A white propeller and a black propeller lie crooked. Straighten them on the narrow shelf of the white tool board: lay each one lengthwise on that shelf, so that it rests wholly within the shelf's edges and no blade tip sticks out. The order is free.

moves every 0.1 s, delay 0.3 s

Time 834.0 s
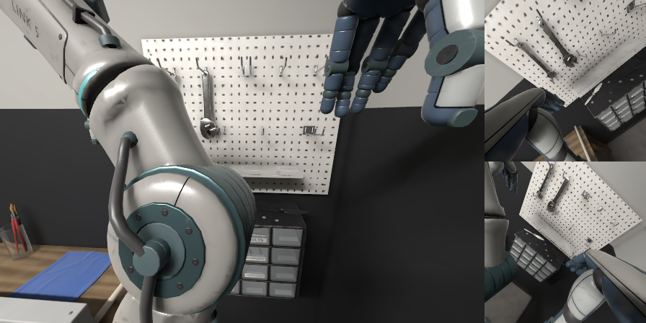C517 R521498286501600500505500600093t515490622i521603619m504605623r487605619l472601598e551520220 L440509333500600500494500400093t515510622i521397619m504395623r487394619l472398598e487521280

hold
Lm500501500
Li498500500m500515501r500508502l500502501
Li496500500m500539494r500536501l501519507
Li495500500m501557477r501558485l504543503
Lm502550466r503560464l509560482
Lm502529471r504537462l509547467
Lr503515473l507525471
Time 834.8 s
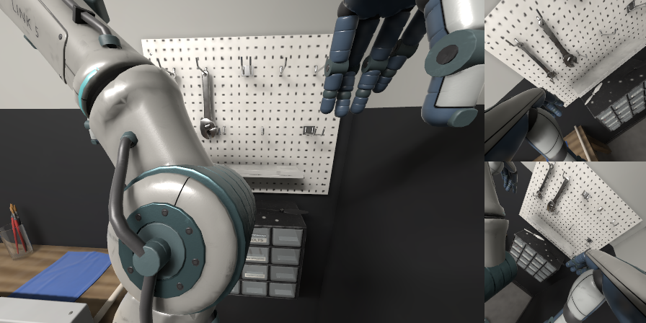C517 R521498286501600500505500600093t515490622i521603619m504605623r487605619l472601598e551520220 L440509333500600500494500400080t515510622i518397619m504435617r487431620l473419605e487521280

Lm501503494l502505487
Lt500499500i500501500r500501494l502502494
L507498502499502498500t500488500i499511503r500501497l501501497
L517494504499505494500t500488500
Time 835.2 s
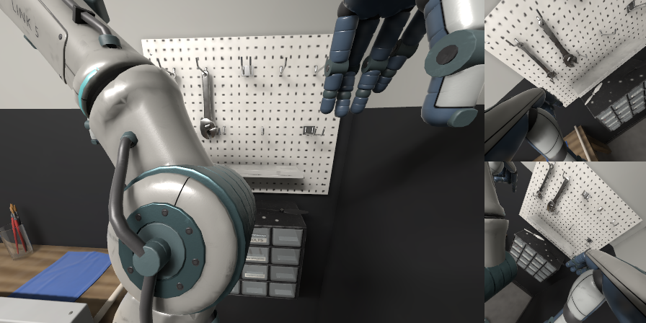C517 R521498286501600500505500600093t515490622i521603619m504605623r487605619l472601598e551520220 L440509333500600500494500400065t515510622i516397619m506463588r491468581l481467574e487521280

L529490507498508491500t500489500
L538488509497511488500t500491495i500507499
L545486510497512486500t500489487i500511489
L549485510496513486500t500491487i501513484e482494493
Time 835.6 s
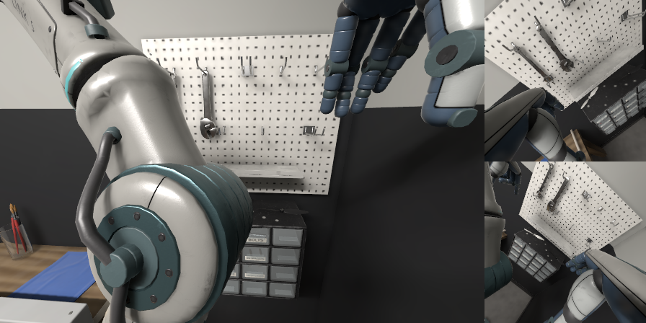C517 R521498286501600500505500600093t515490622i521603619m504605623r487605619l472601598e551520220 L447506335507600497487498401048t515498622i515407621m507464587r491469578l481468571e484519276

L551486509496514487500t501490489i501510486e484496500
L553488509496514489500t502489493i502509493
L554490507495513491500t502488495i502509497
L555491504495513493500i501506499
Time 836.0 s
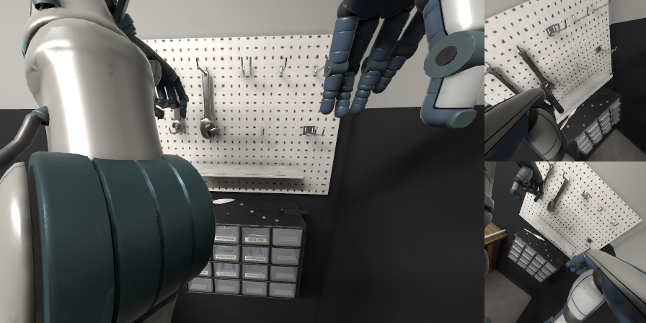C517 R521498286501600500505500600093t515490622i521603619m504605623r487605619l472601598e551520220 L469500338525596488468497405028t516485609i516421608m507464587r491469578l481468571e477516273

L556493500495512496500t500496499i500505500
L556497497494511501500i500501500
L550501494493509503500t500497499i501506498m500501498r500500498l501500498
L540503491492506503500t500499500i500502500m499500500r500500499l501500500
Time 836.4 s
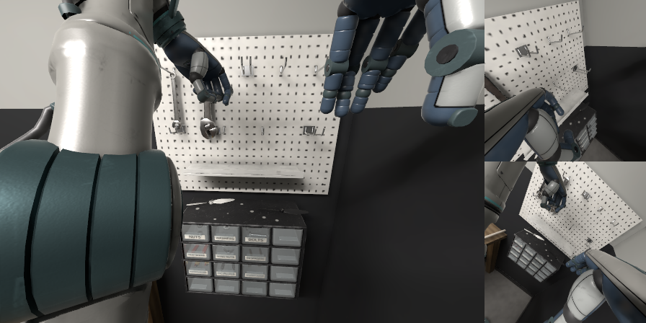C517 R521498286501600500505500600093t515490622i521603619m504605623r487605619l472601598e551520220 L493496339530592476450493414012t518474604i517430605m507464587r491469578l481468571e473516277

L533505490491504504500t500496499i501507498m500500498r500500498l501500499
L527505490490502504500t500501501i500499501m500499501r500500501l501500501
L520505491490500502500
L516505490491499501500
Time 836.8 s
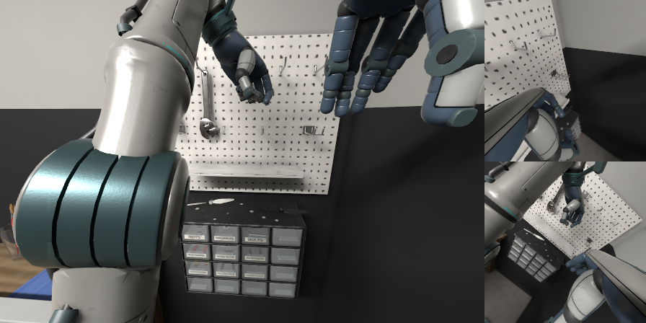C517 R521498286501600500505500600093t515490622i521603619m504605623r487605619l472601598e551520220 L511497335521590462442480421008t517471604i518434605m506464586r492469577l482468570e473518284

L516505490491499502500e492502510
L516505489491499502500e489503515
L515505488489498502500e488504515
L515506486488497502500e491503511
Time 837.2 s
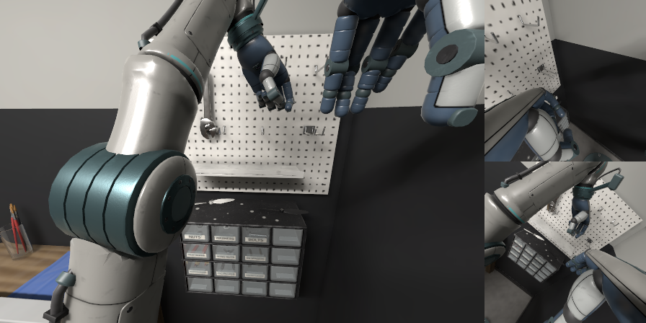C517 R521498286501600500505500600093t515490622i521603619m504605623r487605619l472601598e551520220 L519500330518585450444467424010t517473604i518433605m506463587r492469578l482468571e471519289

L515507485487496502500e493503508
L516509481484495502500e492501503
L516511480483494502500e488498496
L514514481483492502500e480498497
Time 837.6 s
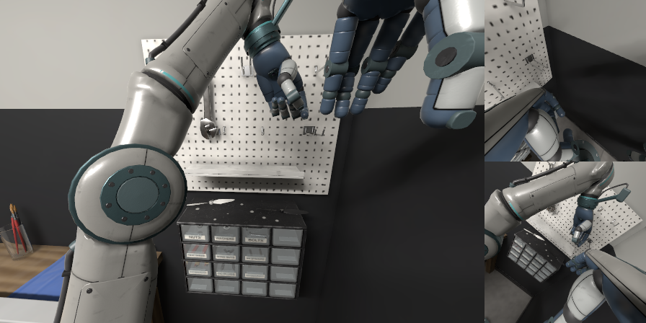C517 R521498286501600500505500600093t515490622i521603619m504605623r487605619l472601598e551520220 L525502324518575436448452429010t517473604i518433605m506463587r492469578l482468571e467520293

L512519484484490502500e469505510
L509522490489488501500e462512521
L507525495494486501500e462516523
L505528500500484501500e466517520
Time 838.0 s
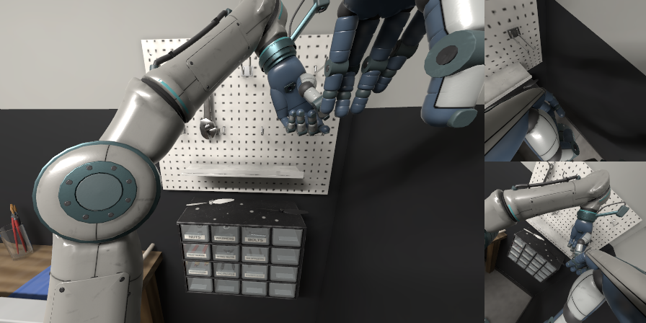C517 R521498286500600500505500600093t515490622i521603619m504605623r487605619l472601598e551520221 L532508315525558422459434438010t517473604i518433605m506463587r492469578l482468571e458520295

L504531505505483502500e471517517
L502531509510483502500e475516514
L500529512513484503500e480514511
L498527515514486503500e485512508
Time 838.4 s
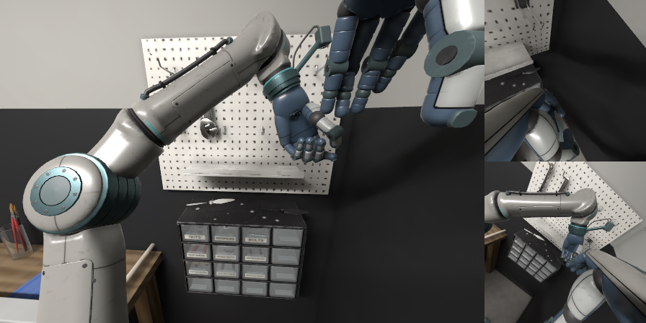C517 R521498286501600500505500600093t515490622i521603619m504605623r487605619l472601598e551520220 L535520314541556428475432432010t517473604i518433605m506463587r492469578l482468571e443527303

L498527516514487504500e488510506
L498526516515488504500e491509506
L498525516515488504500e493510509
L497525517515488504500e496512511
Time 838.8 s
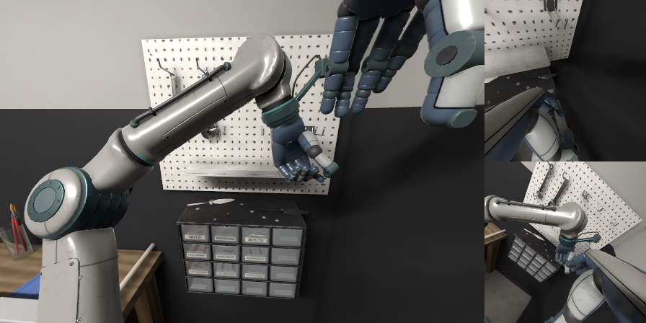C517 R521498286501600500505500600093t515490622i521603619m504605623r487605619l472601598e551520220 L535532321552570451494446416010t517473604i518433605m506463587r492469578l482468571e436533307

L497525517516489505500e498512512
L497524517516489505500e500512512
L497523517517489504500e501512513
L497523517516490504500e502510511
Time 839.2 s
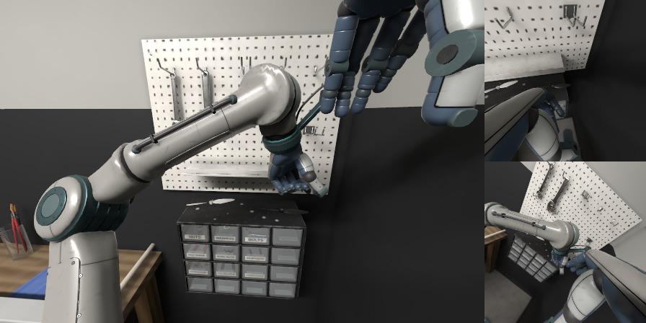C517 R521498286501600500505500600093t515490622i521603619m504605623r487605619l472601598e551520220 L534543330553582478512467406010t517473604i518433605m506463587r492469578l482468571e434538312

L497523517516490505500e501506507
L497523517516491505500
L497523517517491504500
L497524519517490504500
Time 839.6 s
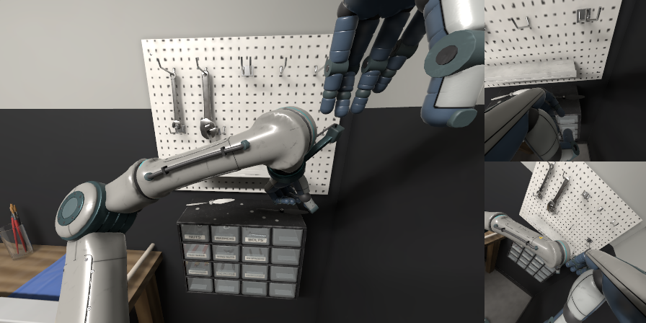C517 R521498286501600500505500600093t515490622i521603619m504605623r487605619l472601598e551520220 L532554338549587507528492404010t517473604i518433605m506463587r492469578l482468571e434542316

L497526523515489505500
L499527533507489504500e512503508
L501526541499490502500e514508512
L502524542494491501500e513506510
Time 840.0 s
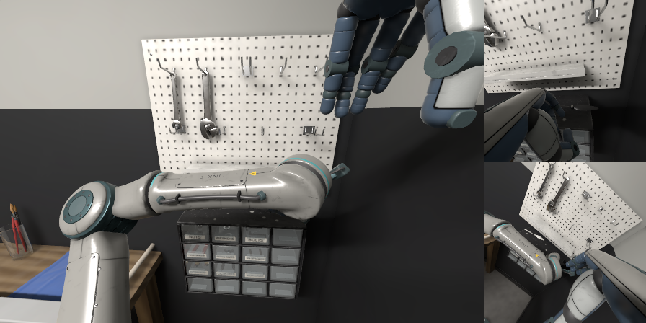C517 R521498286501600500505500600093t515490622i521603619m504605623r487605619l472601598e551520220 L531564348541585535542516411010t517473604i518433605m506463587r492469578l482468571e436542317

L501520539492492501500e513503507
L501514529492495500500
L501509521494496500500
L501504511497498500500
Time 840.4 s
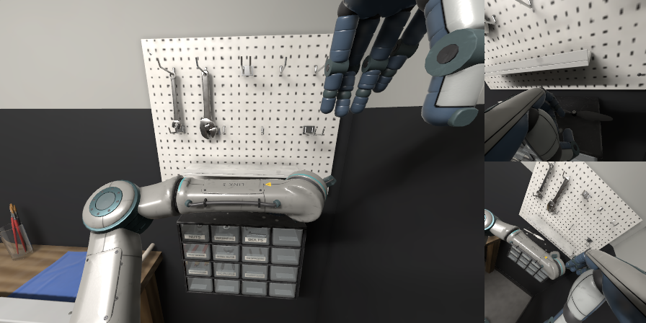C517 R521498286501600500505500600093t515490622i521603619m504605623r487605619l472601598e551520220 L531574365534588534553512416010t517473604i518433605m506463587r492469578l482468571e441544321

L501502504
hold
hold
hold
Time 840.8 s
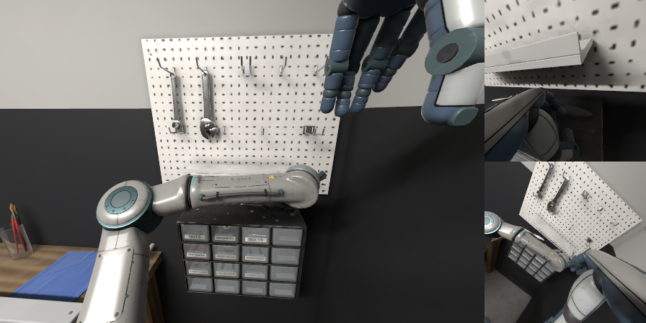C517 R521498286501600500505500600093t515490622i521603619m504605623r487605619l472601598e551520220 L531577371532590530556507417010t517473604i518433605m506463587r492469578l482468571e444545323

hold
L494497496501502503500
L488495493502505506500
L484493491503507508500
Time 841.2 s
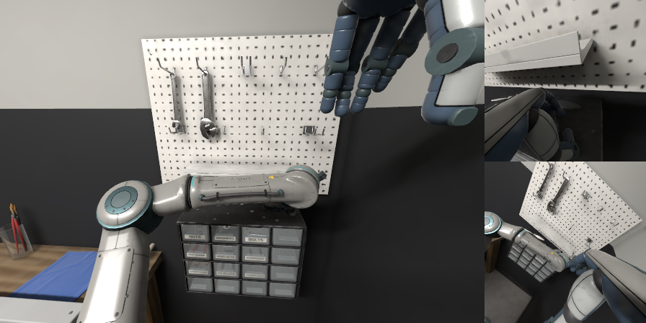C517 R521498286501600500505500600093t515490622i521603619m504605623r487605619l472601598e551520220 L531577371532590530556507417010t517473604i518433605m506463587r492469578l482468571e444545323

L482493489504508510500
L481492489504509511500
L481492489504509512500e483508499
L481492489504508512500
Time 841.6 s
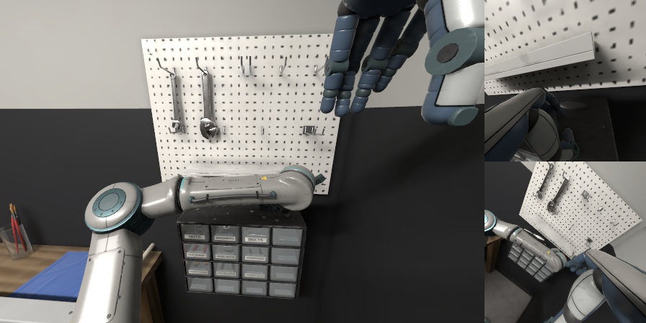C517 R521498286501600500505500600093t515490622i521603619m504605623r487605619l472601598e551520220 L525574367525592532547517413010t517473604i518433605m506463587r492469578l482468571e438546321

L482493489504508511500
L484494490503508510500e486512500
L486495492503506508500e490515503
L492497496e495510503
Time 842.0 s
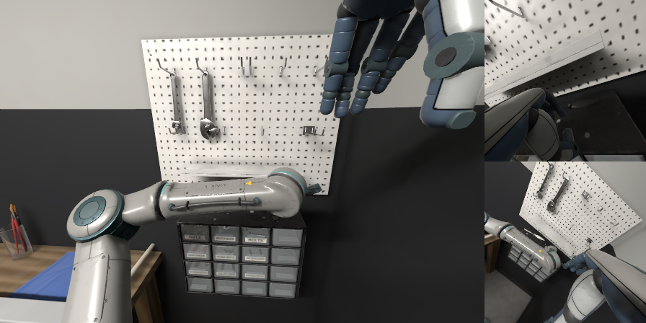C517 R521498286500600500505500600093t515490622i521603619m504605623r487605619l472601598e551520220 L516571363513593535531530410010t517473604i518433605m506463587r492469578l482468571e430550320

L498499499500501501500e499503501
hold
hold
Li500499500
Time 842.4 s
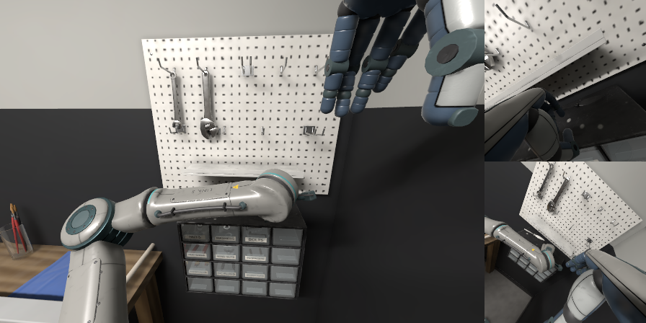C517 R521498286501600500505500600093t515490622i521603619m504605623r487605619l472601598e551520220 L512570361509592537523534409010t517473604i518433605m506463587r492469578l482468571e428554321

Lt513493502i499494503m500498503r500500501
Lt535477500i499471508m498478527r499495514l500499502
Lt546459490i503445500m495428534r493454539l492481525
Lt535447477i506442488m498403512r492415530l482444530
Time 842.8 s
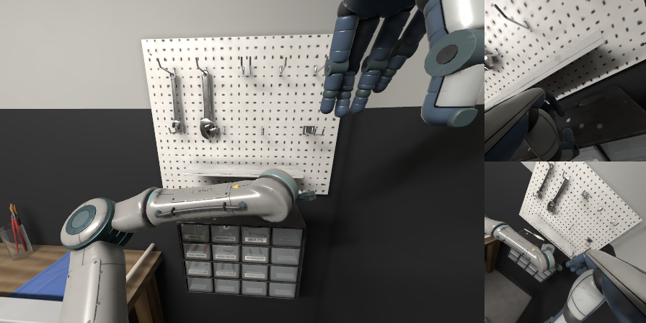C517 R521498286501600500505500600093t515490622i521603619m504605623r487605619l472601598e551520220 L512569361509592537523534409010t520472605i518431606m506463588r492469579l482468571e428554321

Lt509446469i507461483m500414483r493406501l478421509
Lt491462476i507484488m502454476r498438482l486436490
Lt490482488i504493493m501487490r500474484l493469484
Lt493494497i502503502m501502502r500489490l499491492
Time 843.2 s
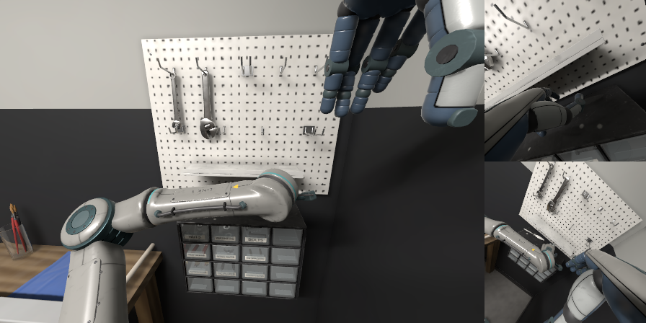C517 R521498286501600500505500600093t515490622i521603619m504605623r487605619l472601598e551520220 L512569361509593537523534409033t571416586i522368601m503368613r483390615l465416603e428554321

Lt500501501i499520512m500516511r500502501l500500499
Lt503504504i498535515m500534515r501522512l503511507
Lt502505505i498539509m500542511r503539514l506526511
Lt504504503m501535504r503537508l506529508
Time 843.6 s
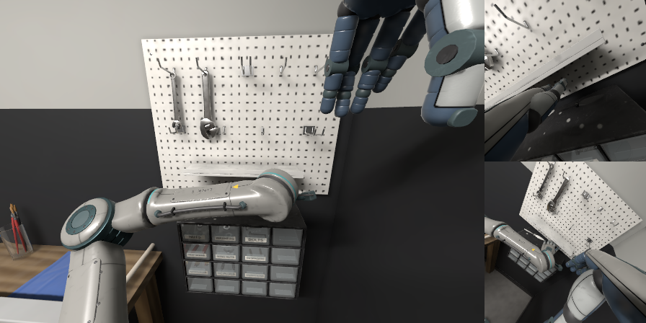C517 R521498286501600500505500600093t515490622i521603619m504605623r487605619l472601598e551520220 L512569361509593537523534409018t560398574i526370601m504360606r483363598l459385587e428554321

Lr502528501l505526502
Lt502502501i500506499m500509498
Lm500503499l501507499
L500501501501500501500
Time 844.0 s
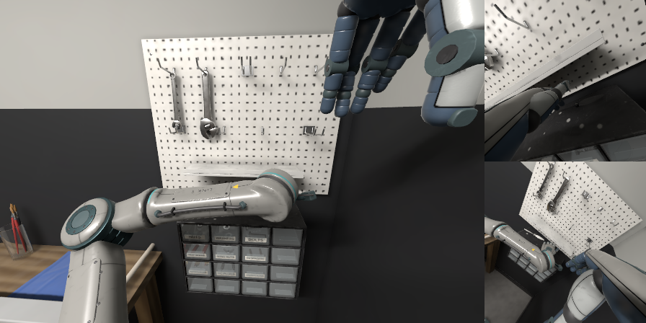C517 R521498286501600500505500600093t515490622i521603619m504605623r487605619l472601598e551520220 L512569361509593537523534409000t564403579i524408610m505404617r486406612l466416597e428554321

L500504504504502503500
L501508508507505506500
L501511511509506508500
L501512512510506509500
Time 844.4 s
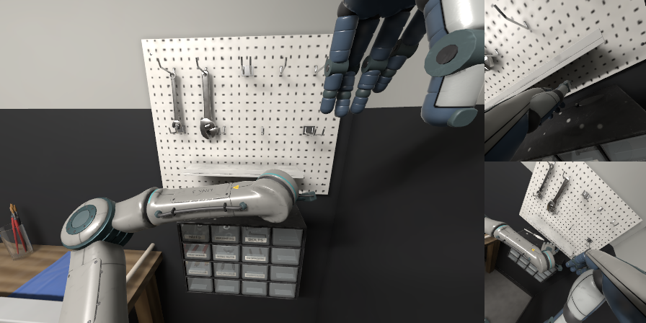C517 R521498286501600500505500600093t515490622i521603619m504605623r487605619l472601598e551520220 L512570362507592539521537410000t564404580i524411610m505407616r486413611l467423596e428554322

L501513513511507509500
L501513513511507509500
L501512513511507509500
L501511514511507508500
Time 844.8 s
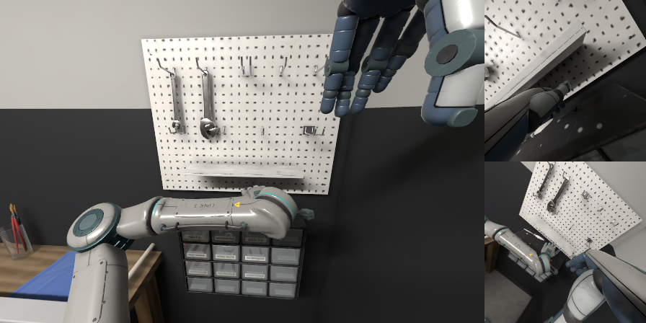C517 R521498286501600500505500600093t515490622i521603619m504605623r487605619l472601598e551520220 L512575367500585552507552415000t564404580i524411610m505407616r486413611l467423596e426560324

L501511517507505505500
L502511521503502503500
L502509522
L502507519501500500500
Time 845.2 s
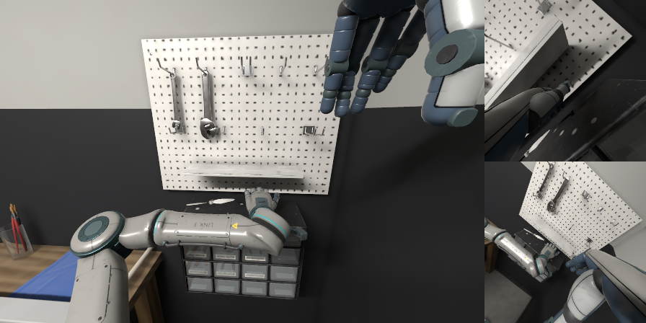C517 R521498286501600500505500600093t515490622i521603619m504605623r487605619l472601598e551520220 L513579374496577564493563423000t564404580i524411610m505407616r486413611l467423596e425566325

L501507515
L501508510
L500508505
L500507501
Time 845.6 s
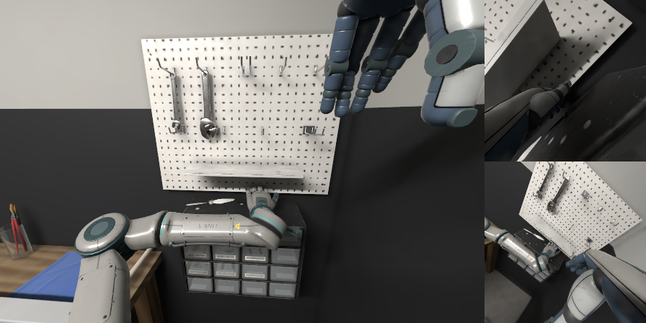C517 R521498286501600500505500600093t515490622i521603619m504605623r487605619l472601598e551520220 L513583382495576565492564424000t564404580i524411610m505407616r486413611l467423596e425566326

L500505497
L499502493
L499500488500501500500
L499500485
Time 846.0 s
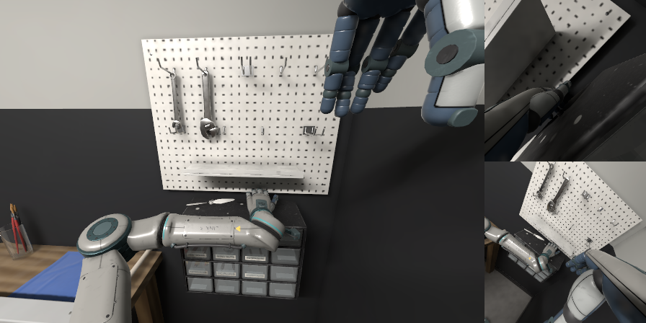C517 R521498286501600500505500600093t515490622i521603619m504605623r487605619l472601598e551520220 L514586383495576565492565424000t564404580i524411610m505407616r486413611l467423596e426567326

L499500485500501500500
L499500485
L499500485499501500500
L499500486
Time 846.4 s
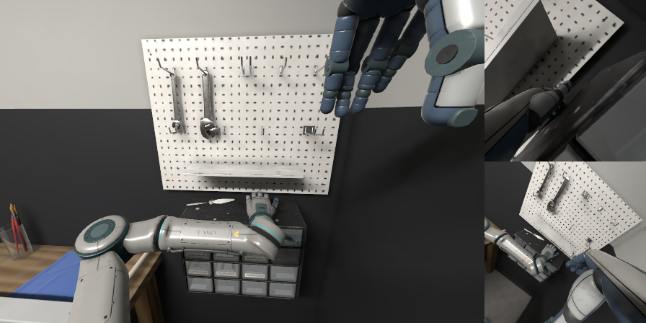C517 R521498286501600500505500600093t515490622i521603619m504605623r487605619l472601598e551520220 L513586378496576565491565424000t564404580i524411610m505407616r486413611l467423596e424568326

L499500486500501500500
L499500486
L499499489
L500499492
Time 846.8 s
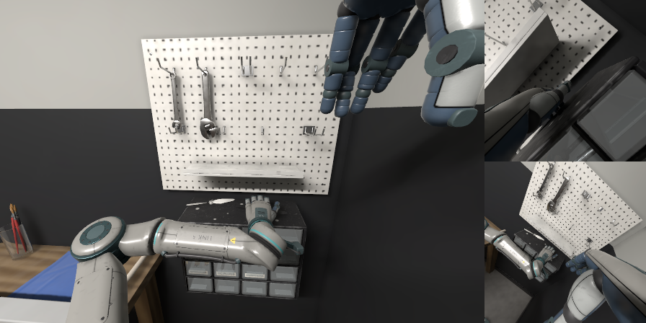C517 R521498286501600500505500600093t515490622i521603619m504605623r487605619l472601598e551520220 L513586371497576565490564424000t564404580i524411610m505407616r486413611l467423596e423568325

L500494497
L500489501
L500486502498499497500
L500486500496498494500
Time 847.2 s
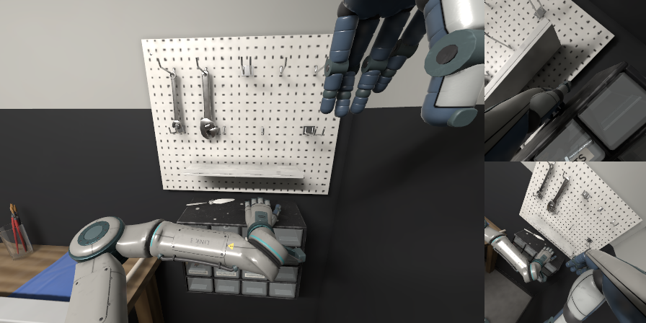C517 R521498286501600500505500600093t515490622i521603619m504605623r487605619l472601598e551520220 L512585368497576565490564424000t564404580i524411610m505407616r486413611l467423596e423568325

L500487498494497491500e500498500
L499490496492496489500
L499493495491495488500
L499492495491496488500
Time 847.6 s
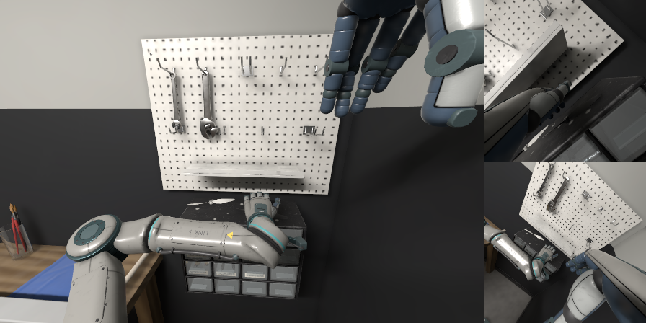C517 R521498286501600500505500600093t515490622i521603619m504605623r487605619l472601598e551520220 L513579367502579561497561421000t564404580i524411610m505407616r486413611l467423596e423566324

L499492495491496488500
L499492494491495487500
L499493494491495487500
L499492495491495488500
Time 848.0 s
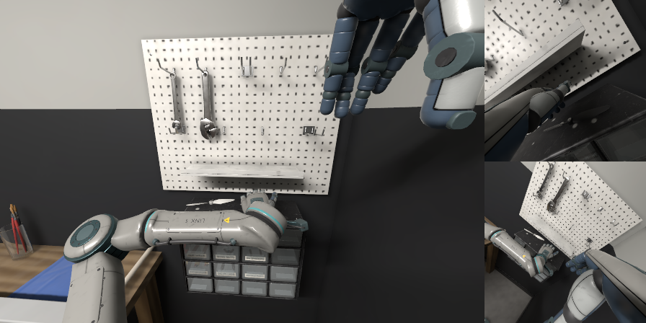C517 R521498286501600500505500600093t515490622i521603619m504605623r487605619l472601598e551520220 L512576365514586550512548413000t564404580i524411610m505407616r486413611l467423596e422565323

L499492495490496488500
L499492494491496487500
L499492494491495488500
L499493495491496489500e499503500
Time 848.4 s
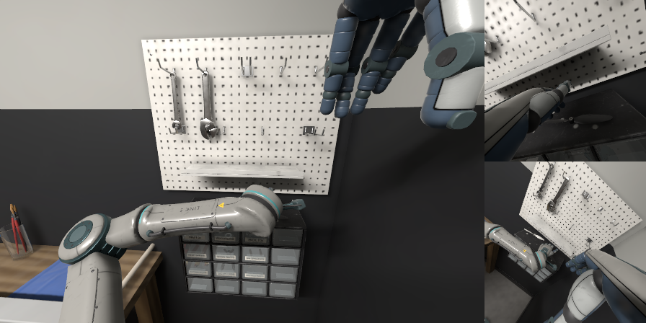C517 R521498286501600500505500600093t515490622i521603619m504605623r487605619l472601598e551520220 L513573362527588539526532409000t564404580i524411610m505407616r486413611l467423596e421564322

L500496497495498493500
L500499499498499498500
hold
L500500500500500500500
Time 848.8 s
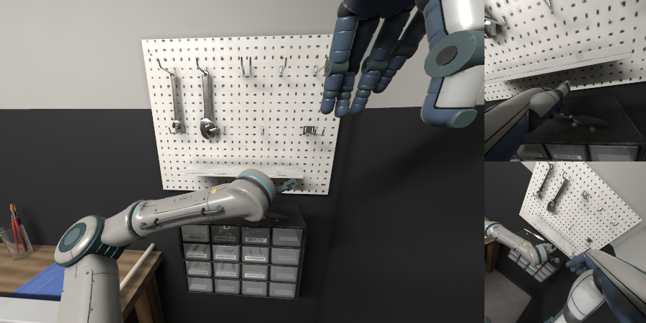C517 R521498286501600500505500600093t515490622i521603619m504605623r487605619l472601598e551520220 L513570360539587531535517408000t564404580i524411610m505407616r486413611l467423596e421565322

hold
Lt507509506i499498503m500504500r500501500
Lt511536523i496492508m499521497r500513499l501505500
Lt495566538i494488508m500538489r502533491l503516498
Lt459585536i494489505m501545477r503544480l509535487
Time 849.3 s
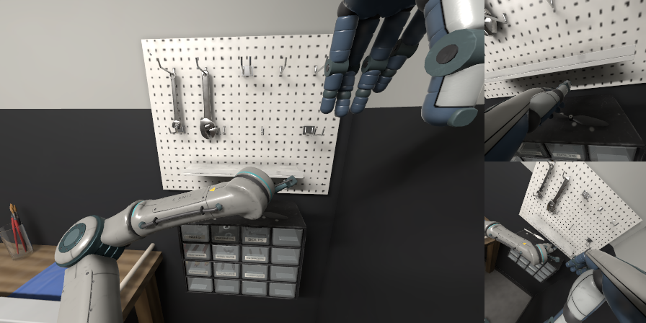C517 R521498286501600500505500600093t515490622i521603619m504605623r487605619l472601598e551520220 L513570359539587531536516408000t565405580i524411610m505407616r486413611l467423596e421565322

Lt443570520i496496502m502534479r504539471l512537479
Lt455538505i497497500m501516486r503521479l515525479
Lt481519497i499499500m501505492l509509488
Lt493508497m500503494r501504494l503503493
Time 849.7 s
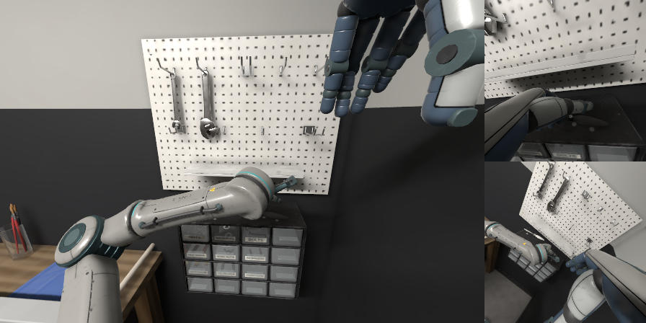C517 R521498286501600500505500600093t515490622i521603619m504605623r487605619l472601598e551520220 L513570359539587531536516408041t550480623i517398619m505452600r489452598l469452590e421565322

Lt497500498i500505502
L500501501t497490499i500510503
L500502502499499500500t499489500i500511503r500501498
L500502503t499490498i499510499
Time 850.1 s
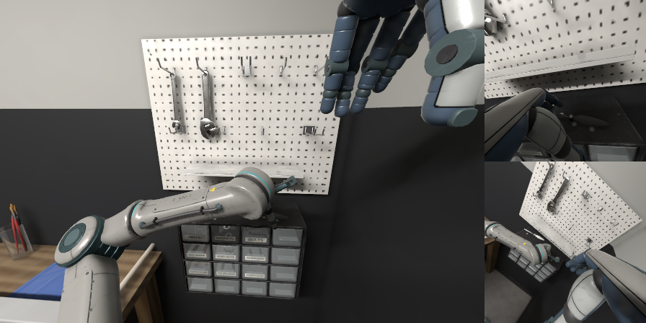C517 R521498286501600500505500600093t515490622i521603619m504605623r487605619l472601598e551520220 L513570359539587531536516408064t517508623i516397619m506462588r491467580l482467572e421565322

L500501503499499500500t500490490i500511489
L500502503498499500500t500490486i501512483
L500502503t501490487i501510486
L501502503498499500500t501488491i501510493
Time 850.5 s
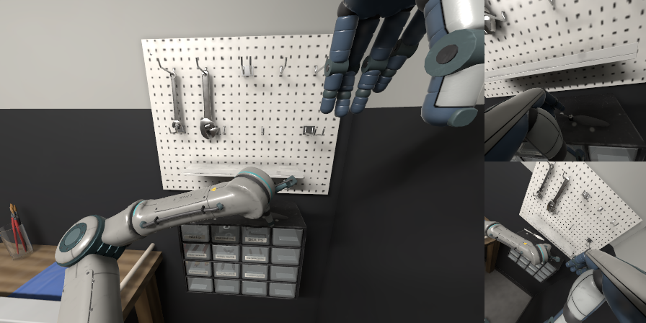C517 R521498286501600500505500600093t515490622i521603619m504605623r487605619l472601598e551520220 L513571360539587530536515408043t515495621i515411621m506463587r491469579l482468570e421564322

L500502503t501488495i501511498
L500502503499499500500t501492498i500502499
L500502503498499500500t500494498i501508497m500501498r500501498l501500499
L500502503t501498499i501504500m501500500r500500499l500500501
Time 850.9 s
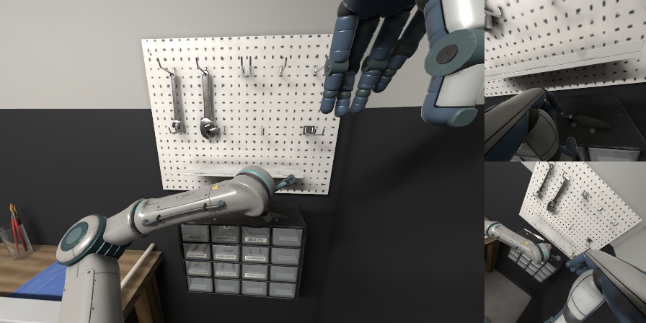C517 R521498286501600500505500600093t515490622i521603619m504605623r487605619l472601598e551520220 L513571361539588528538513408021t516481606i517425606m506464587r491469579l482468570e422564322

L500501503499499500500m501500500l500500501
L500501503499499500500i500500501m500499501l500500501
L500501503t500492497i501510496m500501498r500501497l501500498
L500502503499500500500t500499500i499500500m499500500r500500499l501500500
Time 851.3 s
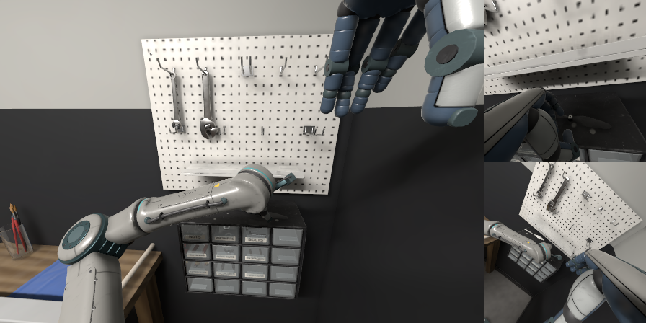C517 R521498286501600500505500600093t515490622i521603619m504605623r487605619l472601598e551520220 L513572363538588527539511408011t517474604i518432604m507464586r491469578l482468570e422564322

L500502502498499500500r500500501
L500501502i499495502r500500501
L501501502
L501501502499500500500
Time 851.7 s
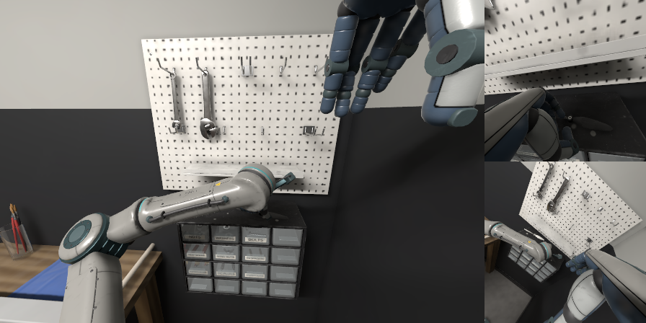C517 R521498286501600500505500600093t515490622i521603619m504605623r487605619l472601598e551520220 L513573364538589525540509409006t518470603i518436604m506464586r492469577l482468569e422563323

L500501501
L500501501499499500500
L500501502
L500501501
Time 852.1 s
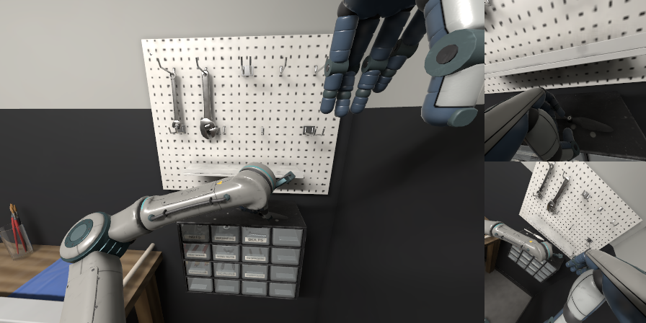C517 R521498286501600500505500600093t515490622i521603619m504605623r487605619l472601598e551520220 L513573365538589524540508409010t518473604i518433605m506464587r492469578l482468570e423563323

hold
hold
hold
L500502506
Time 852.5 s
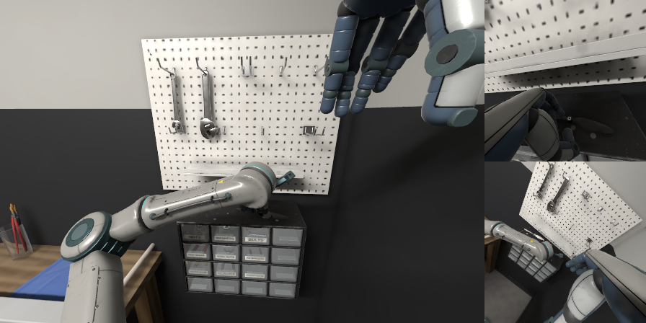C517 R521498286501600500505500600093t515490622i521603619m504605623r487605619l472601598e551520220 L513574365538589524541507409010t518473604i518433605m506464587r492469578l482468570e423563323

L501505511
L501508515
L501510516
L501513512500500500500
L500514506
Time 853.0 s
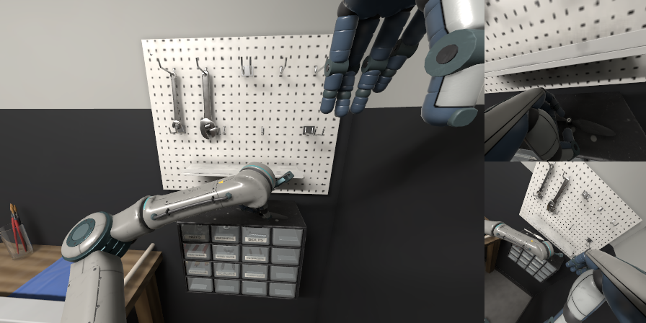C517 R521498286501600500505500600093t515490622i521603619m504605623r487605619l472601598e551520220 L513575368538590524541507409010t518473604i518433605m506464587r492469578l482468570e423564323

L500512502
L500510500
hold
Lt499500501
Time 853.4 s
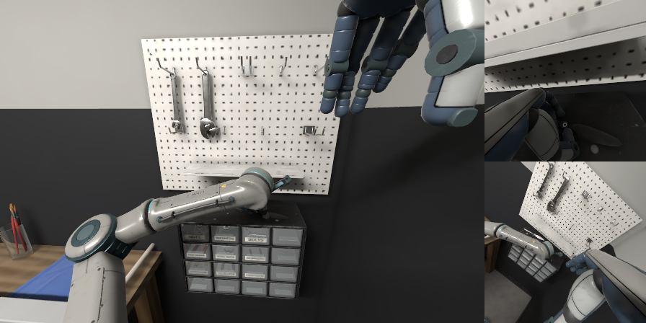C517 R521498286501600500505500600093t515490622i521603619m504605623r487605619l472601598e551520220 L513581373538590524541507409010t518473604i518433605m506464587r492469578l482468570e423566324

hold
hold
L501501502t499496501i501505499
L501499502
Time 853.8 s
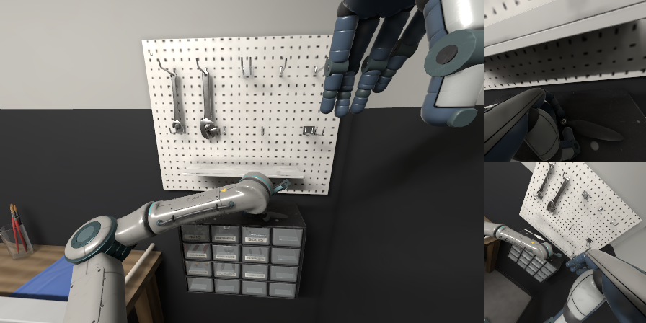C517 R521498286501600500505500600093t515490622i521603619m504605623r487605619l472601598e551520221 L513582373538589524541507409008t519472603i518433605m506464587r492469578l482468570e423567324

L500499501
L500499501t499497500i500504499
Li500504500
Lt500502500i501504500
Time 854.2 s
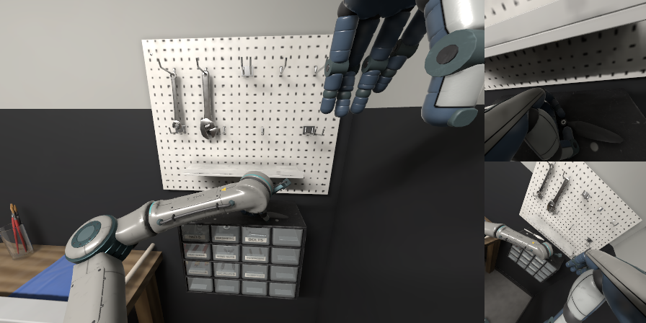C517 R521498286501600500505500600093t515490622i521603619m504605623r487605619l472601598e551520220 L514581373538590524541507409004t518469604i518437604m506464586r492469578l482468570e423566324

Lt500504500i501504499
Li500505499
Li500505499
Li500504499
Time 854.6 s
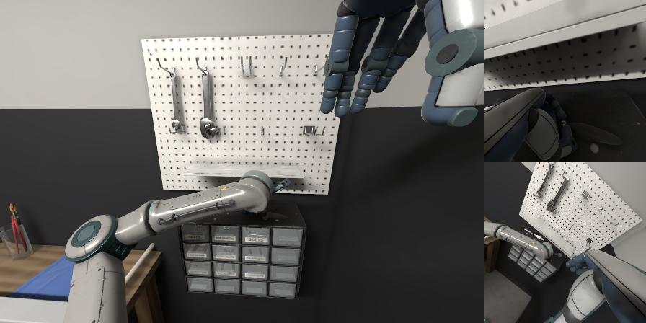C517 R521498286501600500505500600093t515490622i521603619m504605623r487605619l472601598e551520220 L514581373538590524541507409001t517468604i519441604m506464586r492469578l482468570e423566324

Lt500497499i500501499r500500499
Lt500495499i500502498m501501496r500501496l501500497
Lt500497499i500501499m501502496l501501497
Lt500498499i500502499m500502496r500501496l501501496
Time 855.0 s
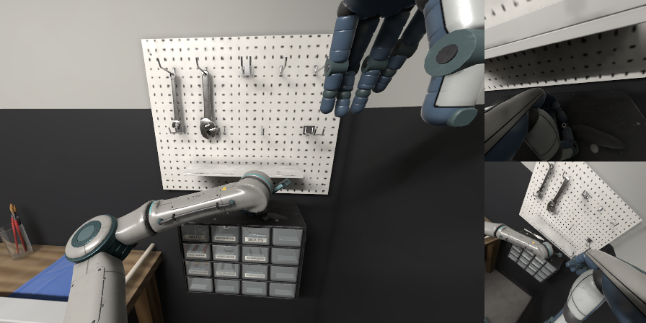C517 R521498286501600500505500600093t515490622i521603619m504605623r487605619l472601598e551520220 L514581373538590524541507409001t517471604i519446603m506464586r492469578l482468570e423566324

L500500500m500501496r500501496l501500497
L500499500r500501496
L500496500m500501497r500501496l501500498
L500494500
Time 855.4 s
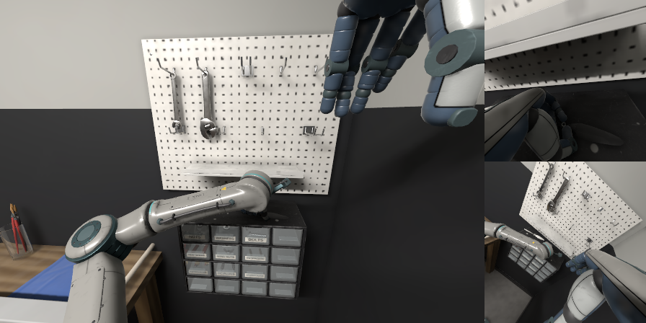C517 R521498286501600500505500600093t515490622i521603619m504605623r487605619l472601598e551520220 L514581373538590524541507409000t517468604i519445603m507466582r492470574l483469566e423566324

L500492500t500497499i500502499m500500498r500500497
L500491499i500502499m500500498l501500499
L499489492504498500500t500497501i500500501m500497508r499498507l499498508
L498488485508496499500t500496501i500500501
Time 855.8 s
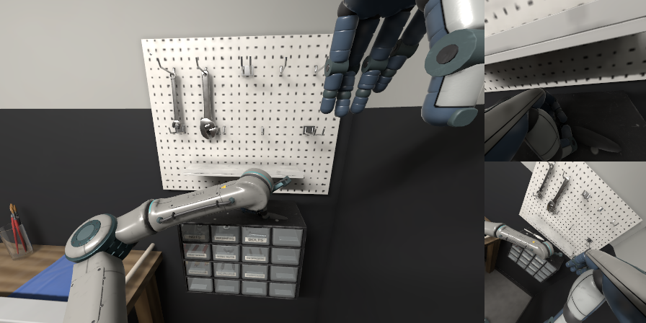C517 R521498286501600500505500600093t515490622i521603619m504605623r487605619l472601598e551520220 L514579373538590524541507409000t517467603i520447602m507467579r492471571l483469563e423565324

L497486478511494498500t500496501
L497486480511495499500t500495500
L499493490506497500500t500496500
L500499498t500496500
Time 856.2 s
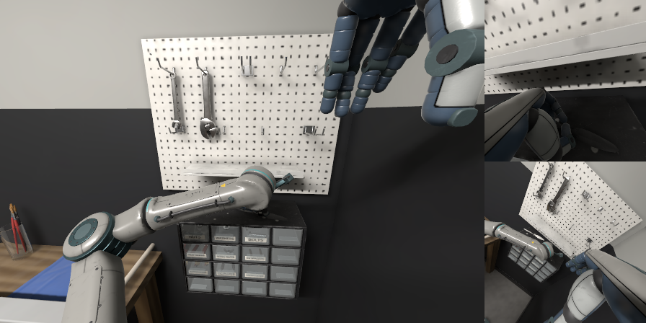C517 R521498286501600500505500600093t515490622i521603619m504605623r487605619l472601598e551520220 L513574369538587532545514412000t517462604i520447603m507464585r491469577l482468570e423563323

hold
hold
Lt501500498i501503498m500501499r500501498l501500499
Lm500501497r500501497l501501498
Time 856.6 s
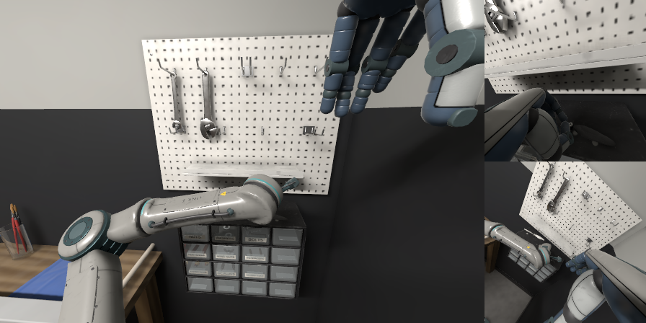C517 R521498286501600500505500600093t515490622i521603619m504605623r487605619l472601598e551520220 L512571365537584541548520415000t517459605i520447603m507464586r491469578l481467571e423562322

L500501502498501500500t500502499i500501499
L500504505496503500500t500506501i499493501m499500500r500500499l501500500
L500506507494504500500t499508499i498486503m500499502r500499501l500499502
L500506508493505500500t500510500i498486503m500499503
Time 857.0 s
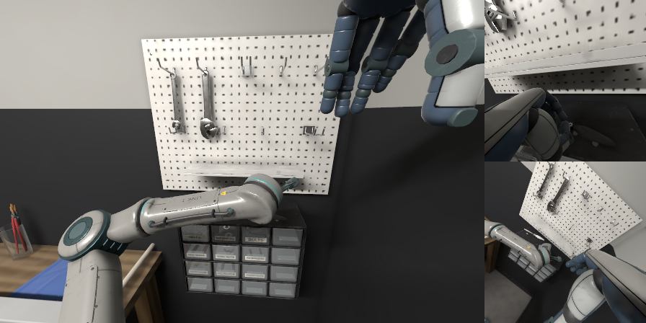C517 R521498286501600500505500600093t515490622i521603619m504605623r487605619l472601598e551520220 L512571365537584540548520415000t518460604i520448602m507464585r491469577l482468569e423562322

L500506508493505500500t500508500r500500501
L500507508492505500500
L501507509493504500500i499499500
L500507508495503500500
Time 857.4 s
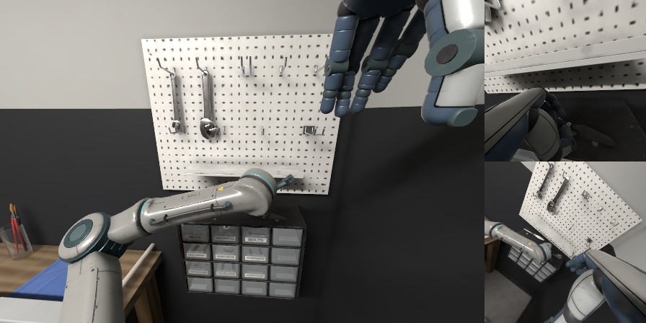C517 R521498286501600500505500600093t515490622i521603619m504605623r487605619l472601598e551520220 L512574368539587530543512410005t517469603i518434605m506464586r491468578l481468570e422564323

L500508506497502500500
L500508504
L500507502499501500500
L500507500
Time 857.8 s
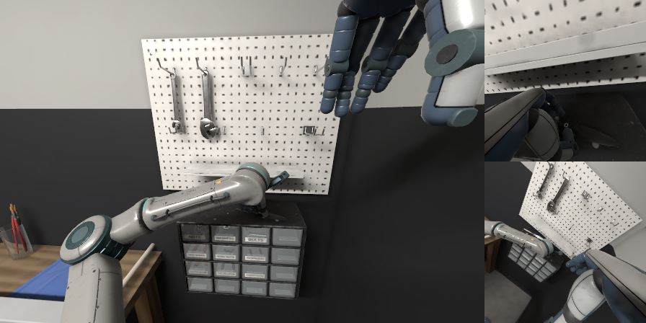C517 R521498286501600500505500600093t515490622i521603619m504605623r487605619l472601598e551520220 L513577371540590519538503407009t518472604i517432605m506464587r491469578l481468570e421566323

L500506500500500500500
L500506500
L500505500
L500504500
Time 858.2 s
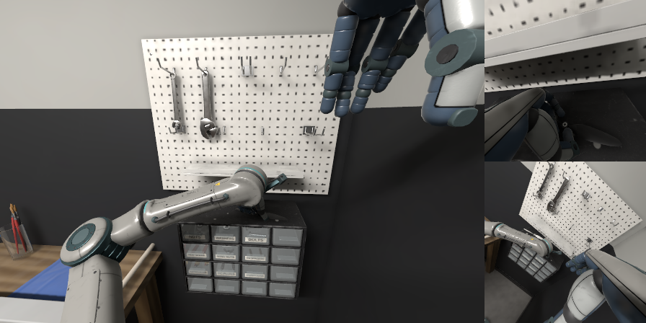C517 R521498286501600500505500600093t515490622i521603619m504605623r487605619l472601598e551520220 L513580371540590518536502407009t518472604i517432605m506464587r491469578l481468570e421567323

hold
hold
hold
L500501500t500495500i501505499
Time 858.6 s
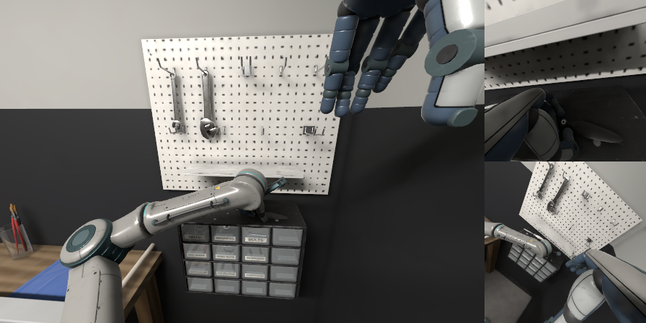C517 R521498286501600500505500600093t515490622i521603619m504605623r487605619l472601598e551520220 L513582372540590518537503407009t518472604i518432605m506464587r491469578l481468570e421568323

L500500501
hold
Li501504500
Lt500499500i500504500
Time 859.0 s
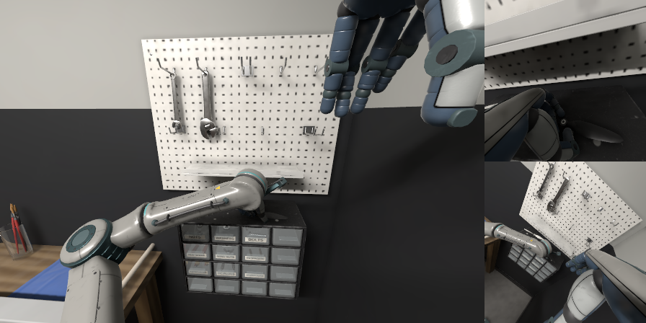C517 R521498286501600500505500600093t515490622i521603619m504605623r487605619l472601598e551520220 L513582372540590518537503407006t518470604i518435605m506464587r491469578l481468570e421568323

Lt500498500i500504499
Lt500497500i499500500
Lt500496500i500499500
Lt500499500i500501499
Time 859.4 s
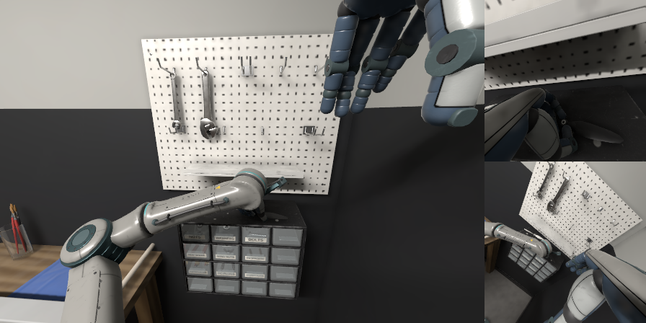C517 R521498286501600500505500600093t515490622i521603619m504605623r487605619l472601598e551520220 L513582372540590518537503407000t518467604i519439605m506464587r491469578l481468570e421568323

Lt500499499i501505498m500501498r500500498l501500499
Lt500498498i501507497m500502496r500501496l502501496
Lt500497498m500502496r500501496
Lt500495498m500502496r500501496l502501496
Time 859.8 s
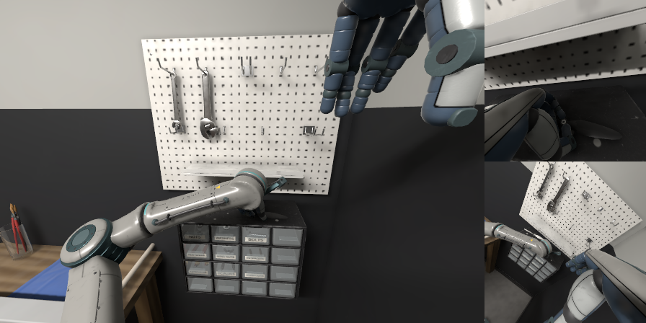C517 R521498286501600500505500600093t515490622i521603619m504605623r487605619l472601598e551520220 L513582372540590518537503407000t518465604i518439604m506464587r491469578l481468570e421568323

Lm500502496r500501496l501501496
L500500500m500502496r500501496l501501496
L500499500m500501496r500501496l501501496
L500497500m500501496r500501496l501500496
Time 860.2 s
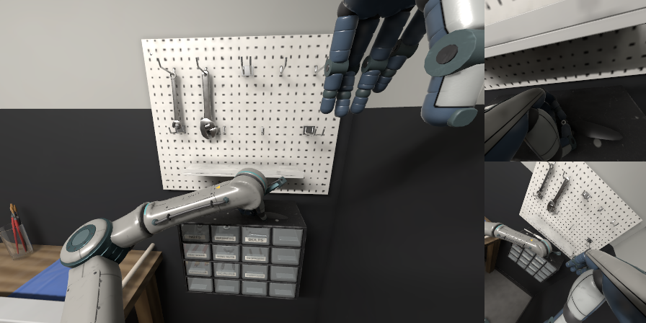C517 R521498286501600500505500600093t515490622i521603619m504605623r487605619l472601598e551520220 L513582372540590518537503407000t518465604i519441604m507466582r491470574l483469565e421568323

L500494500m500501496r500501496
L500493500t501498498i501504498m500501496r500501496
L500492500t500499499i500503499m500500498r500500497l500499501
L500492500m500499500r500499499l500499503
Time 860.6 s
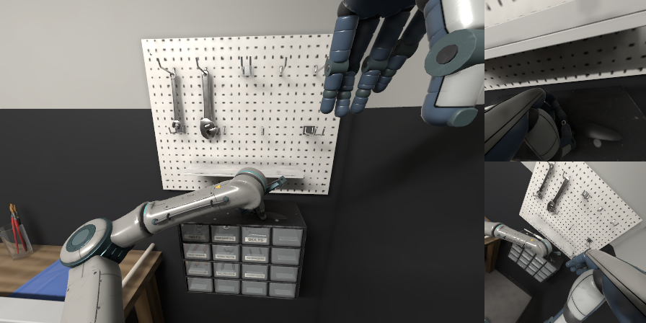C517 R521498286501600500505500600093t515490622i521603619m504605623r487605619l472601598e551520220 L513581372540590518537502407000t517464604i519441604m507468577r492471570l484470560e421567323

L500493500m500499502r500499500l500499504
Lm500499503r500499501
hold
hold
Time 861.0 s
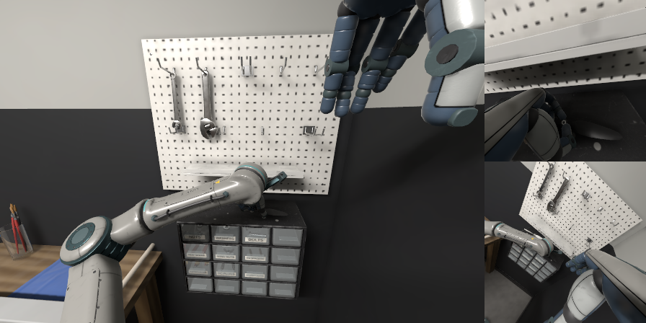C517 R521498286501600500505500600093t515490622i521603619m504605623r487605619l472601598e551520220 L513577372540590518537502407000t518465604i519440604m507468575r492471568l483469560e422566323

L499497493504498499500
L498494485508495499500
L498491480511493498500
L498489479513493498500
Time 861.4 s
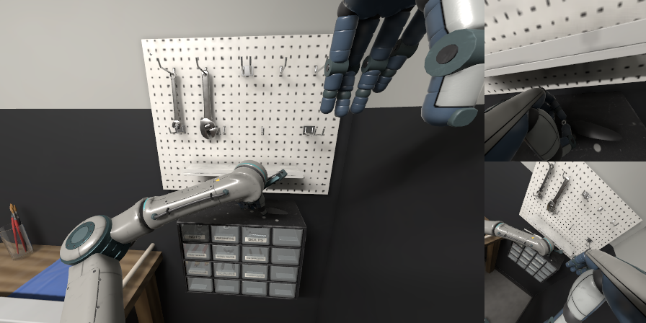C517 R521498286501600500505500600093t515490622i521603619m504605623r487605619l472601598e551520220 L512577371540590519537503407000t518465604i519440604m507467577r492470570l483469562e421566323

L498487481514492499500
L498484484512492499500
L497476486507494499500t500497498i501504498r500500498
L497468487503496499500m500500498r500500497l501500500
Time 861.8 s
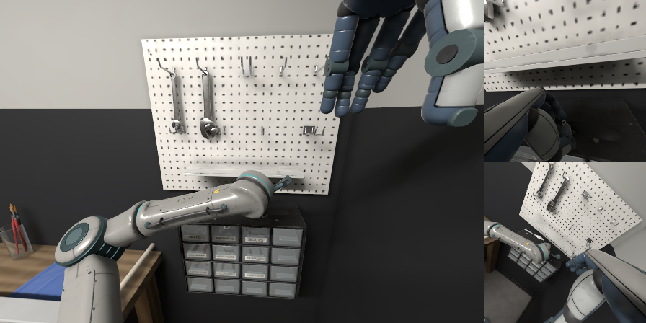C517 R521498286501600500505500600093t515490622i521603619m504605623r487605619l472601598e551520220 L511572364540583538546518413000t518465604i519440604m507467577r492470570l483469562e421563322

L497463492500497499500r500500496l500500499
L497460498500497500500t500499498i500503498m500500499r500500498l500501500e508481494
L497460501500497500500t500499499m500500501l500500502e509483495
L498462502499497499500m500500502r500500501e509482494
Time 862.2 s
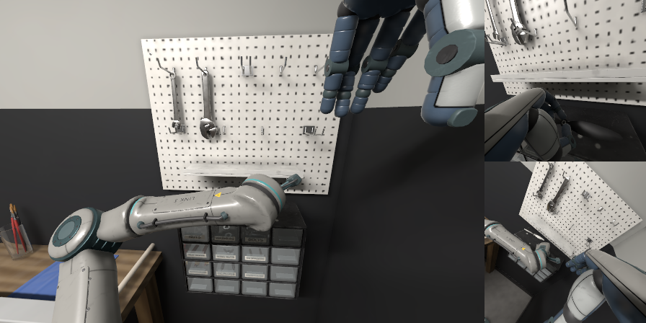C517 R521498286501600500505500600093t515490622i521603619m504605623r487605619l472601598e551520220 L510560358538578550554525420000t518465604i519441604m507467576r492470569l483469561e423555318

L499465505500498499500
L499469507
L499475508500499500500
L500482507
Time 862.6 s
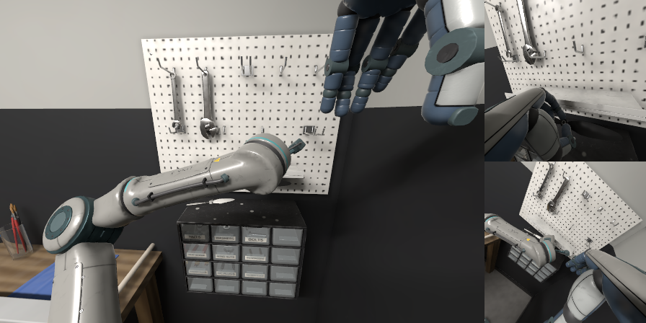C517 R521498286501600500505500600093t515490622i521603619m504605623r487605619l472601598e551520220 L509544358536579550558524422000t518465604i519440604m507467577r492470569l483469562e427547316

L501491505
L500497502
hold
hold
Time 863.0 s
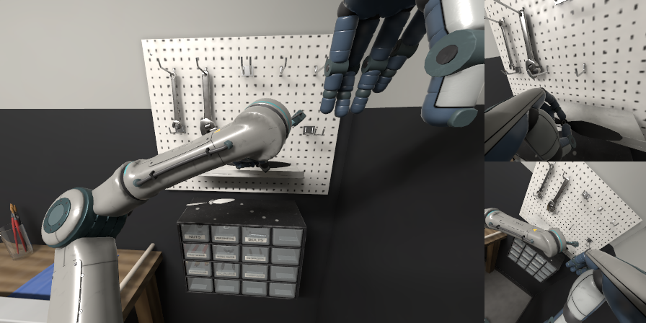C517 R521498286501600500505500600093t515490622i521603619m504605623r487605619l472601598e551520220 L509534361536579550558524422000t518465604i519440604m507467577r492470570l483469562e429544315

L500502506497499500500
L500503513493499500500
L501504518490500500500
L501504521488500500500e512500506
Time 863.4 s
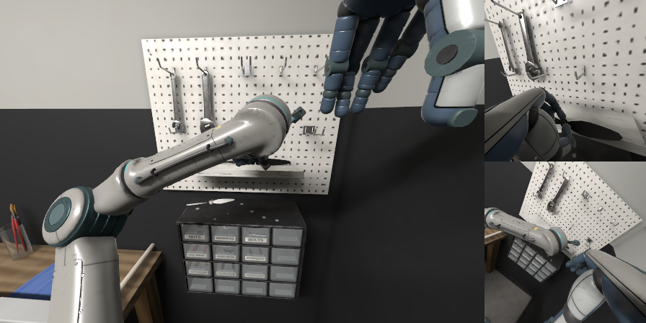C517 R521498286501600500505500600093t515490622i521603619m504605623r487605619l472601598e551520220 L509534362536579550558523422000t518465604i519441604m507467577r492470570l483469562e430544315

L500505524487499501500e515499507
L501506526486499501500
L503507527491500500500
L505509524
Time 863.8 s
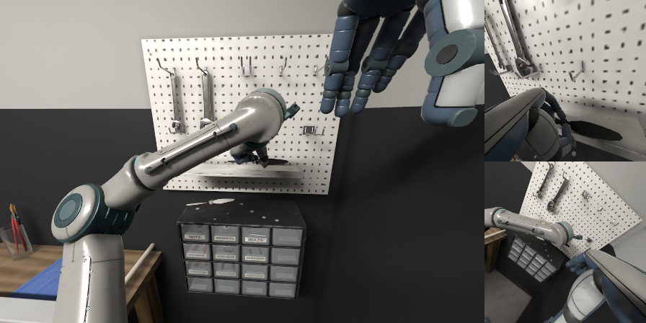C517 R521498286501600500505500600093t515490622i521603619m504605623r487605619l472601598e551519220 L509535369535586537559511420000t518465604i519441604m507467577r492470570l483469562e435543317

L509511516t501498498l501500501
L513512506t501497498r499500498
L513511501t500498498i500503499r499500499
L512509500
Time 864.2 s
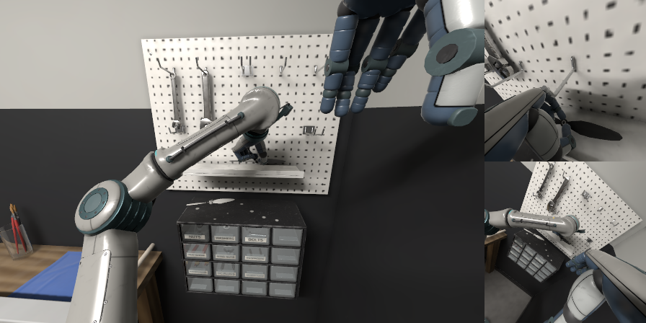C517 R521498286501600500505500600093t515490622i521603619m504605623r487605619l472601598e551520220 L511539380534590527559502419000t518465604i519440604m507467577r492470570l483469562e440544320

L510508500
L507506500
hold
hold
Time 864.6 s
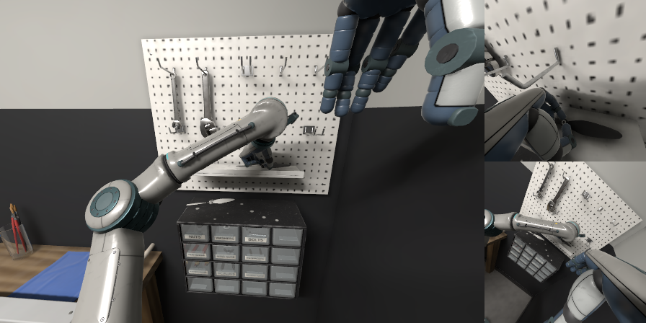C517 R521498286501600500505500600093t515490622i521603619m504605623r487605619l472601598e551520220 L516544381534590528559503419000t518464604i519440605m507467577r492470570l483469562e442544321

hold
hold
Lt500499499i500502499l500500501
Lt500500501i500501500r501500500l501500500
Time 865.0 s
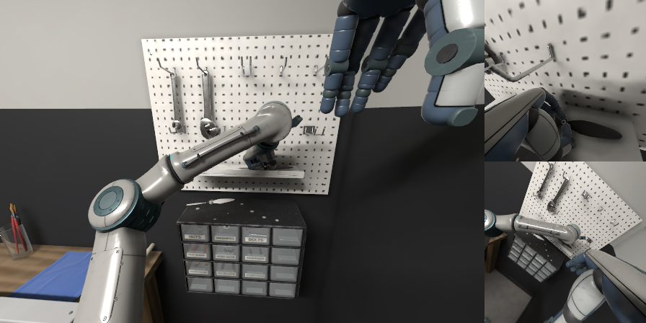C517 R521498286501600500505500600093t515490622i521603619m504605623r487605619l472601598e551520220 L518545381534590528559503419000t518464603i519440605m507467577r492470570l483469562e442544321

Lt500502500i500498500r501500500l501500500
Lt500503500i500497500r499500500l501500500
Lr499500500
hold
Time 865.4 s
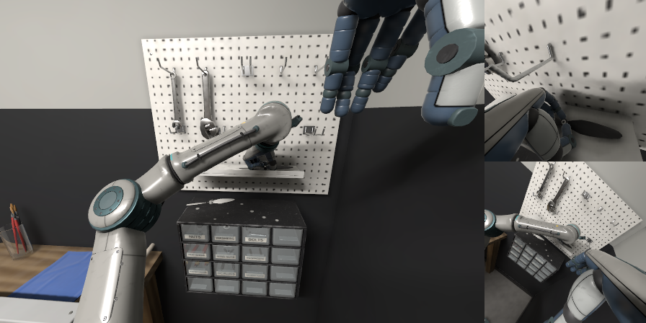C517 R521498286501600500505500600093t515490622i521603619m504605623r487605619l472601598e551520220 L517545381534590528559503419000t518465604i518439605m507467577r492470570l483469562e442544321

L499498501
L497495501
L493492500m500499502r500500501l500500502e499501501
L489490499m500499504r500499503
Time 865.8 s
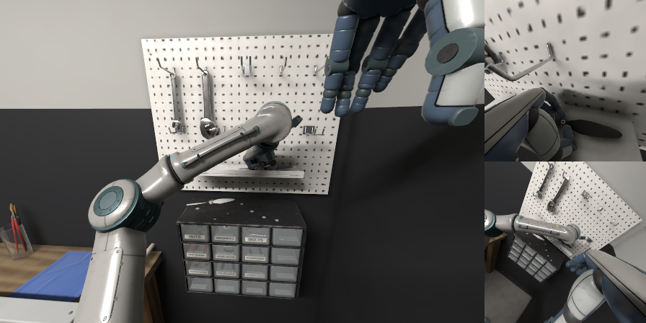C517 R521498286501600500505500600093t515490622i521603619m504605623r487605619l472601598e551520220 L517545381534590528559503419000t518467604i518437605m507467577r492470570l483469562e442544321

L486489497m500499505r500500505l500500502
L483487494m500499505r500500504l500499502
L486487486501501501500r500499504l500498506
L492490477503502501500m499499503l500499506
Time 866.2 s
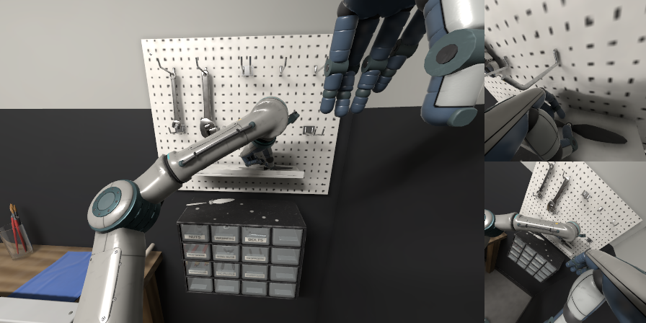C517 R521498286501600500505500600093t515490622i521603619m504605623r487605619l472601598e551520220 L514541381534590528559503419001t518467604i518436605m507466580r492470573l482469564e440544321

L497493471507505500500m499499503l500499505
L498494471511508500500m500499502e480511499
L496496472512509501500m500499502e480516501
L493500473512510502500m500499501
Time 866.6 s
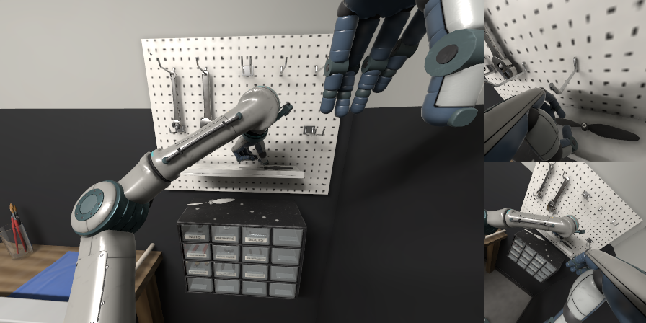C517 R521498286501600500505500600093t515490622i521603619m504605623r487605619l472601598e551520220 L509537373535589531557506418002t518467604i518436605m506465585r492469578l482468569e434544318

L485505473509508504500e478520500
L473512472503505507500e478522500
L466521477499503509500
L465529487498502510500
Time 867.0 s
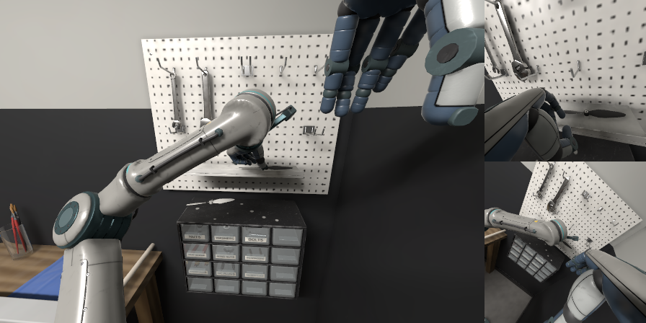C517 R521498286501600500505500600093t515490622i521603619m504605623r487605619l472601598e551519220 L506535362538583542545523414002t518467604i518436605m506464587r492468578l482468570e425551318

L465535496498501510500e481538502
L467538501498501510500e484543503
L473533503498501509500
L483520503498501506500
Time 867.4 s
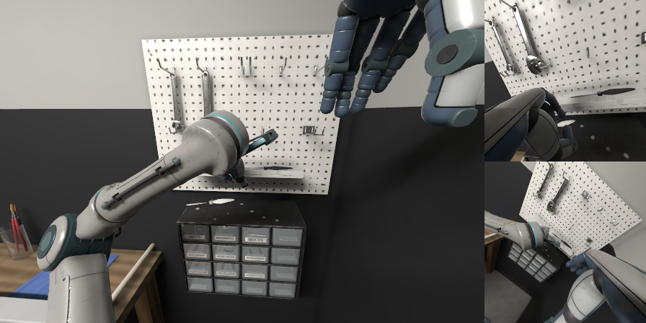C517 R521498286501600500505500600093t515490622i521603619m504605623r487605619l472601598e551520221 L492545353529586541538529412002t518467604i518436605m506464587r492468578l482468570e415565318

L490512502498501504500
L492509502499500503500
L493509503499500503500
L493509503499501503500
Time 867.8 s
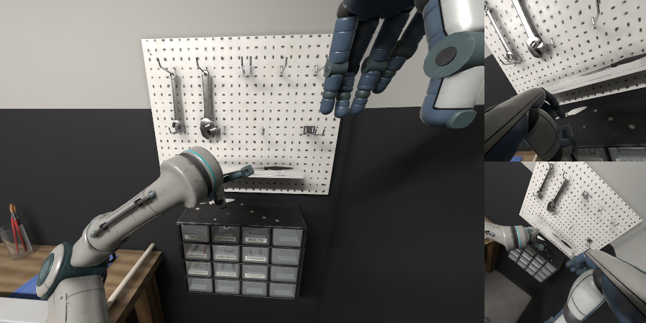C517 R521498286501600500505500600093t515490622i521603619m504605623r487605619l472601598e551520220 L481557354521589539534531411002t518467604i518436605m506464587r492468578l482468570e411578317

L491510503500501503500
Re499500500 L485513506500500504500e492517493
L480517510499500506500e489518490
L478518514499501507500e488521487
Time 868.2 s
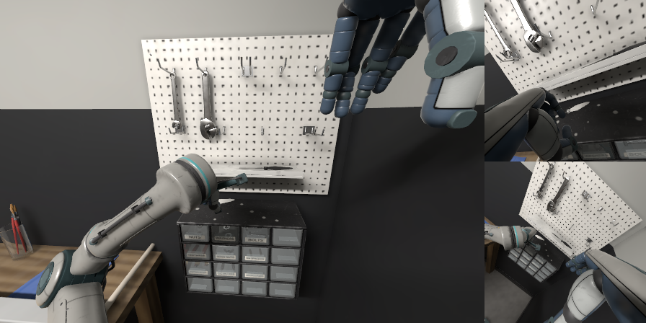C517 R521498286501600500505500600093t515490622i521603619m504605623r487605619l472601598e551520220 L478561355518591538532532411002t518467604i518436605m506464587r492468578l482468570e410583317

L481513515500501505500
L486509513500500504500
L490507511499500503500
L495503507
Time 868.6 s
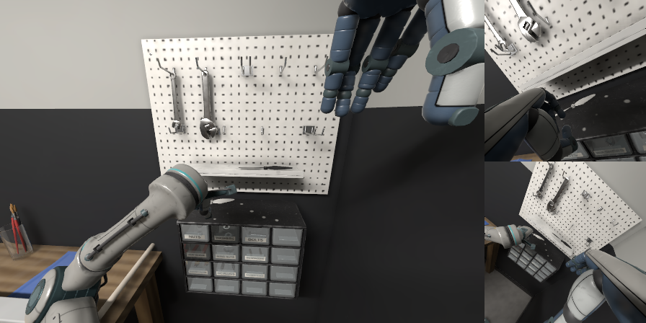C517 R521498286501600500505500600093t515490622i521603619m504605623r487605619l472601598e551520220 L470567359511592538528534410002t518467604i518436605m506464587r492468578l482468570e406591313

L498501502500500501500
hold
hold
Lt499500500
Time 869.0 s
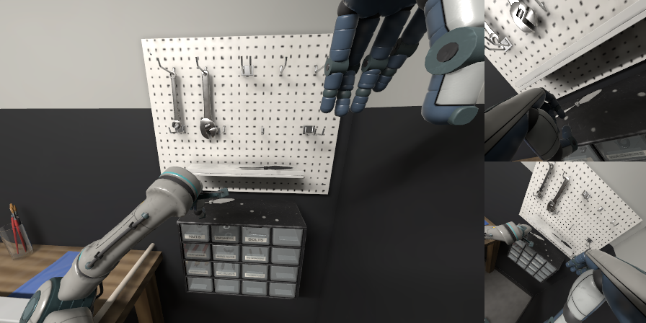C517 R521498286501600500505500600093t515490622i521603619m504605623r487605619l472601598e551519220 L466570363507593537527534410002t518467604i518436605m506464587r492468578l482468570e405593311

Lt510496503i499494504m500498503r500500501
Lt531482502i498469509m498478526r499496512l499498504
Lt544464492i502443501m496432535r494459538l493484523
Lt536451478i508439488m498407516r492419532l483448531
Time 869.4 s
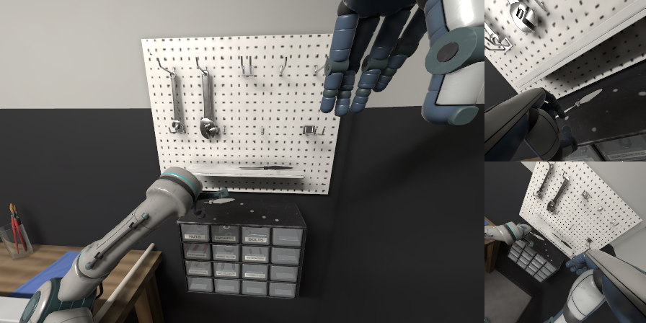C517 R521498286501600500505500600093t515490622i521603619m504605623r487605619l472601598e551519220 L466570363507593537527534410003t520467604i518435606m506464587r492468578l482468570e405593311

Lt512448470i507458482m500417489r493400498l479423510
Lt494462475i507479485l484432488
Lt488479484m501483488l494467485
Lt490492495i502502502m501497498r500493493l499491493
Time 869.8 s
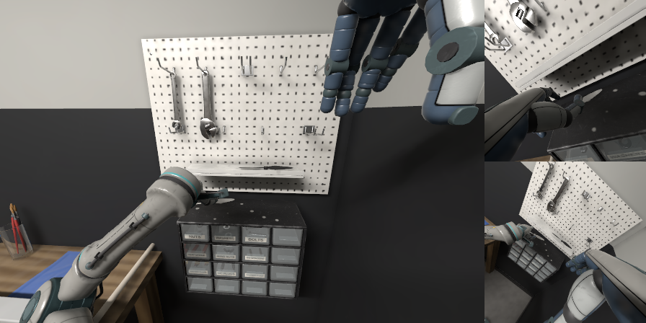C517 R521498286501600500505500600093t515490622i521603619m504605623r487605619l472601598e551519220 L466570363507593537527534410031t570417587i523369601m503373615r484392615l465419603e405593312

Lt498500501i499520513m501509506r500505505l500501501
Lt504505504i497538516m500531513r502523515l502510506
Lt505506506i497542509m500540512r503537516l505525510
Lt506506504m500535505r503542509l506530508
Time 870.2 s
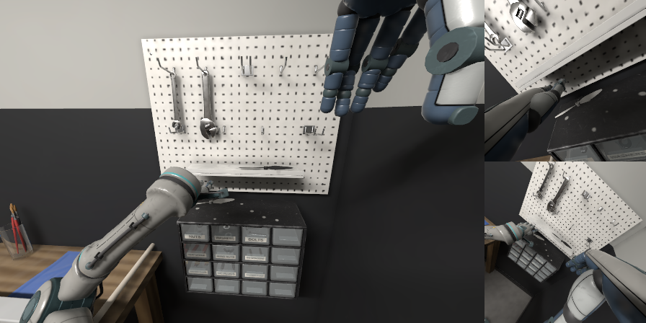C517 R521498286501600500505500600093t515490622i521603619m504605623r487605619l472601598e551520220 L466570363507593537527534410018t557397573i526368601m505359606r483362596l460385587e405593312

Lt504503502r502528502l505524503
Lt502502501i500504499m500510498l503513500
Lm500505499r500506499l501507499
L500500501501500500500i500501500m500503499r500503499l501504499
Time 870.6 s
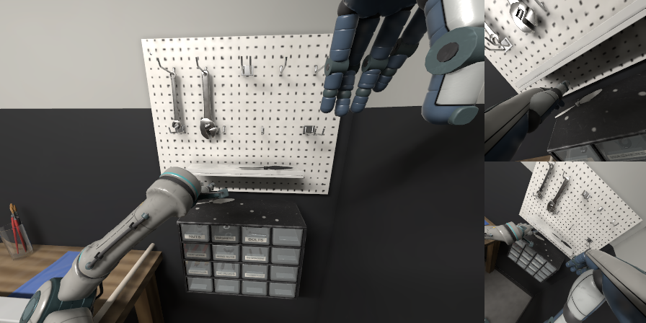C517 R521498286501600500505500600093t515490622i521603619m504605623r487605619l472601598e551519220 L466570363507593537527534410000t563403579i523410610m505402617r486407612l466416597e405593312

L502503504503501503500
L504508508506501507500
L506512512508501510500
L507514514510501512500
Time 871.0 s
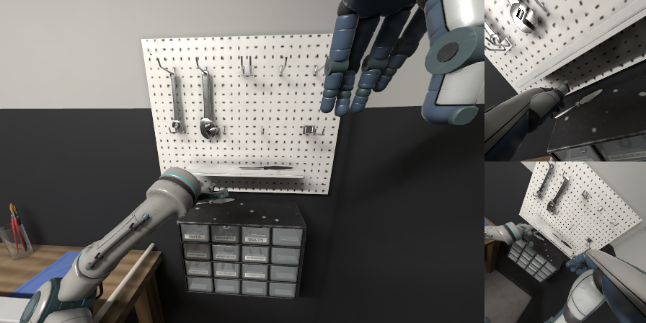C517 R521498286501600500505500600093t515490622i521603619m504605623r487605619l472601598e551520220 L466570364506592539525536410000t564404580i523411610m505407616r486413611l467423596e405594311

L507514515511501513500
L506514516511501513500
L504514518509501511500
L503513521506501507500
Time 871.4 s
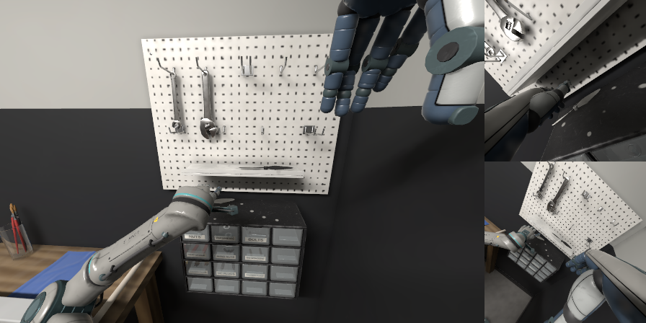C517 R521498286501600500505500600093t515490622i521603619m504605623r487605619l472601598e551519220 L468575370491585551517552416000t564404580i523411610m505407616r486413611l467423596e405596311

L500511523503501504500
L498508523
L498508519
L499509514
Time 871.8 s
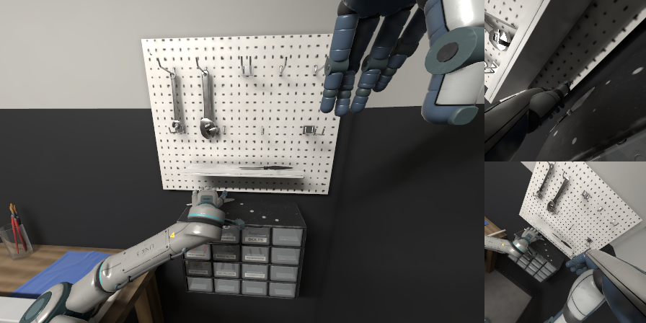C517 R521498286501600500505500600093t515490622i521603619m504605623r487605619l472601598e551519220 L469581380481579559509561421000t564404580i523411610m505407616r486413611l467423596e404598310

L499509507
L499507502
L500504497499501500500
L499501494498502500500
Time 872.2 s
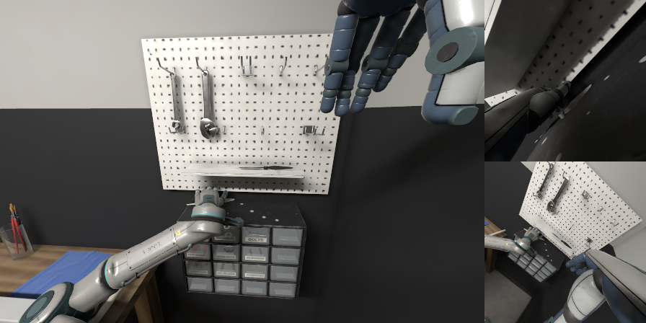C517 R521498286501600500505500600093t515490622i521603619m504605623r487605619l472601598e551519220 L468584386481578559508561421000t564404580i523411610m505407616r486413611l467423596e404598309

L499499490497502500500
L499498488495503500500
L499497487494503501500
L498498486494503501500
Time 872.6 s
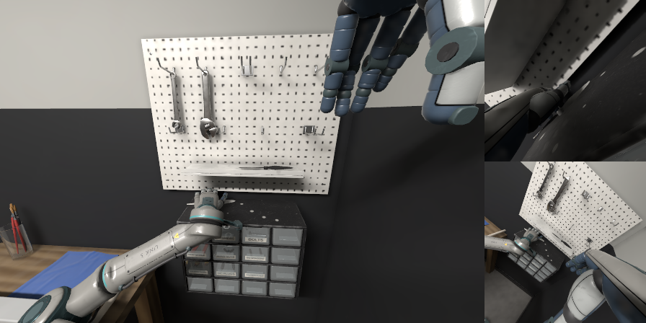C517 R521498286501600500505500600093t515490622i521603619m504605623r487605619l472601598e551519220 L468585384482580557507559420000t564404580i523411610m505407616r486413611l467423596e403600308

L498498486495504501500
L498498487494504501500
L498498487494503501500
L498498487494504501500
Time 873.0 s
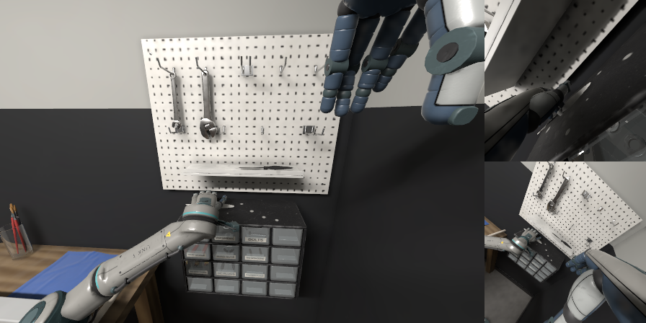C517 R521498286501600500505500600093t515490622i521603619m504605623r487605619l472601598e551519220 L467585377484584552501552415000t564404580i523411610m505407616r486413611l467423596e403601307

L498497488495504501500
L499498489495503502500
L499499490496502501500
L499498493497502501500
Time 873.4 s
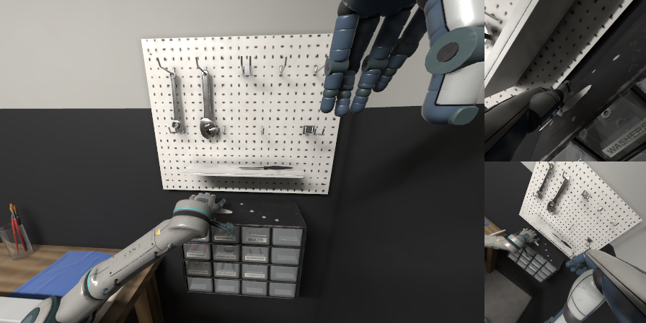C517 R521498286501600500505500600093t515490622i521603619m504605623r487605619l472601598e551519220 L467584372485588545496545411000t564404580i523411610m505407616r486413611l467423596e403602306

L499494498497501501500
L500489501496500500500
L500486502496499499500
L500485501496498496500
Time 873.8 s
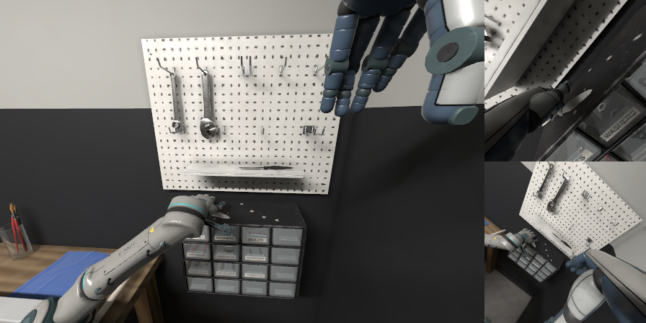C517 R521498286501600500505500600093t515490622i521603619m504605623r487605619l472601598e551519220 L466583369485590541492541409000t564404580i523411610m505407616r486413611l467423596e403601307

L499488500495496492500
L499491499496494488500
L499494498496494486500
L498494497496494486500
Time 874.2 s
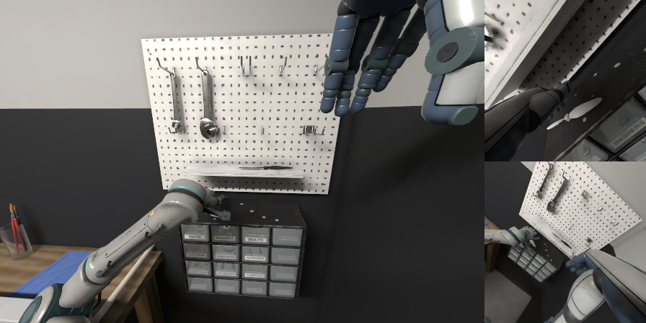C517 R521498286501600500505500600093t515490622i521603619m504605623r487605619l472601598e551519220 L466577369490593535498535406000t564404580i523411610m505407616r486413611l467423596e404596310

L499495497496494486500
L499495497496493486500
L499495497496493486500
L499495497497494486500
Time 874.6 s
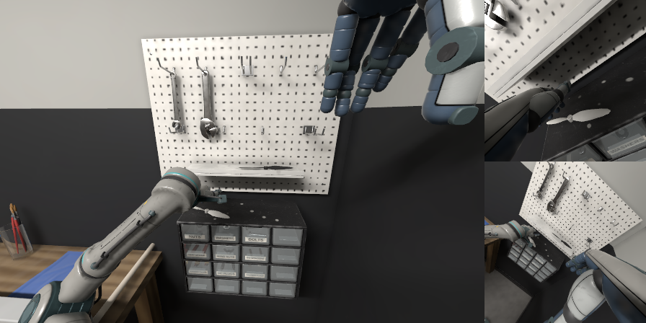C517 R521498286501600500505500600093t515490622i521603619m504605623r487605619l472601598e551519220 L467574367507595529513528405000t564404580i523411610m505407616r486413611l467423596e404595310

L498495497496494486500
L498494497496494486500
L499495497496494486500
L498496497497494486500
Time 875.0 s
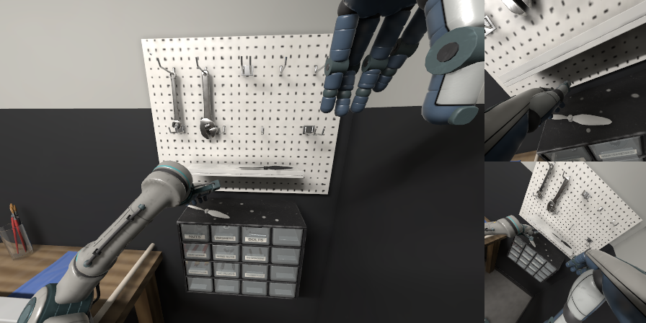C517 R521498286501600500505500600093t515490622i521603619m504605623r487605619l472601598e551519220 L467572366525594525527518405000t564404580i523411610m505407616r486413611l467423596e404596310

L497497498498496491500
L497499500
hold
hold
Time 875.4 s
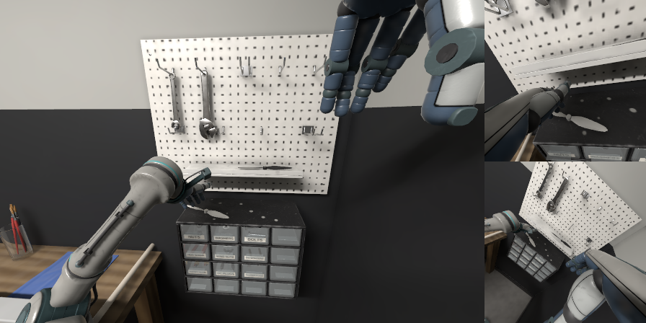C517 R521498286500600500505500600093t515490622i521603619m504605623r487605619l472601598e550520220 L467570364540589523537508407000t564404580i523411610m505407616r486413611l467423596e403597309

L501500500500500500500
hold
hold
Lt501500500
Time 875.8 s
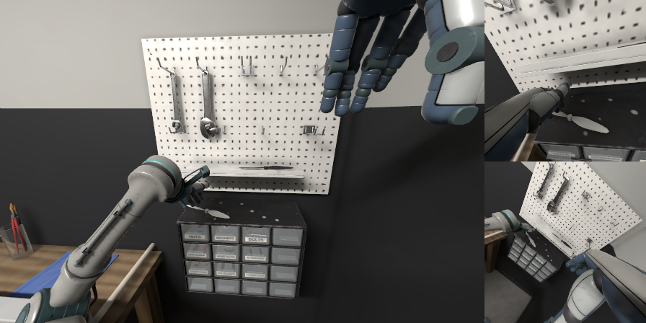C517 R521498286501600500505500600093t515490622i521603619m504605623r487605619l472601598e550519220 L467570364540589523537508407000t564404580i523411610m505407616r486413611l467423596e403596309

L500500500t507509506i499498503m500505500r500501500
Lt512535523i497493508m500521497r500513499l501505500
Lt495565538i494488509m500537489r502533491l503515499
Lt460584537i494489505m501546477r503544480l509534488
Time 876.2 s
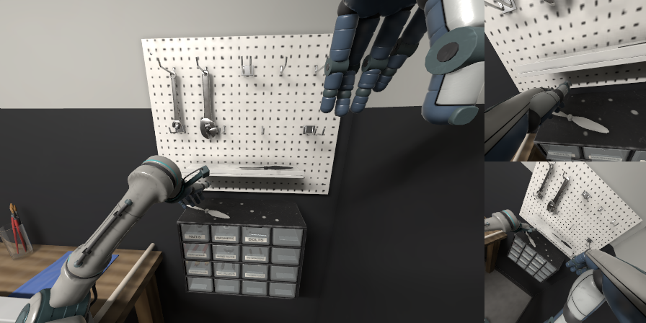C517 R521498286501600500505500600093t515490622i521603619m504605623r487605619l472601598e551519220 L467570364540589523537508407000t566406581i523411611m505408616r486413611l467423596e403596309

Lt447570520i496496501m502534476r504539471l511535480
L500500500t455539505i498498499r503521480l515524478
Lt477520497m501507491r502508489l510509488
Lt490509498r501504494l504504493
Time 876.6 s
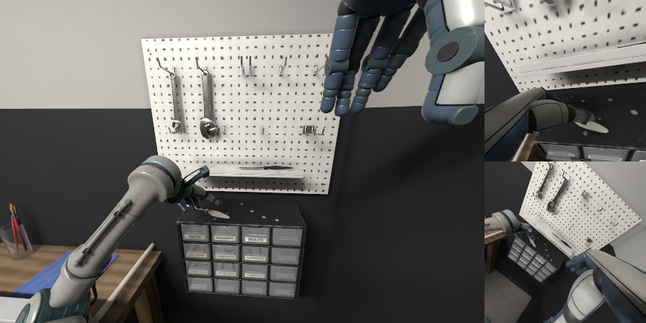C517 R521498286501600500505500600093t515490622i521603619m504605623r487605619l472601598e551519220 L467570364540589523537508407048t539490625i516398619m505457596r489458592l473457586e403596309

Lt499506498r500503495
Lt498502499r500501497
Lt499489499i499512499r500501498l500500499
L500501501499501500500i500523489
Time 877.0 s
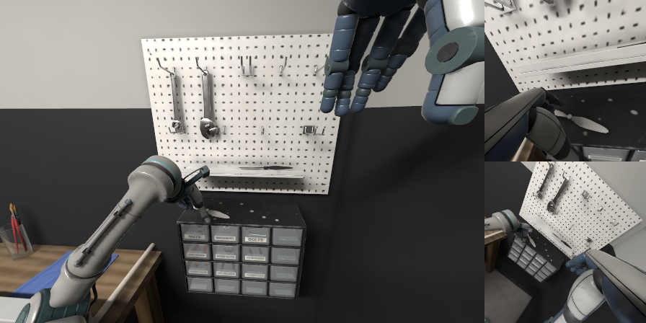C517 R521498286501600500505500600093t515490622i521603619m504605623r487605619l472601598e551519220 L467570364540589523537508407064t516509623i516397618m506464587r491468580l482467572e403596309

L500502502t500490499i501522486
L500502502500501500500t500492496i502515488
L500502502500501500500t500489487i502511495
L500502502499501500500t500490487i501510499
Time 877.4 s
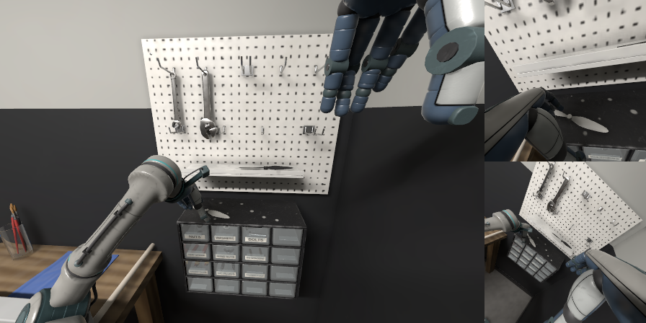C517 R521498286501600500505500600093t515490622i521603619m504605623r487605619l472601598e551519220 L467570365540589522536507407042t515498622i515418610m506464587r491469578l481467570e403596309

L499502502499501500500t501488488i501505500
L500502502499502500500t501489493i500504500
L500502502t501490496
L499502502499501500500t500499500i500503499m500500499l501500500
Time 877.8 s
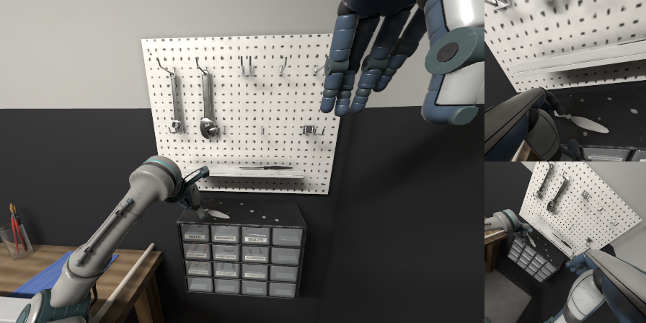C517 R521498286501600500505500600093t515490622i521603619m504605623r487605619l472601598e551519220 L467571366541589521534506406023t516485608i517430605m506464587r491469578l481467570e403597309

L499502502499501500500t500498500i501505498m500501497r500501496l501501497
L500502502t500497499i500501500m500499500r500500499l501500500
L500502502500501500500i500499501m500499501r500500501
L500502502499502500500i500499500m500500501r500500501
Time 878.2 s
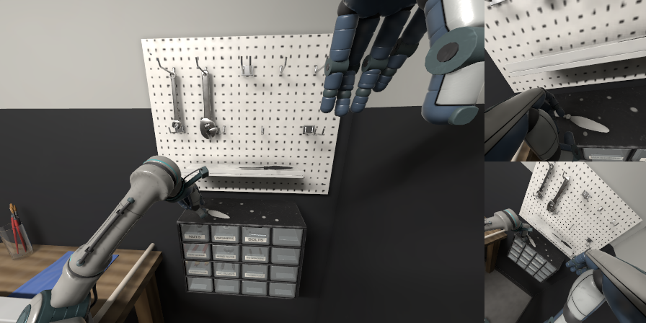C517 R521498286501600500505500600093t515490622i521603619m504605623r487605619l472601598e551519220 L467572366541589518532505406014t517478605i518434605m506464586r491469577l482468570e403597309

L500502501t501498500i500499500m500500501r500500501
L500502501l500500501
L500501502500501500500
L500501502
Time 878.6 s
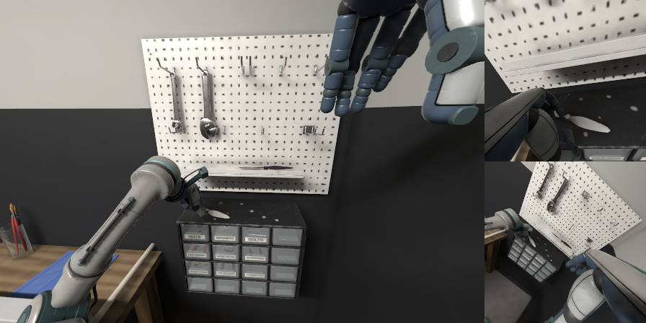C517 R521498286501600500505500600093t515490622i521603619m504605623r487605619l472601598e551519220 L467573367541590517531504405010t517474604i518433605m507464587r491469578l482468570e403598308

L500501501499501500500
L500501501
L500501501500501500500
L500501501
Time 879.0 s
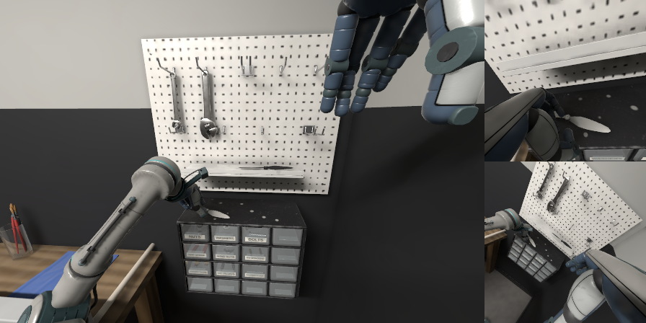C517 R521498286501600500505500600093t515490622i521603619m504605623r487605619l472601598e551519220 L467574368541590516529503404010t518473604i518433605m507464587r491469578l482468571e403598308

hold
hold
L500502505
L500504509
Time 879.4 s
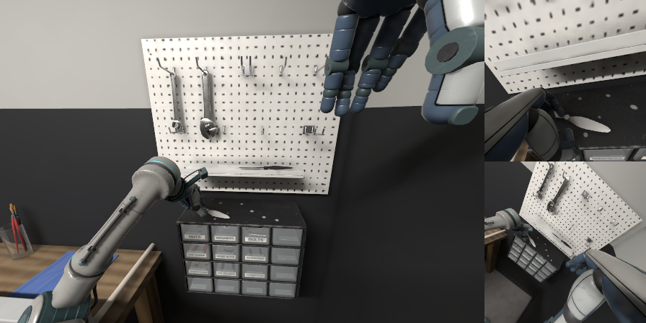C517 R521498286501600500505500600093t515490622i521603619m504605623r487605619l472601598e551519220 L467574368542590515529503404010t518473604i518433605m507464587r491469578l482468571e403598308

L501504512
L501504513
L501506512
L501507509500500500500
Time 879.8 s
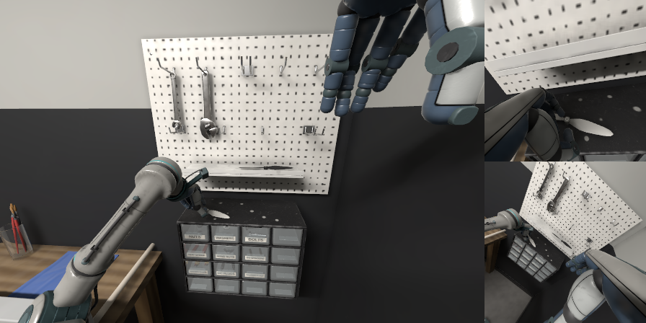C517 R521498286501600500505500600093t515490622i521603619m504605623r487605619l472601598e551519220 L467575371541590515529503404010t518473604i518433605m507464587r491469578l482468571e404598309

L500508505
L500509502
L500509501
L500507500
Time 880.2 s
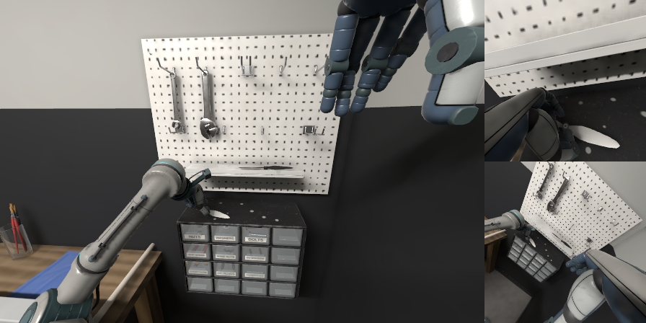C517 R521498286501600500505500600093t515490622i521603619m504605623r487605619l472601598e551519220 L467578375541590515528503404010t518473604i518433605m507464587r491469578l482468571e404599309

L500506500
L500505500
hold
hold
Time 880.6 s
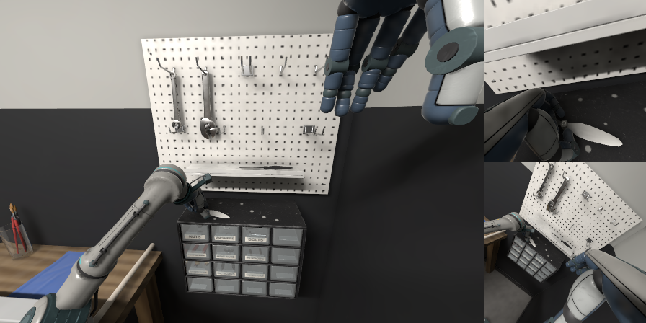C517 R521498286501600500505500600093t515490622i521603619m504605623r487605619l472601598e551519220 L467581376541590515529503404010t518473604i518433605m507464587r491469578l482468571e403601307

Lt499500500
hold
Lt499495500i500504500
hold
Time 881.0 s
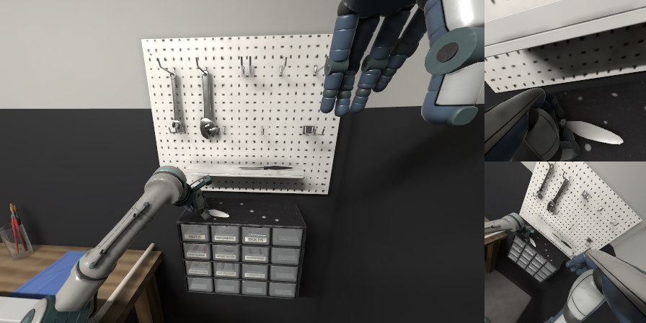C517 R521498286501600500505500600093t515490622i521603619m504605623r487605619l472601598e551519220 L467582376541590515529503404009t518472604i518433605m507464587r491469578l482468571e403601307

L499500500i500504500
Li501505499
Lt500498500i501505499
Lt500498500i501505499
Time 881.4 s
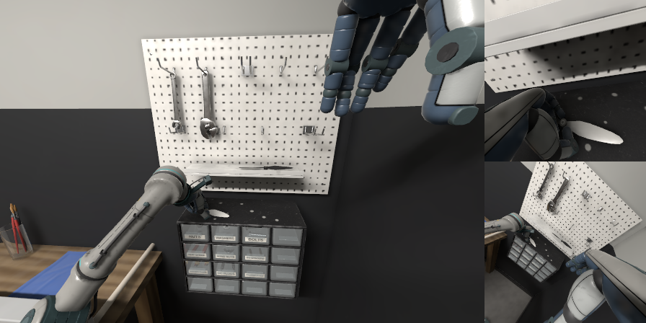C517 R521498286501600500505500600093t515490622i521603619m504605623r487605619l472601598e551520220 L467581376541590515528503404003t518468604i518436605m507464587r491469578l482468571e403601307

Lt500497500i500499500
L500500500t500497500i500499500
Lt500498500i500501499
Lt500500499i500505498m500500499r500500498l501500499
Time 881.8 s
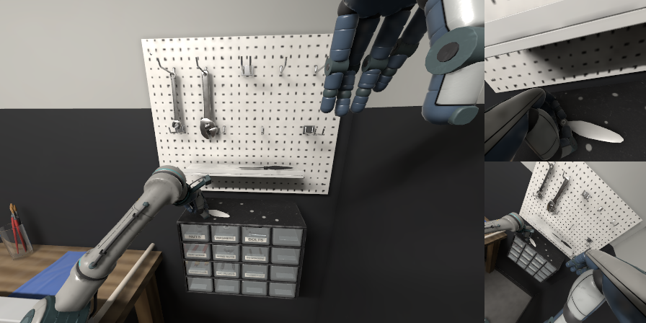C517 R521498286501600500505500600093t515490622i521603619m504605623r487605619l472601598e551519220 L467581376541590515529503404000t518466604i519440605m507464587r491469578l482468571e403601307

Lt500498498i501508496m500502496r500501496l502501496
Li501506497
Lt500496498i501505497m500502496r500501496l502501496
Li501505498m500502496r500501496l502501496
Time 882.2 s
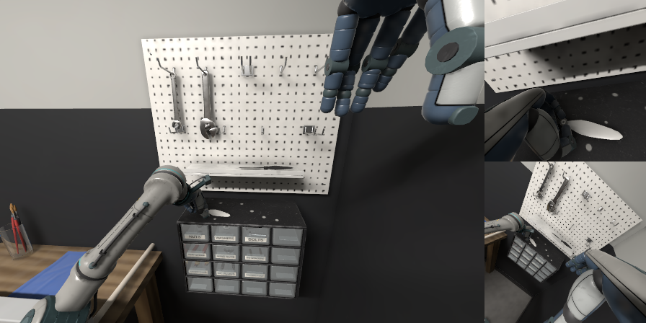C517 R521498286501600500505500600093t515490622i521603619m504605623r487605619l472601598e551519220 L467581376541590515529503404000t518465603i519441604m507464586r492469577l482468569e403601307

Lm500502496r500501496l501501496
L500499500m500501496r500501496l501501496
L500498501m500501496r500501496l501500497
L500497501m500501496r500501496l501500497
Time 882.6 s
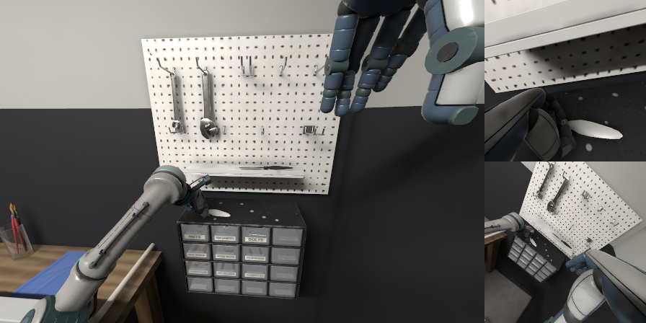C517 R521498286501600500505500600093t515490622i521603619m504605623r487605619l472601598e551520220 L467581376541590515528503404000t518464603i519441604m507467580r492470573l484470563e403601307

L500495500m500501496r500501496
L500493499m500501496r500501496l500500498
L500492500
L500492500m500500497r500500497l500499499
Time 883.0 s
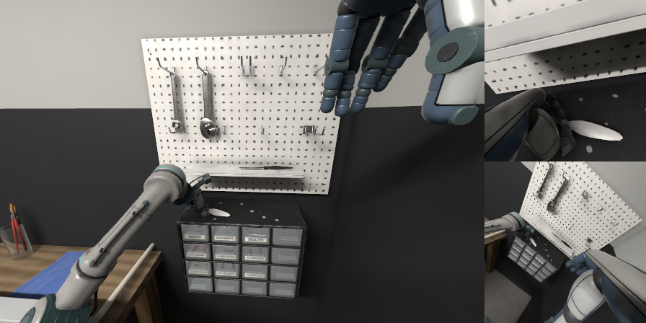C517 R521498286501600500505500600093t515490622i521603619m504605623r487605619l472601598e551519220 L467580376541590515528503404000t518464604i519441604m507468576r492472569l484470559e403600308

L500493500i501505497
L500496500t500499499i500503498m500499500r500499499l500499501
Lm500499503l500499504
Lm500499504r499499502l500500505
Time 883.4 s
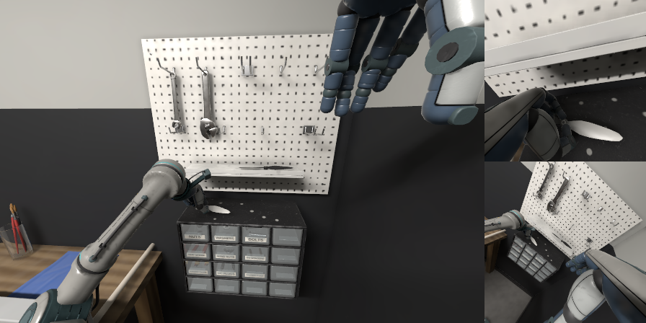C517 R521498286501600500505500600093t515490622i521603619m504605623r487605619l472601598e551519220 L467577376542590515528503404000t518464604i519441604m507468572r492472566l483470557e404598309

Lm500499504
L500500499
L500497492503498500500m500499502r500499501l501500503
L501495484507496499500
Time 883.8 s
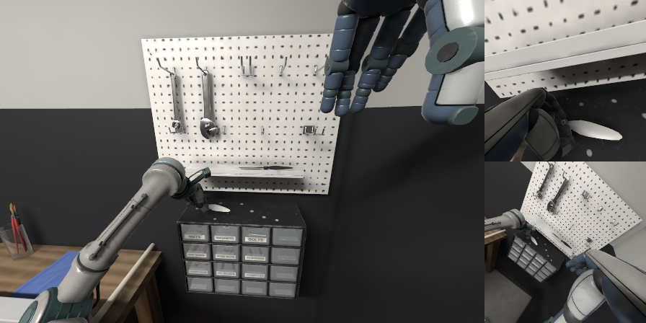C517 R521498286501600500505500600093t515490622i521603619m504605623r487605619l472601598e551519220 L467576376541590515528503404000t518464604i519440604m507467575r492471569l483469561e404598309

L502492478511495498500
L502489475513494498500e499514493
L503486476514494498500
L504483478513494498500
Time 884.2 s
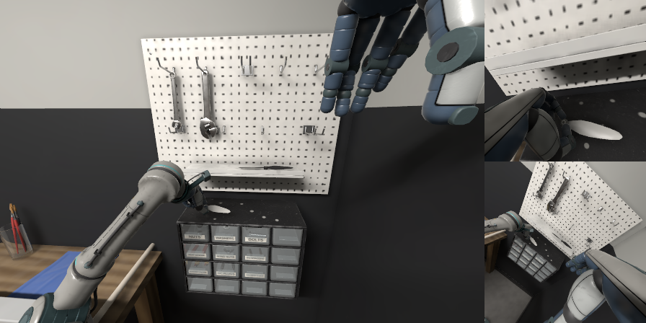C517 R521498286501600500505500600093t515490622i521603619m504605623r487605619l472601598e551519220 L467574370542587526533512406000t518464604i519440604m507466577r492470571l483469563e403601307

L505476483507495499500i501504498r500500498l500499500
L507466487503497500500
L507462493500498500500
L507460497499498500500
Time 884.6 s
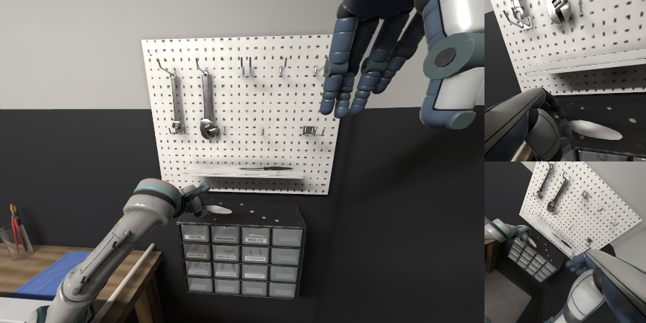C517 R521498286501600500505500600093t515490622i521603619m504605623r487605619l472601598e551520220 L469566361541580544542527413000t518464604i519440604m507466577r492470571l483469563e403602307

L507460500500498500500l501500501
L507461502500498499500
L506465506500496499500
L504470509500494498500
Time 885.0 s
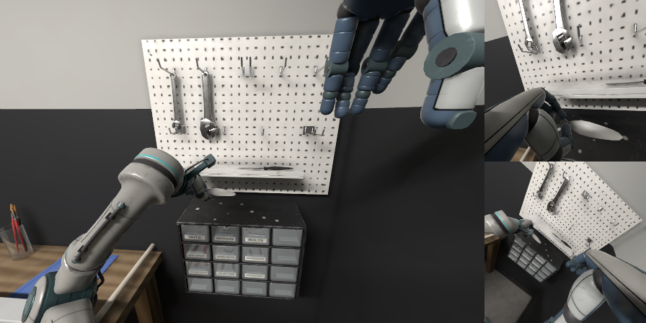C517 R521498286501600500505500600093t515490622i521603619m504605623r487605619l472601598e551520220 L472549359540580545545526414000t518464604i519440604m507466577r492470570l483469562e407585315

L502476510501494498500
L501482509501495499500
L501491505500497499500
hold
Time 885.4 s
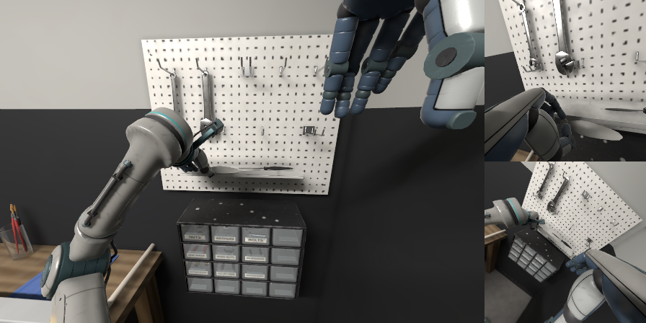C517 R521498286501600500505500600093t515490622i521603619m504605623r487605619l472601598e551520220 L474536363538579548551525418000t518464604i519440604m507466577r492470570l483469562e413573319

hold
L500501506498498500500
L501503512494497501500
L503504516491496501500
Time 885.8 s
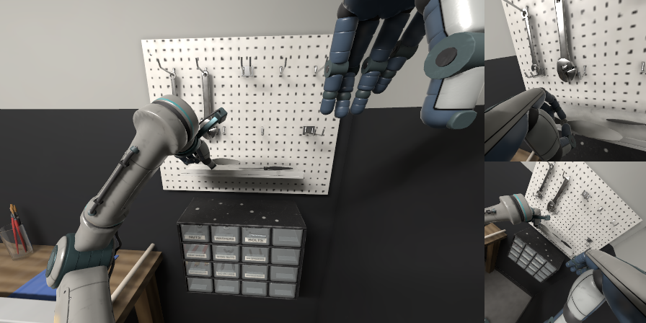C517 R521498286501600500505500600093t515490622i521603619m504605623r487605619l472601598e551520220 L474534364538579549553524419000t518464604i519440604m507466577r492470570l483469562e415571320

L504504519490496501500e507485500
L504504522488495501500e509481499
L502504523488495500500e511480500
L502505524492496500500e510487502
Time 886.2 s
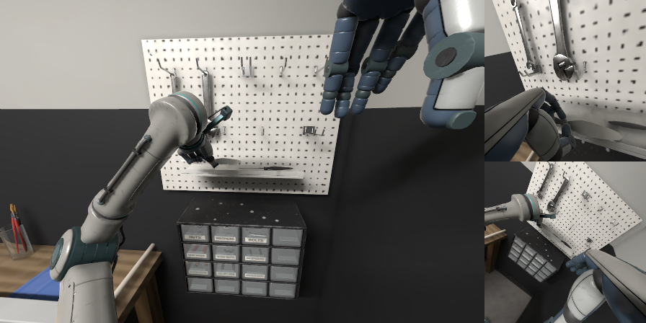C517 R521498286501600500505500600093t515490622i521603619m504605623r487605619l472601598e551520220 L475535370534585541557515420000t518464604i519440604m507466577r492470570l483469562e418566320

L502506524496498500500
L502509520t500498498
L501512514m500500499r500501498l501500500
L500513508501500500500m500501498r500501497l501500499
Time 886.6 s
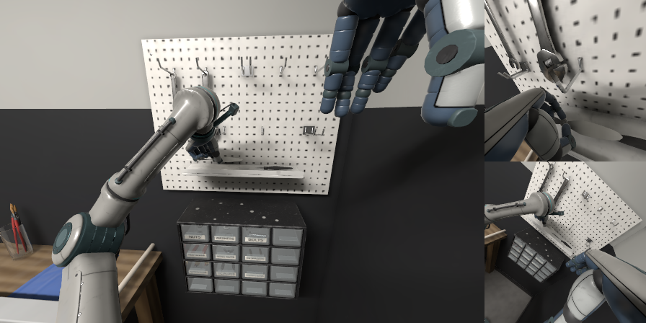C517 R521498286501600500505500600093t515490622i521603619m504605623r487605619l472601598e551520220 L476537380532590531562505422000t518464604i519440604m507466577r492470570l483469562e422560321

L500512503t500499499i500503499m500500499r500500498l501500500
L500510501m500500501r499500499l500500502
L500508501r499500500
Lm500500502
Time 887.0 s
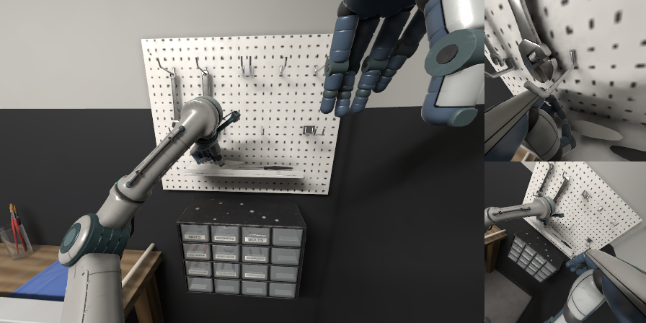C517 R521498286501600500505500600093t515490622i521603619m504605623r487605619l472601598e551520220 L477543385532590531562505422000t518464604i519440604m507467576r492471569l483469561e422564322

hold
L500501500
Li501504498
Li501503498
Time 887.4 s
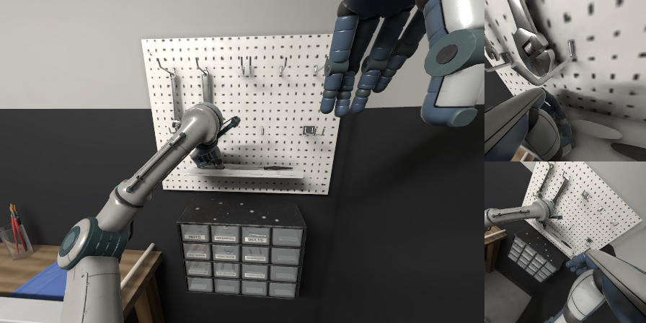C517 R521498286501600500505500600093t515490622i521603619m504605623r487605619l472601598e551520220 L476545385532590531562505422000t518464603i518440605m507467578r492471570l482469562e421565322

Li500501500r500500499l500500501
Lt500501500i500499500r500500499l500500499
Lt500503501i499497501r500500499l501500500
Lr500500501l501500500
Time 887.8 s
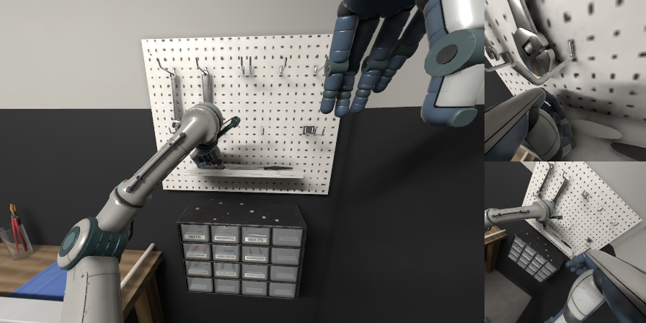C517 R521498286501600500505500600093t515490622i521603619m504605623r487605619l472601598e551520220 L476545385532590531562505422000t518464603i519439605m507467578r492471570l482469562e421565322

Lr500500501l500500501
L500500500t500502500i500499500
L500497500r500500499
L500493500
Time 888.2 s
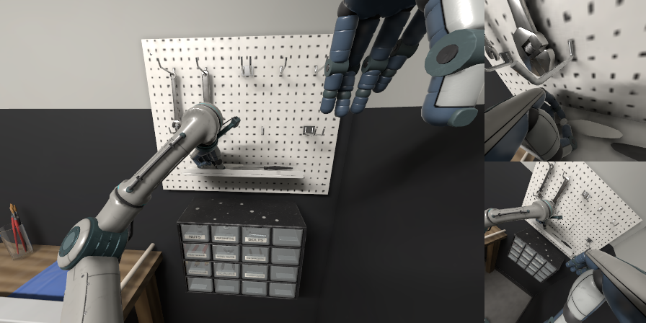C517 R521498286501600500505500600093t515490622i521603619m504605623r487605619l472601598e551520220 L476545385532590531562505422000t518466604i518437605m507467578r492471571l482469562e421565322

L500488499m500499503r500499502l500499502
L500485496t499500500r500499503
L500486489m500499503r500500505l500499502
L499488482i500500499m499499503r500499505l500499506
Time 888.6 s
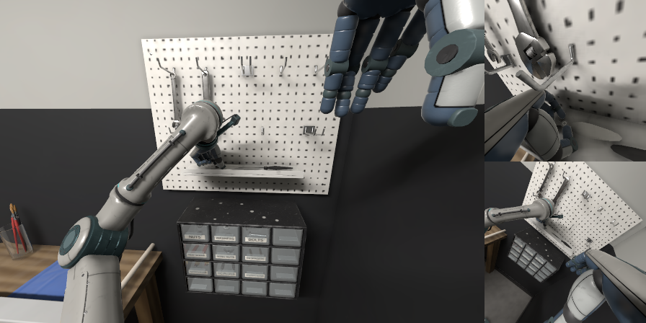C517 R521498286501600500505500600093t515490622i521603619m504605623r487605619l472601598e551520220 L476542385532590531562505422001t518468603i518437605m507466579r492470571l482469563e422563322

L498491478502503500500m499499503
L498494477505507501500m500499503l500499505
L498496478507511501500m500499503r500500501
L498496480508513501500m500499503
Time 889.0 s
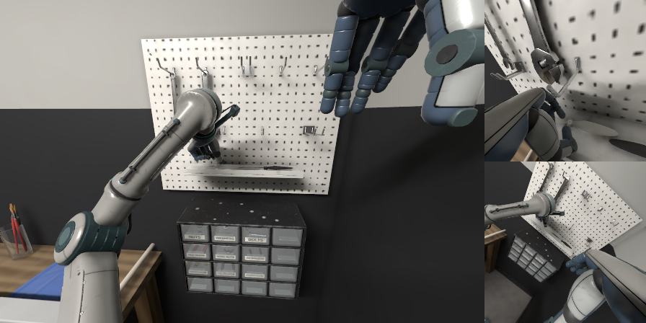C517 R521498286501600500505500600093t515490622i521603619m504605623r487605619l472601598e551520220 L476537378532589532561506421002t517468603i518436605m506465583r492469577l482468568e421561320

L498496482509513501500
L499496482509514501500
L499495481508513501500
L498493479507511501500
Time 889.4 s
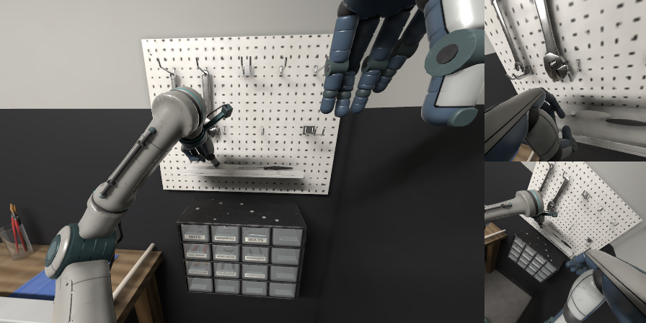C517 R521498286501600500505500600093t515490622i521603619m504605623r487605619l472601598e551520220 L475535369537585537546518413002t517468603i518436604m506464586r492469578l482468570e416568319

L498490476504506500500
L499487474
L499487476
L499488479
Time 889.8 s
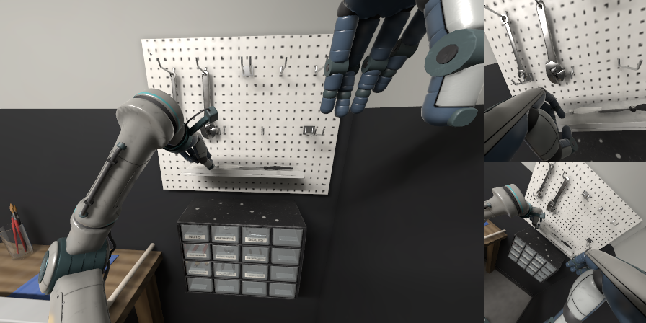C517 R521498286501600500505500600093t515490622i521603619m504605623r487605619l472601598e551520220 L475532360542582540532528409003t517468603i518436604m506464586r492469578l482468570e413572318

L499490483
L499493487
L500496493
hold
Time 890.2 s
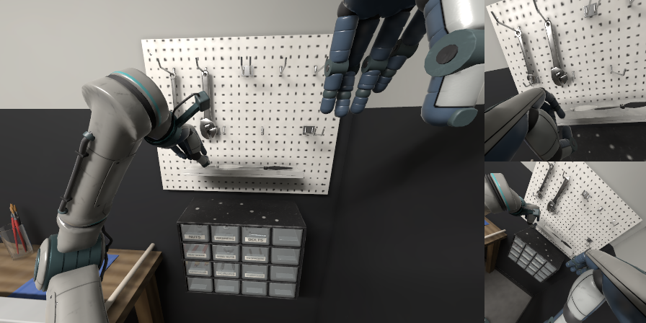C517 R521498286501600500505500600093t515490622i521603619m504605623r487605619l472601598e551520220 L474526350542582540532528409003t517468603i518436604m506464586r492469578l482468570e413567316

hold
hold
hold
hold
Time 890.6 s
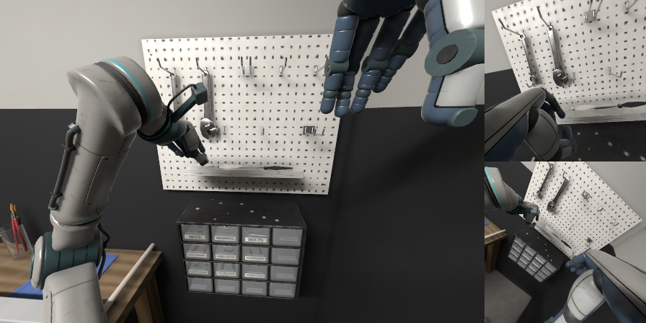C517 R521498286501600500505500600093t515490622i521603619m504605623r487605619l472601598e551520220 L474525348542582539532527409003t517468603i518436604m506464586r492469578l482468570e413565316

hold
hold
hold
hold
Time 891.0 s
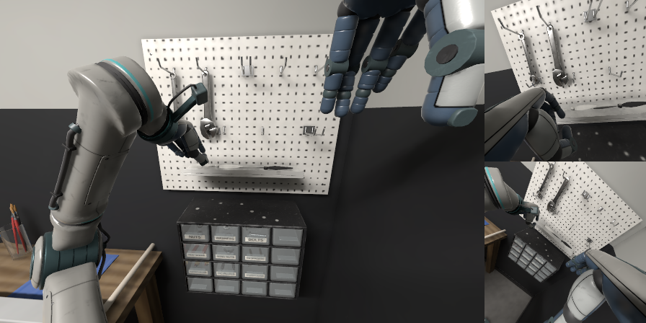C517 R521498286501600500505500600093t515490622i521603619m504605623r487605619l472601598e551520220 L474525348542582539532527409003t517468603i518436604m506464586r492469578l482468570e413565316

hold
hold
hold
hold
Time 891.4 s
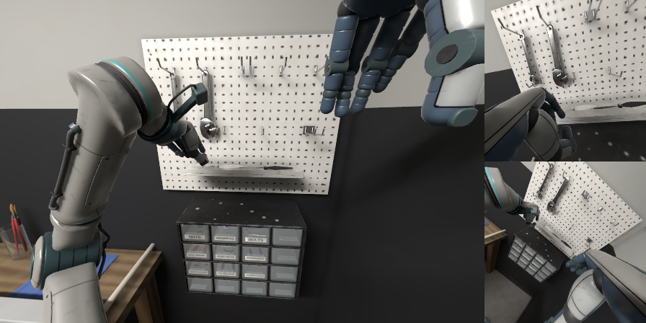C517 R521498286501600500505500600093t515490622i521603619m504605623r487605619l472601598e551520220 L474525348542582539532527409003t517468603i518436604m506464586r492469578l482468570e413565316

done
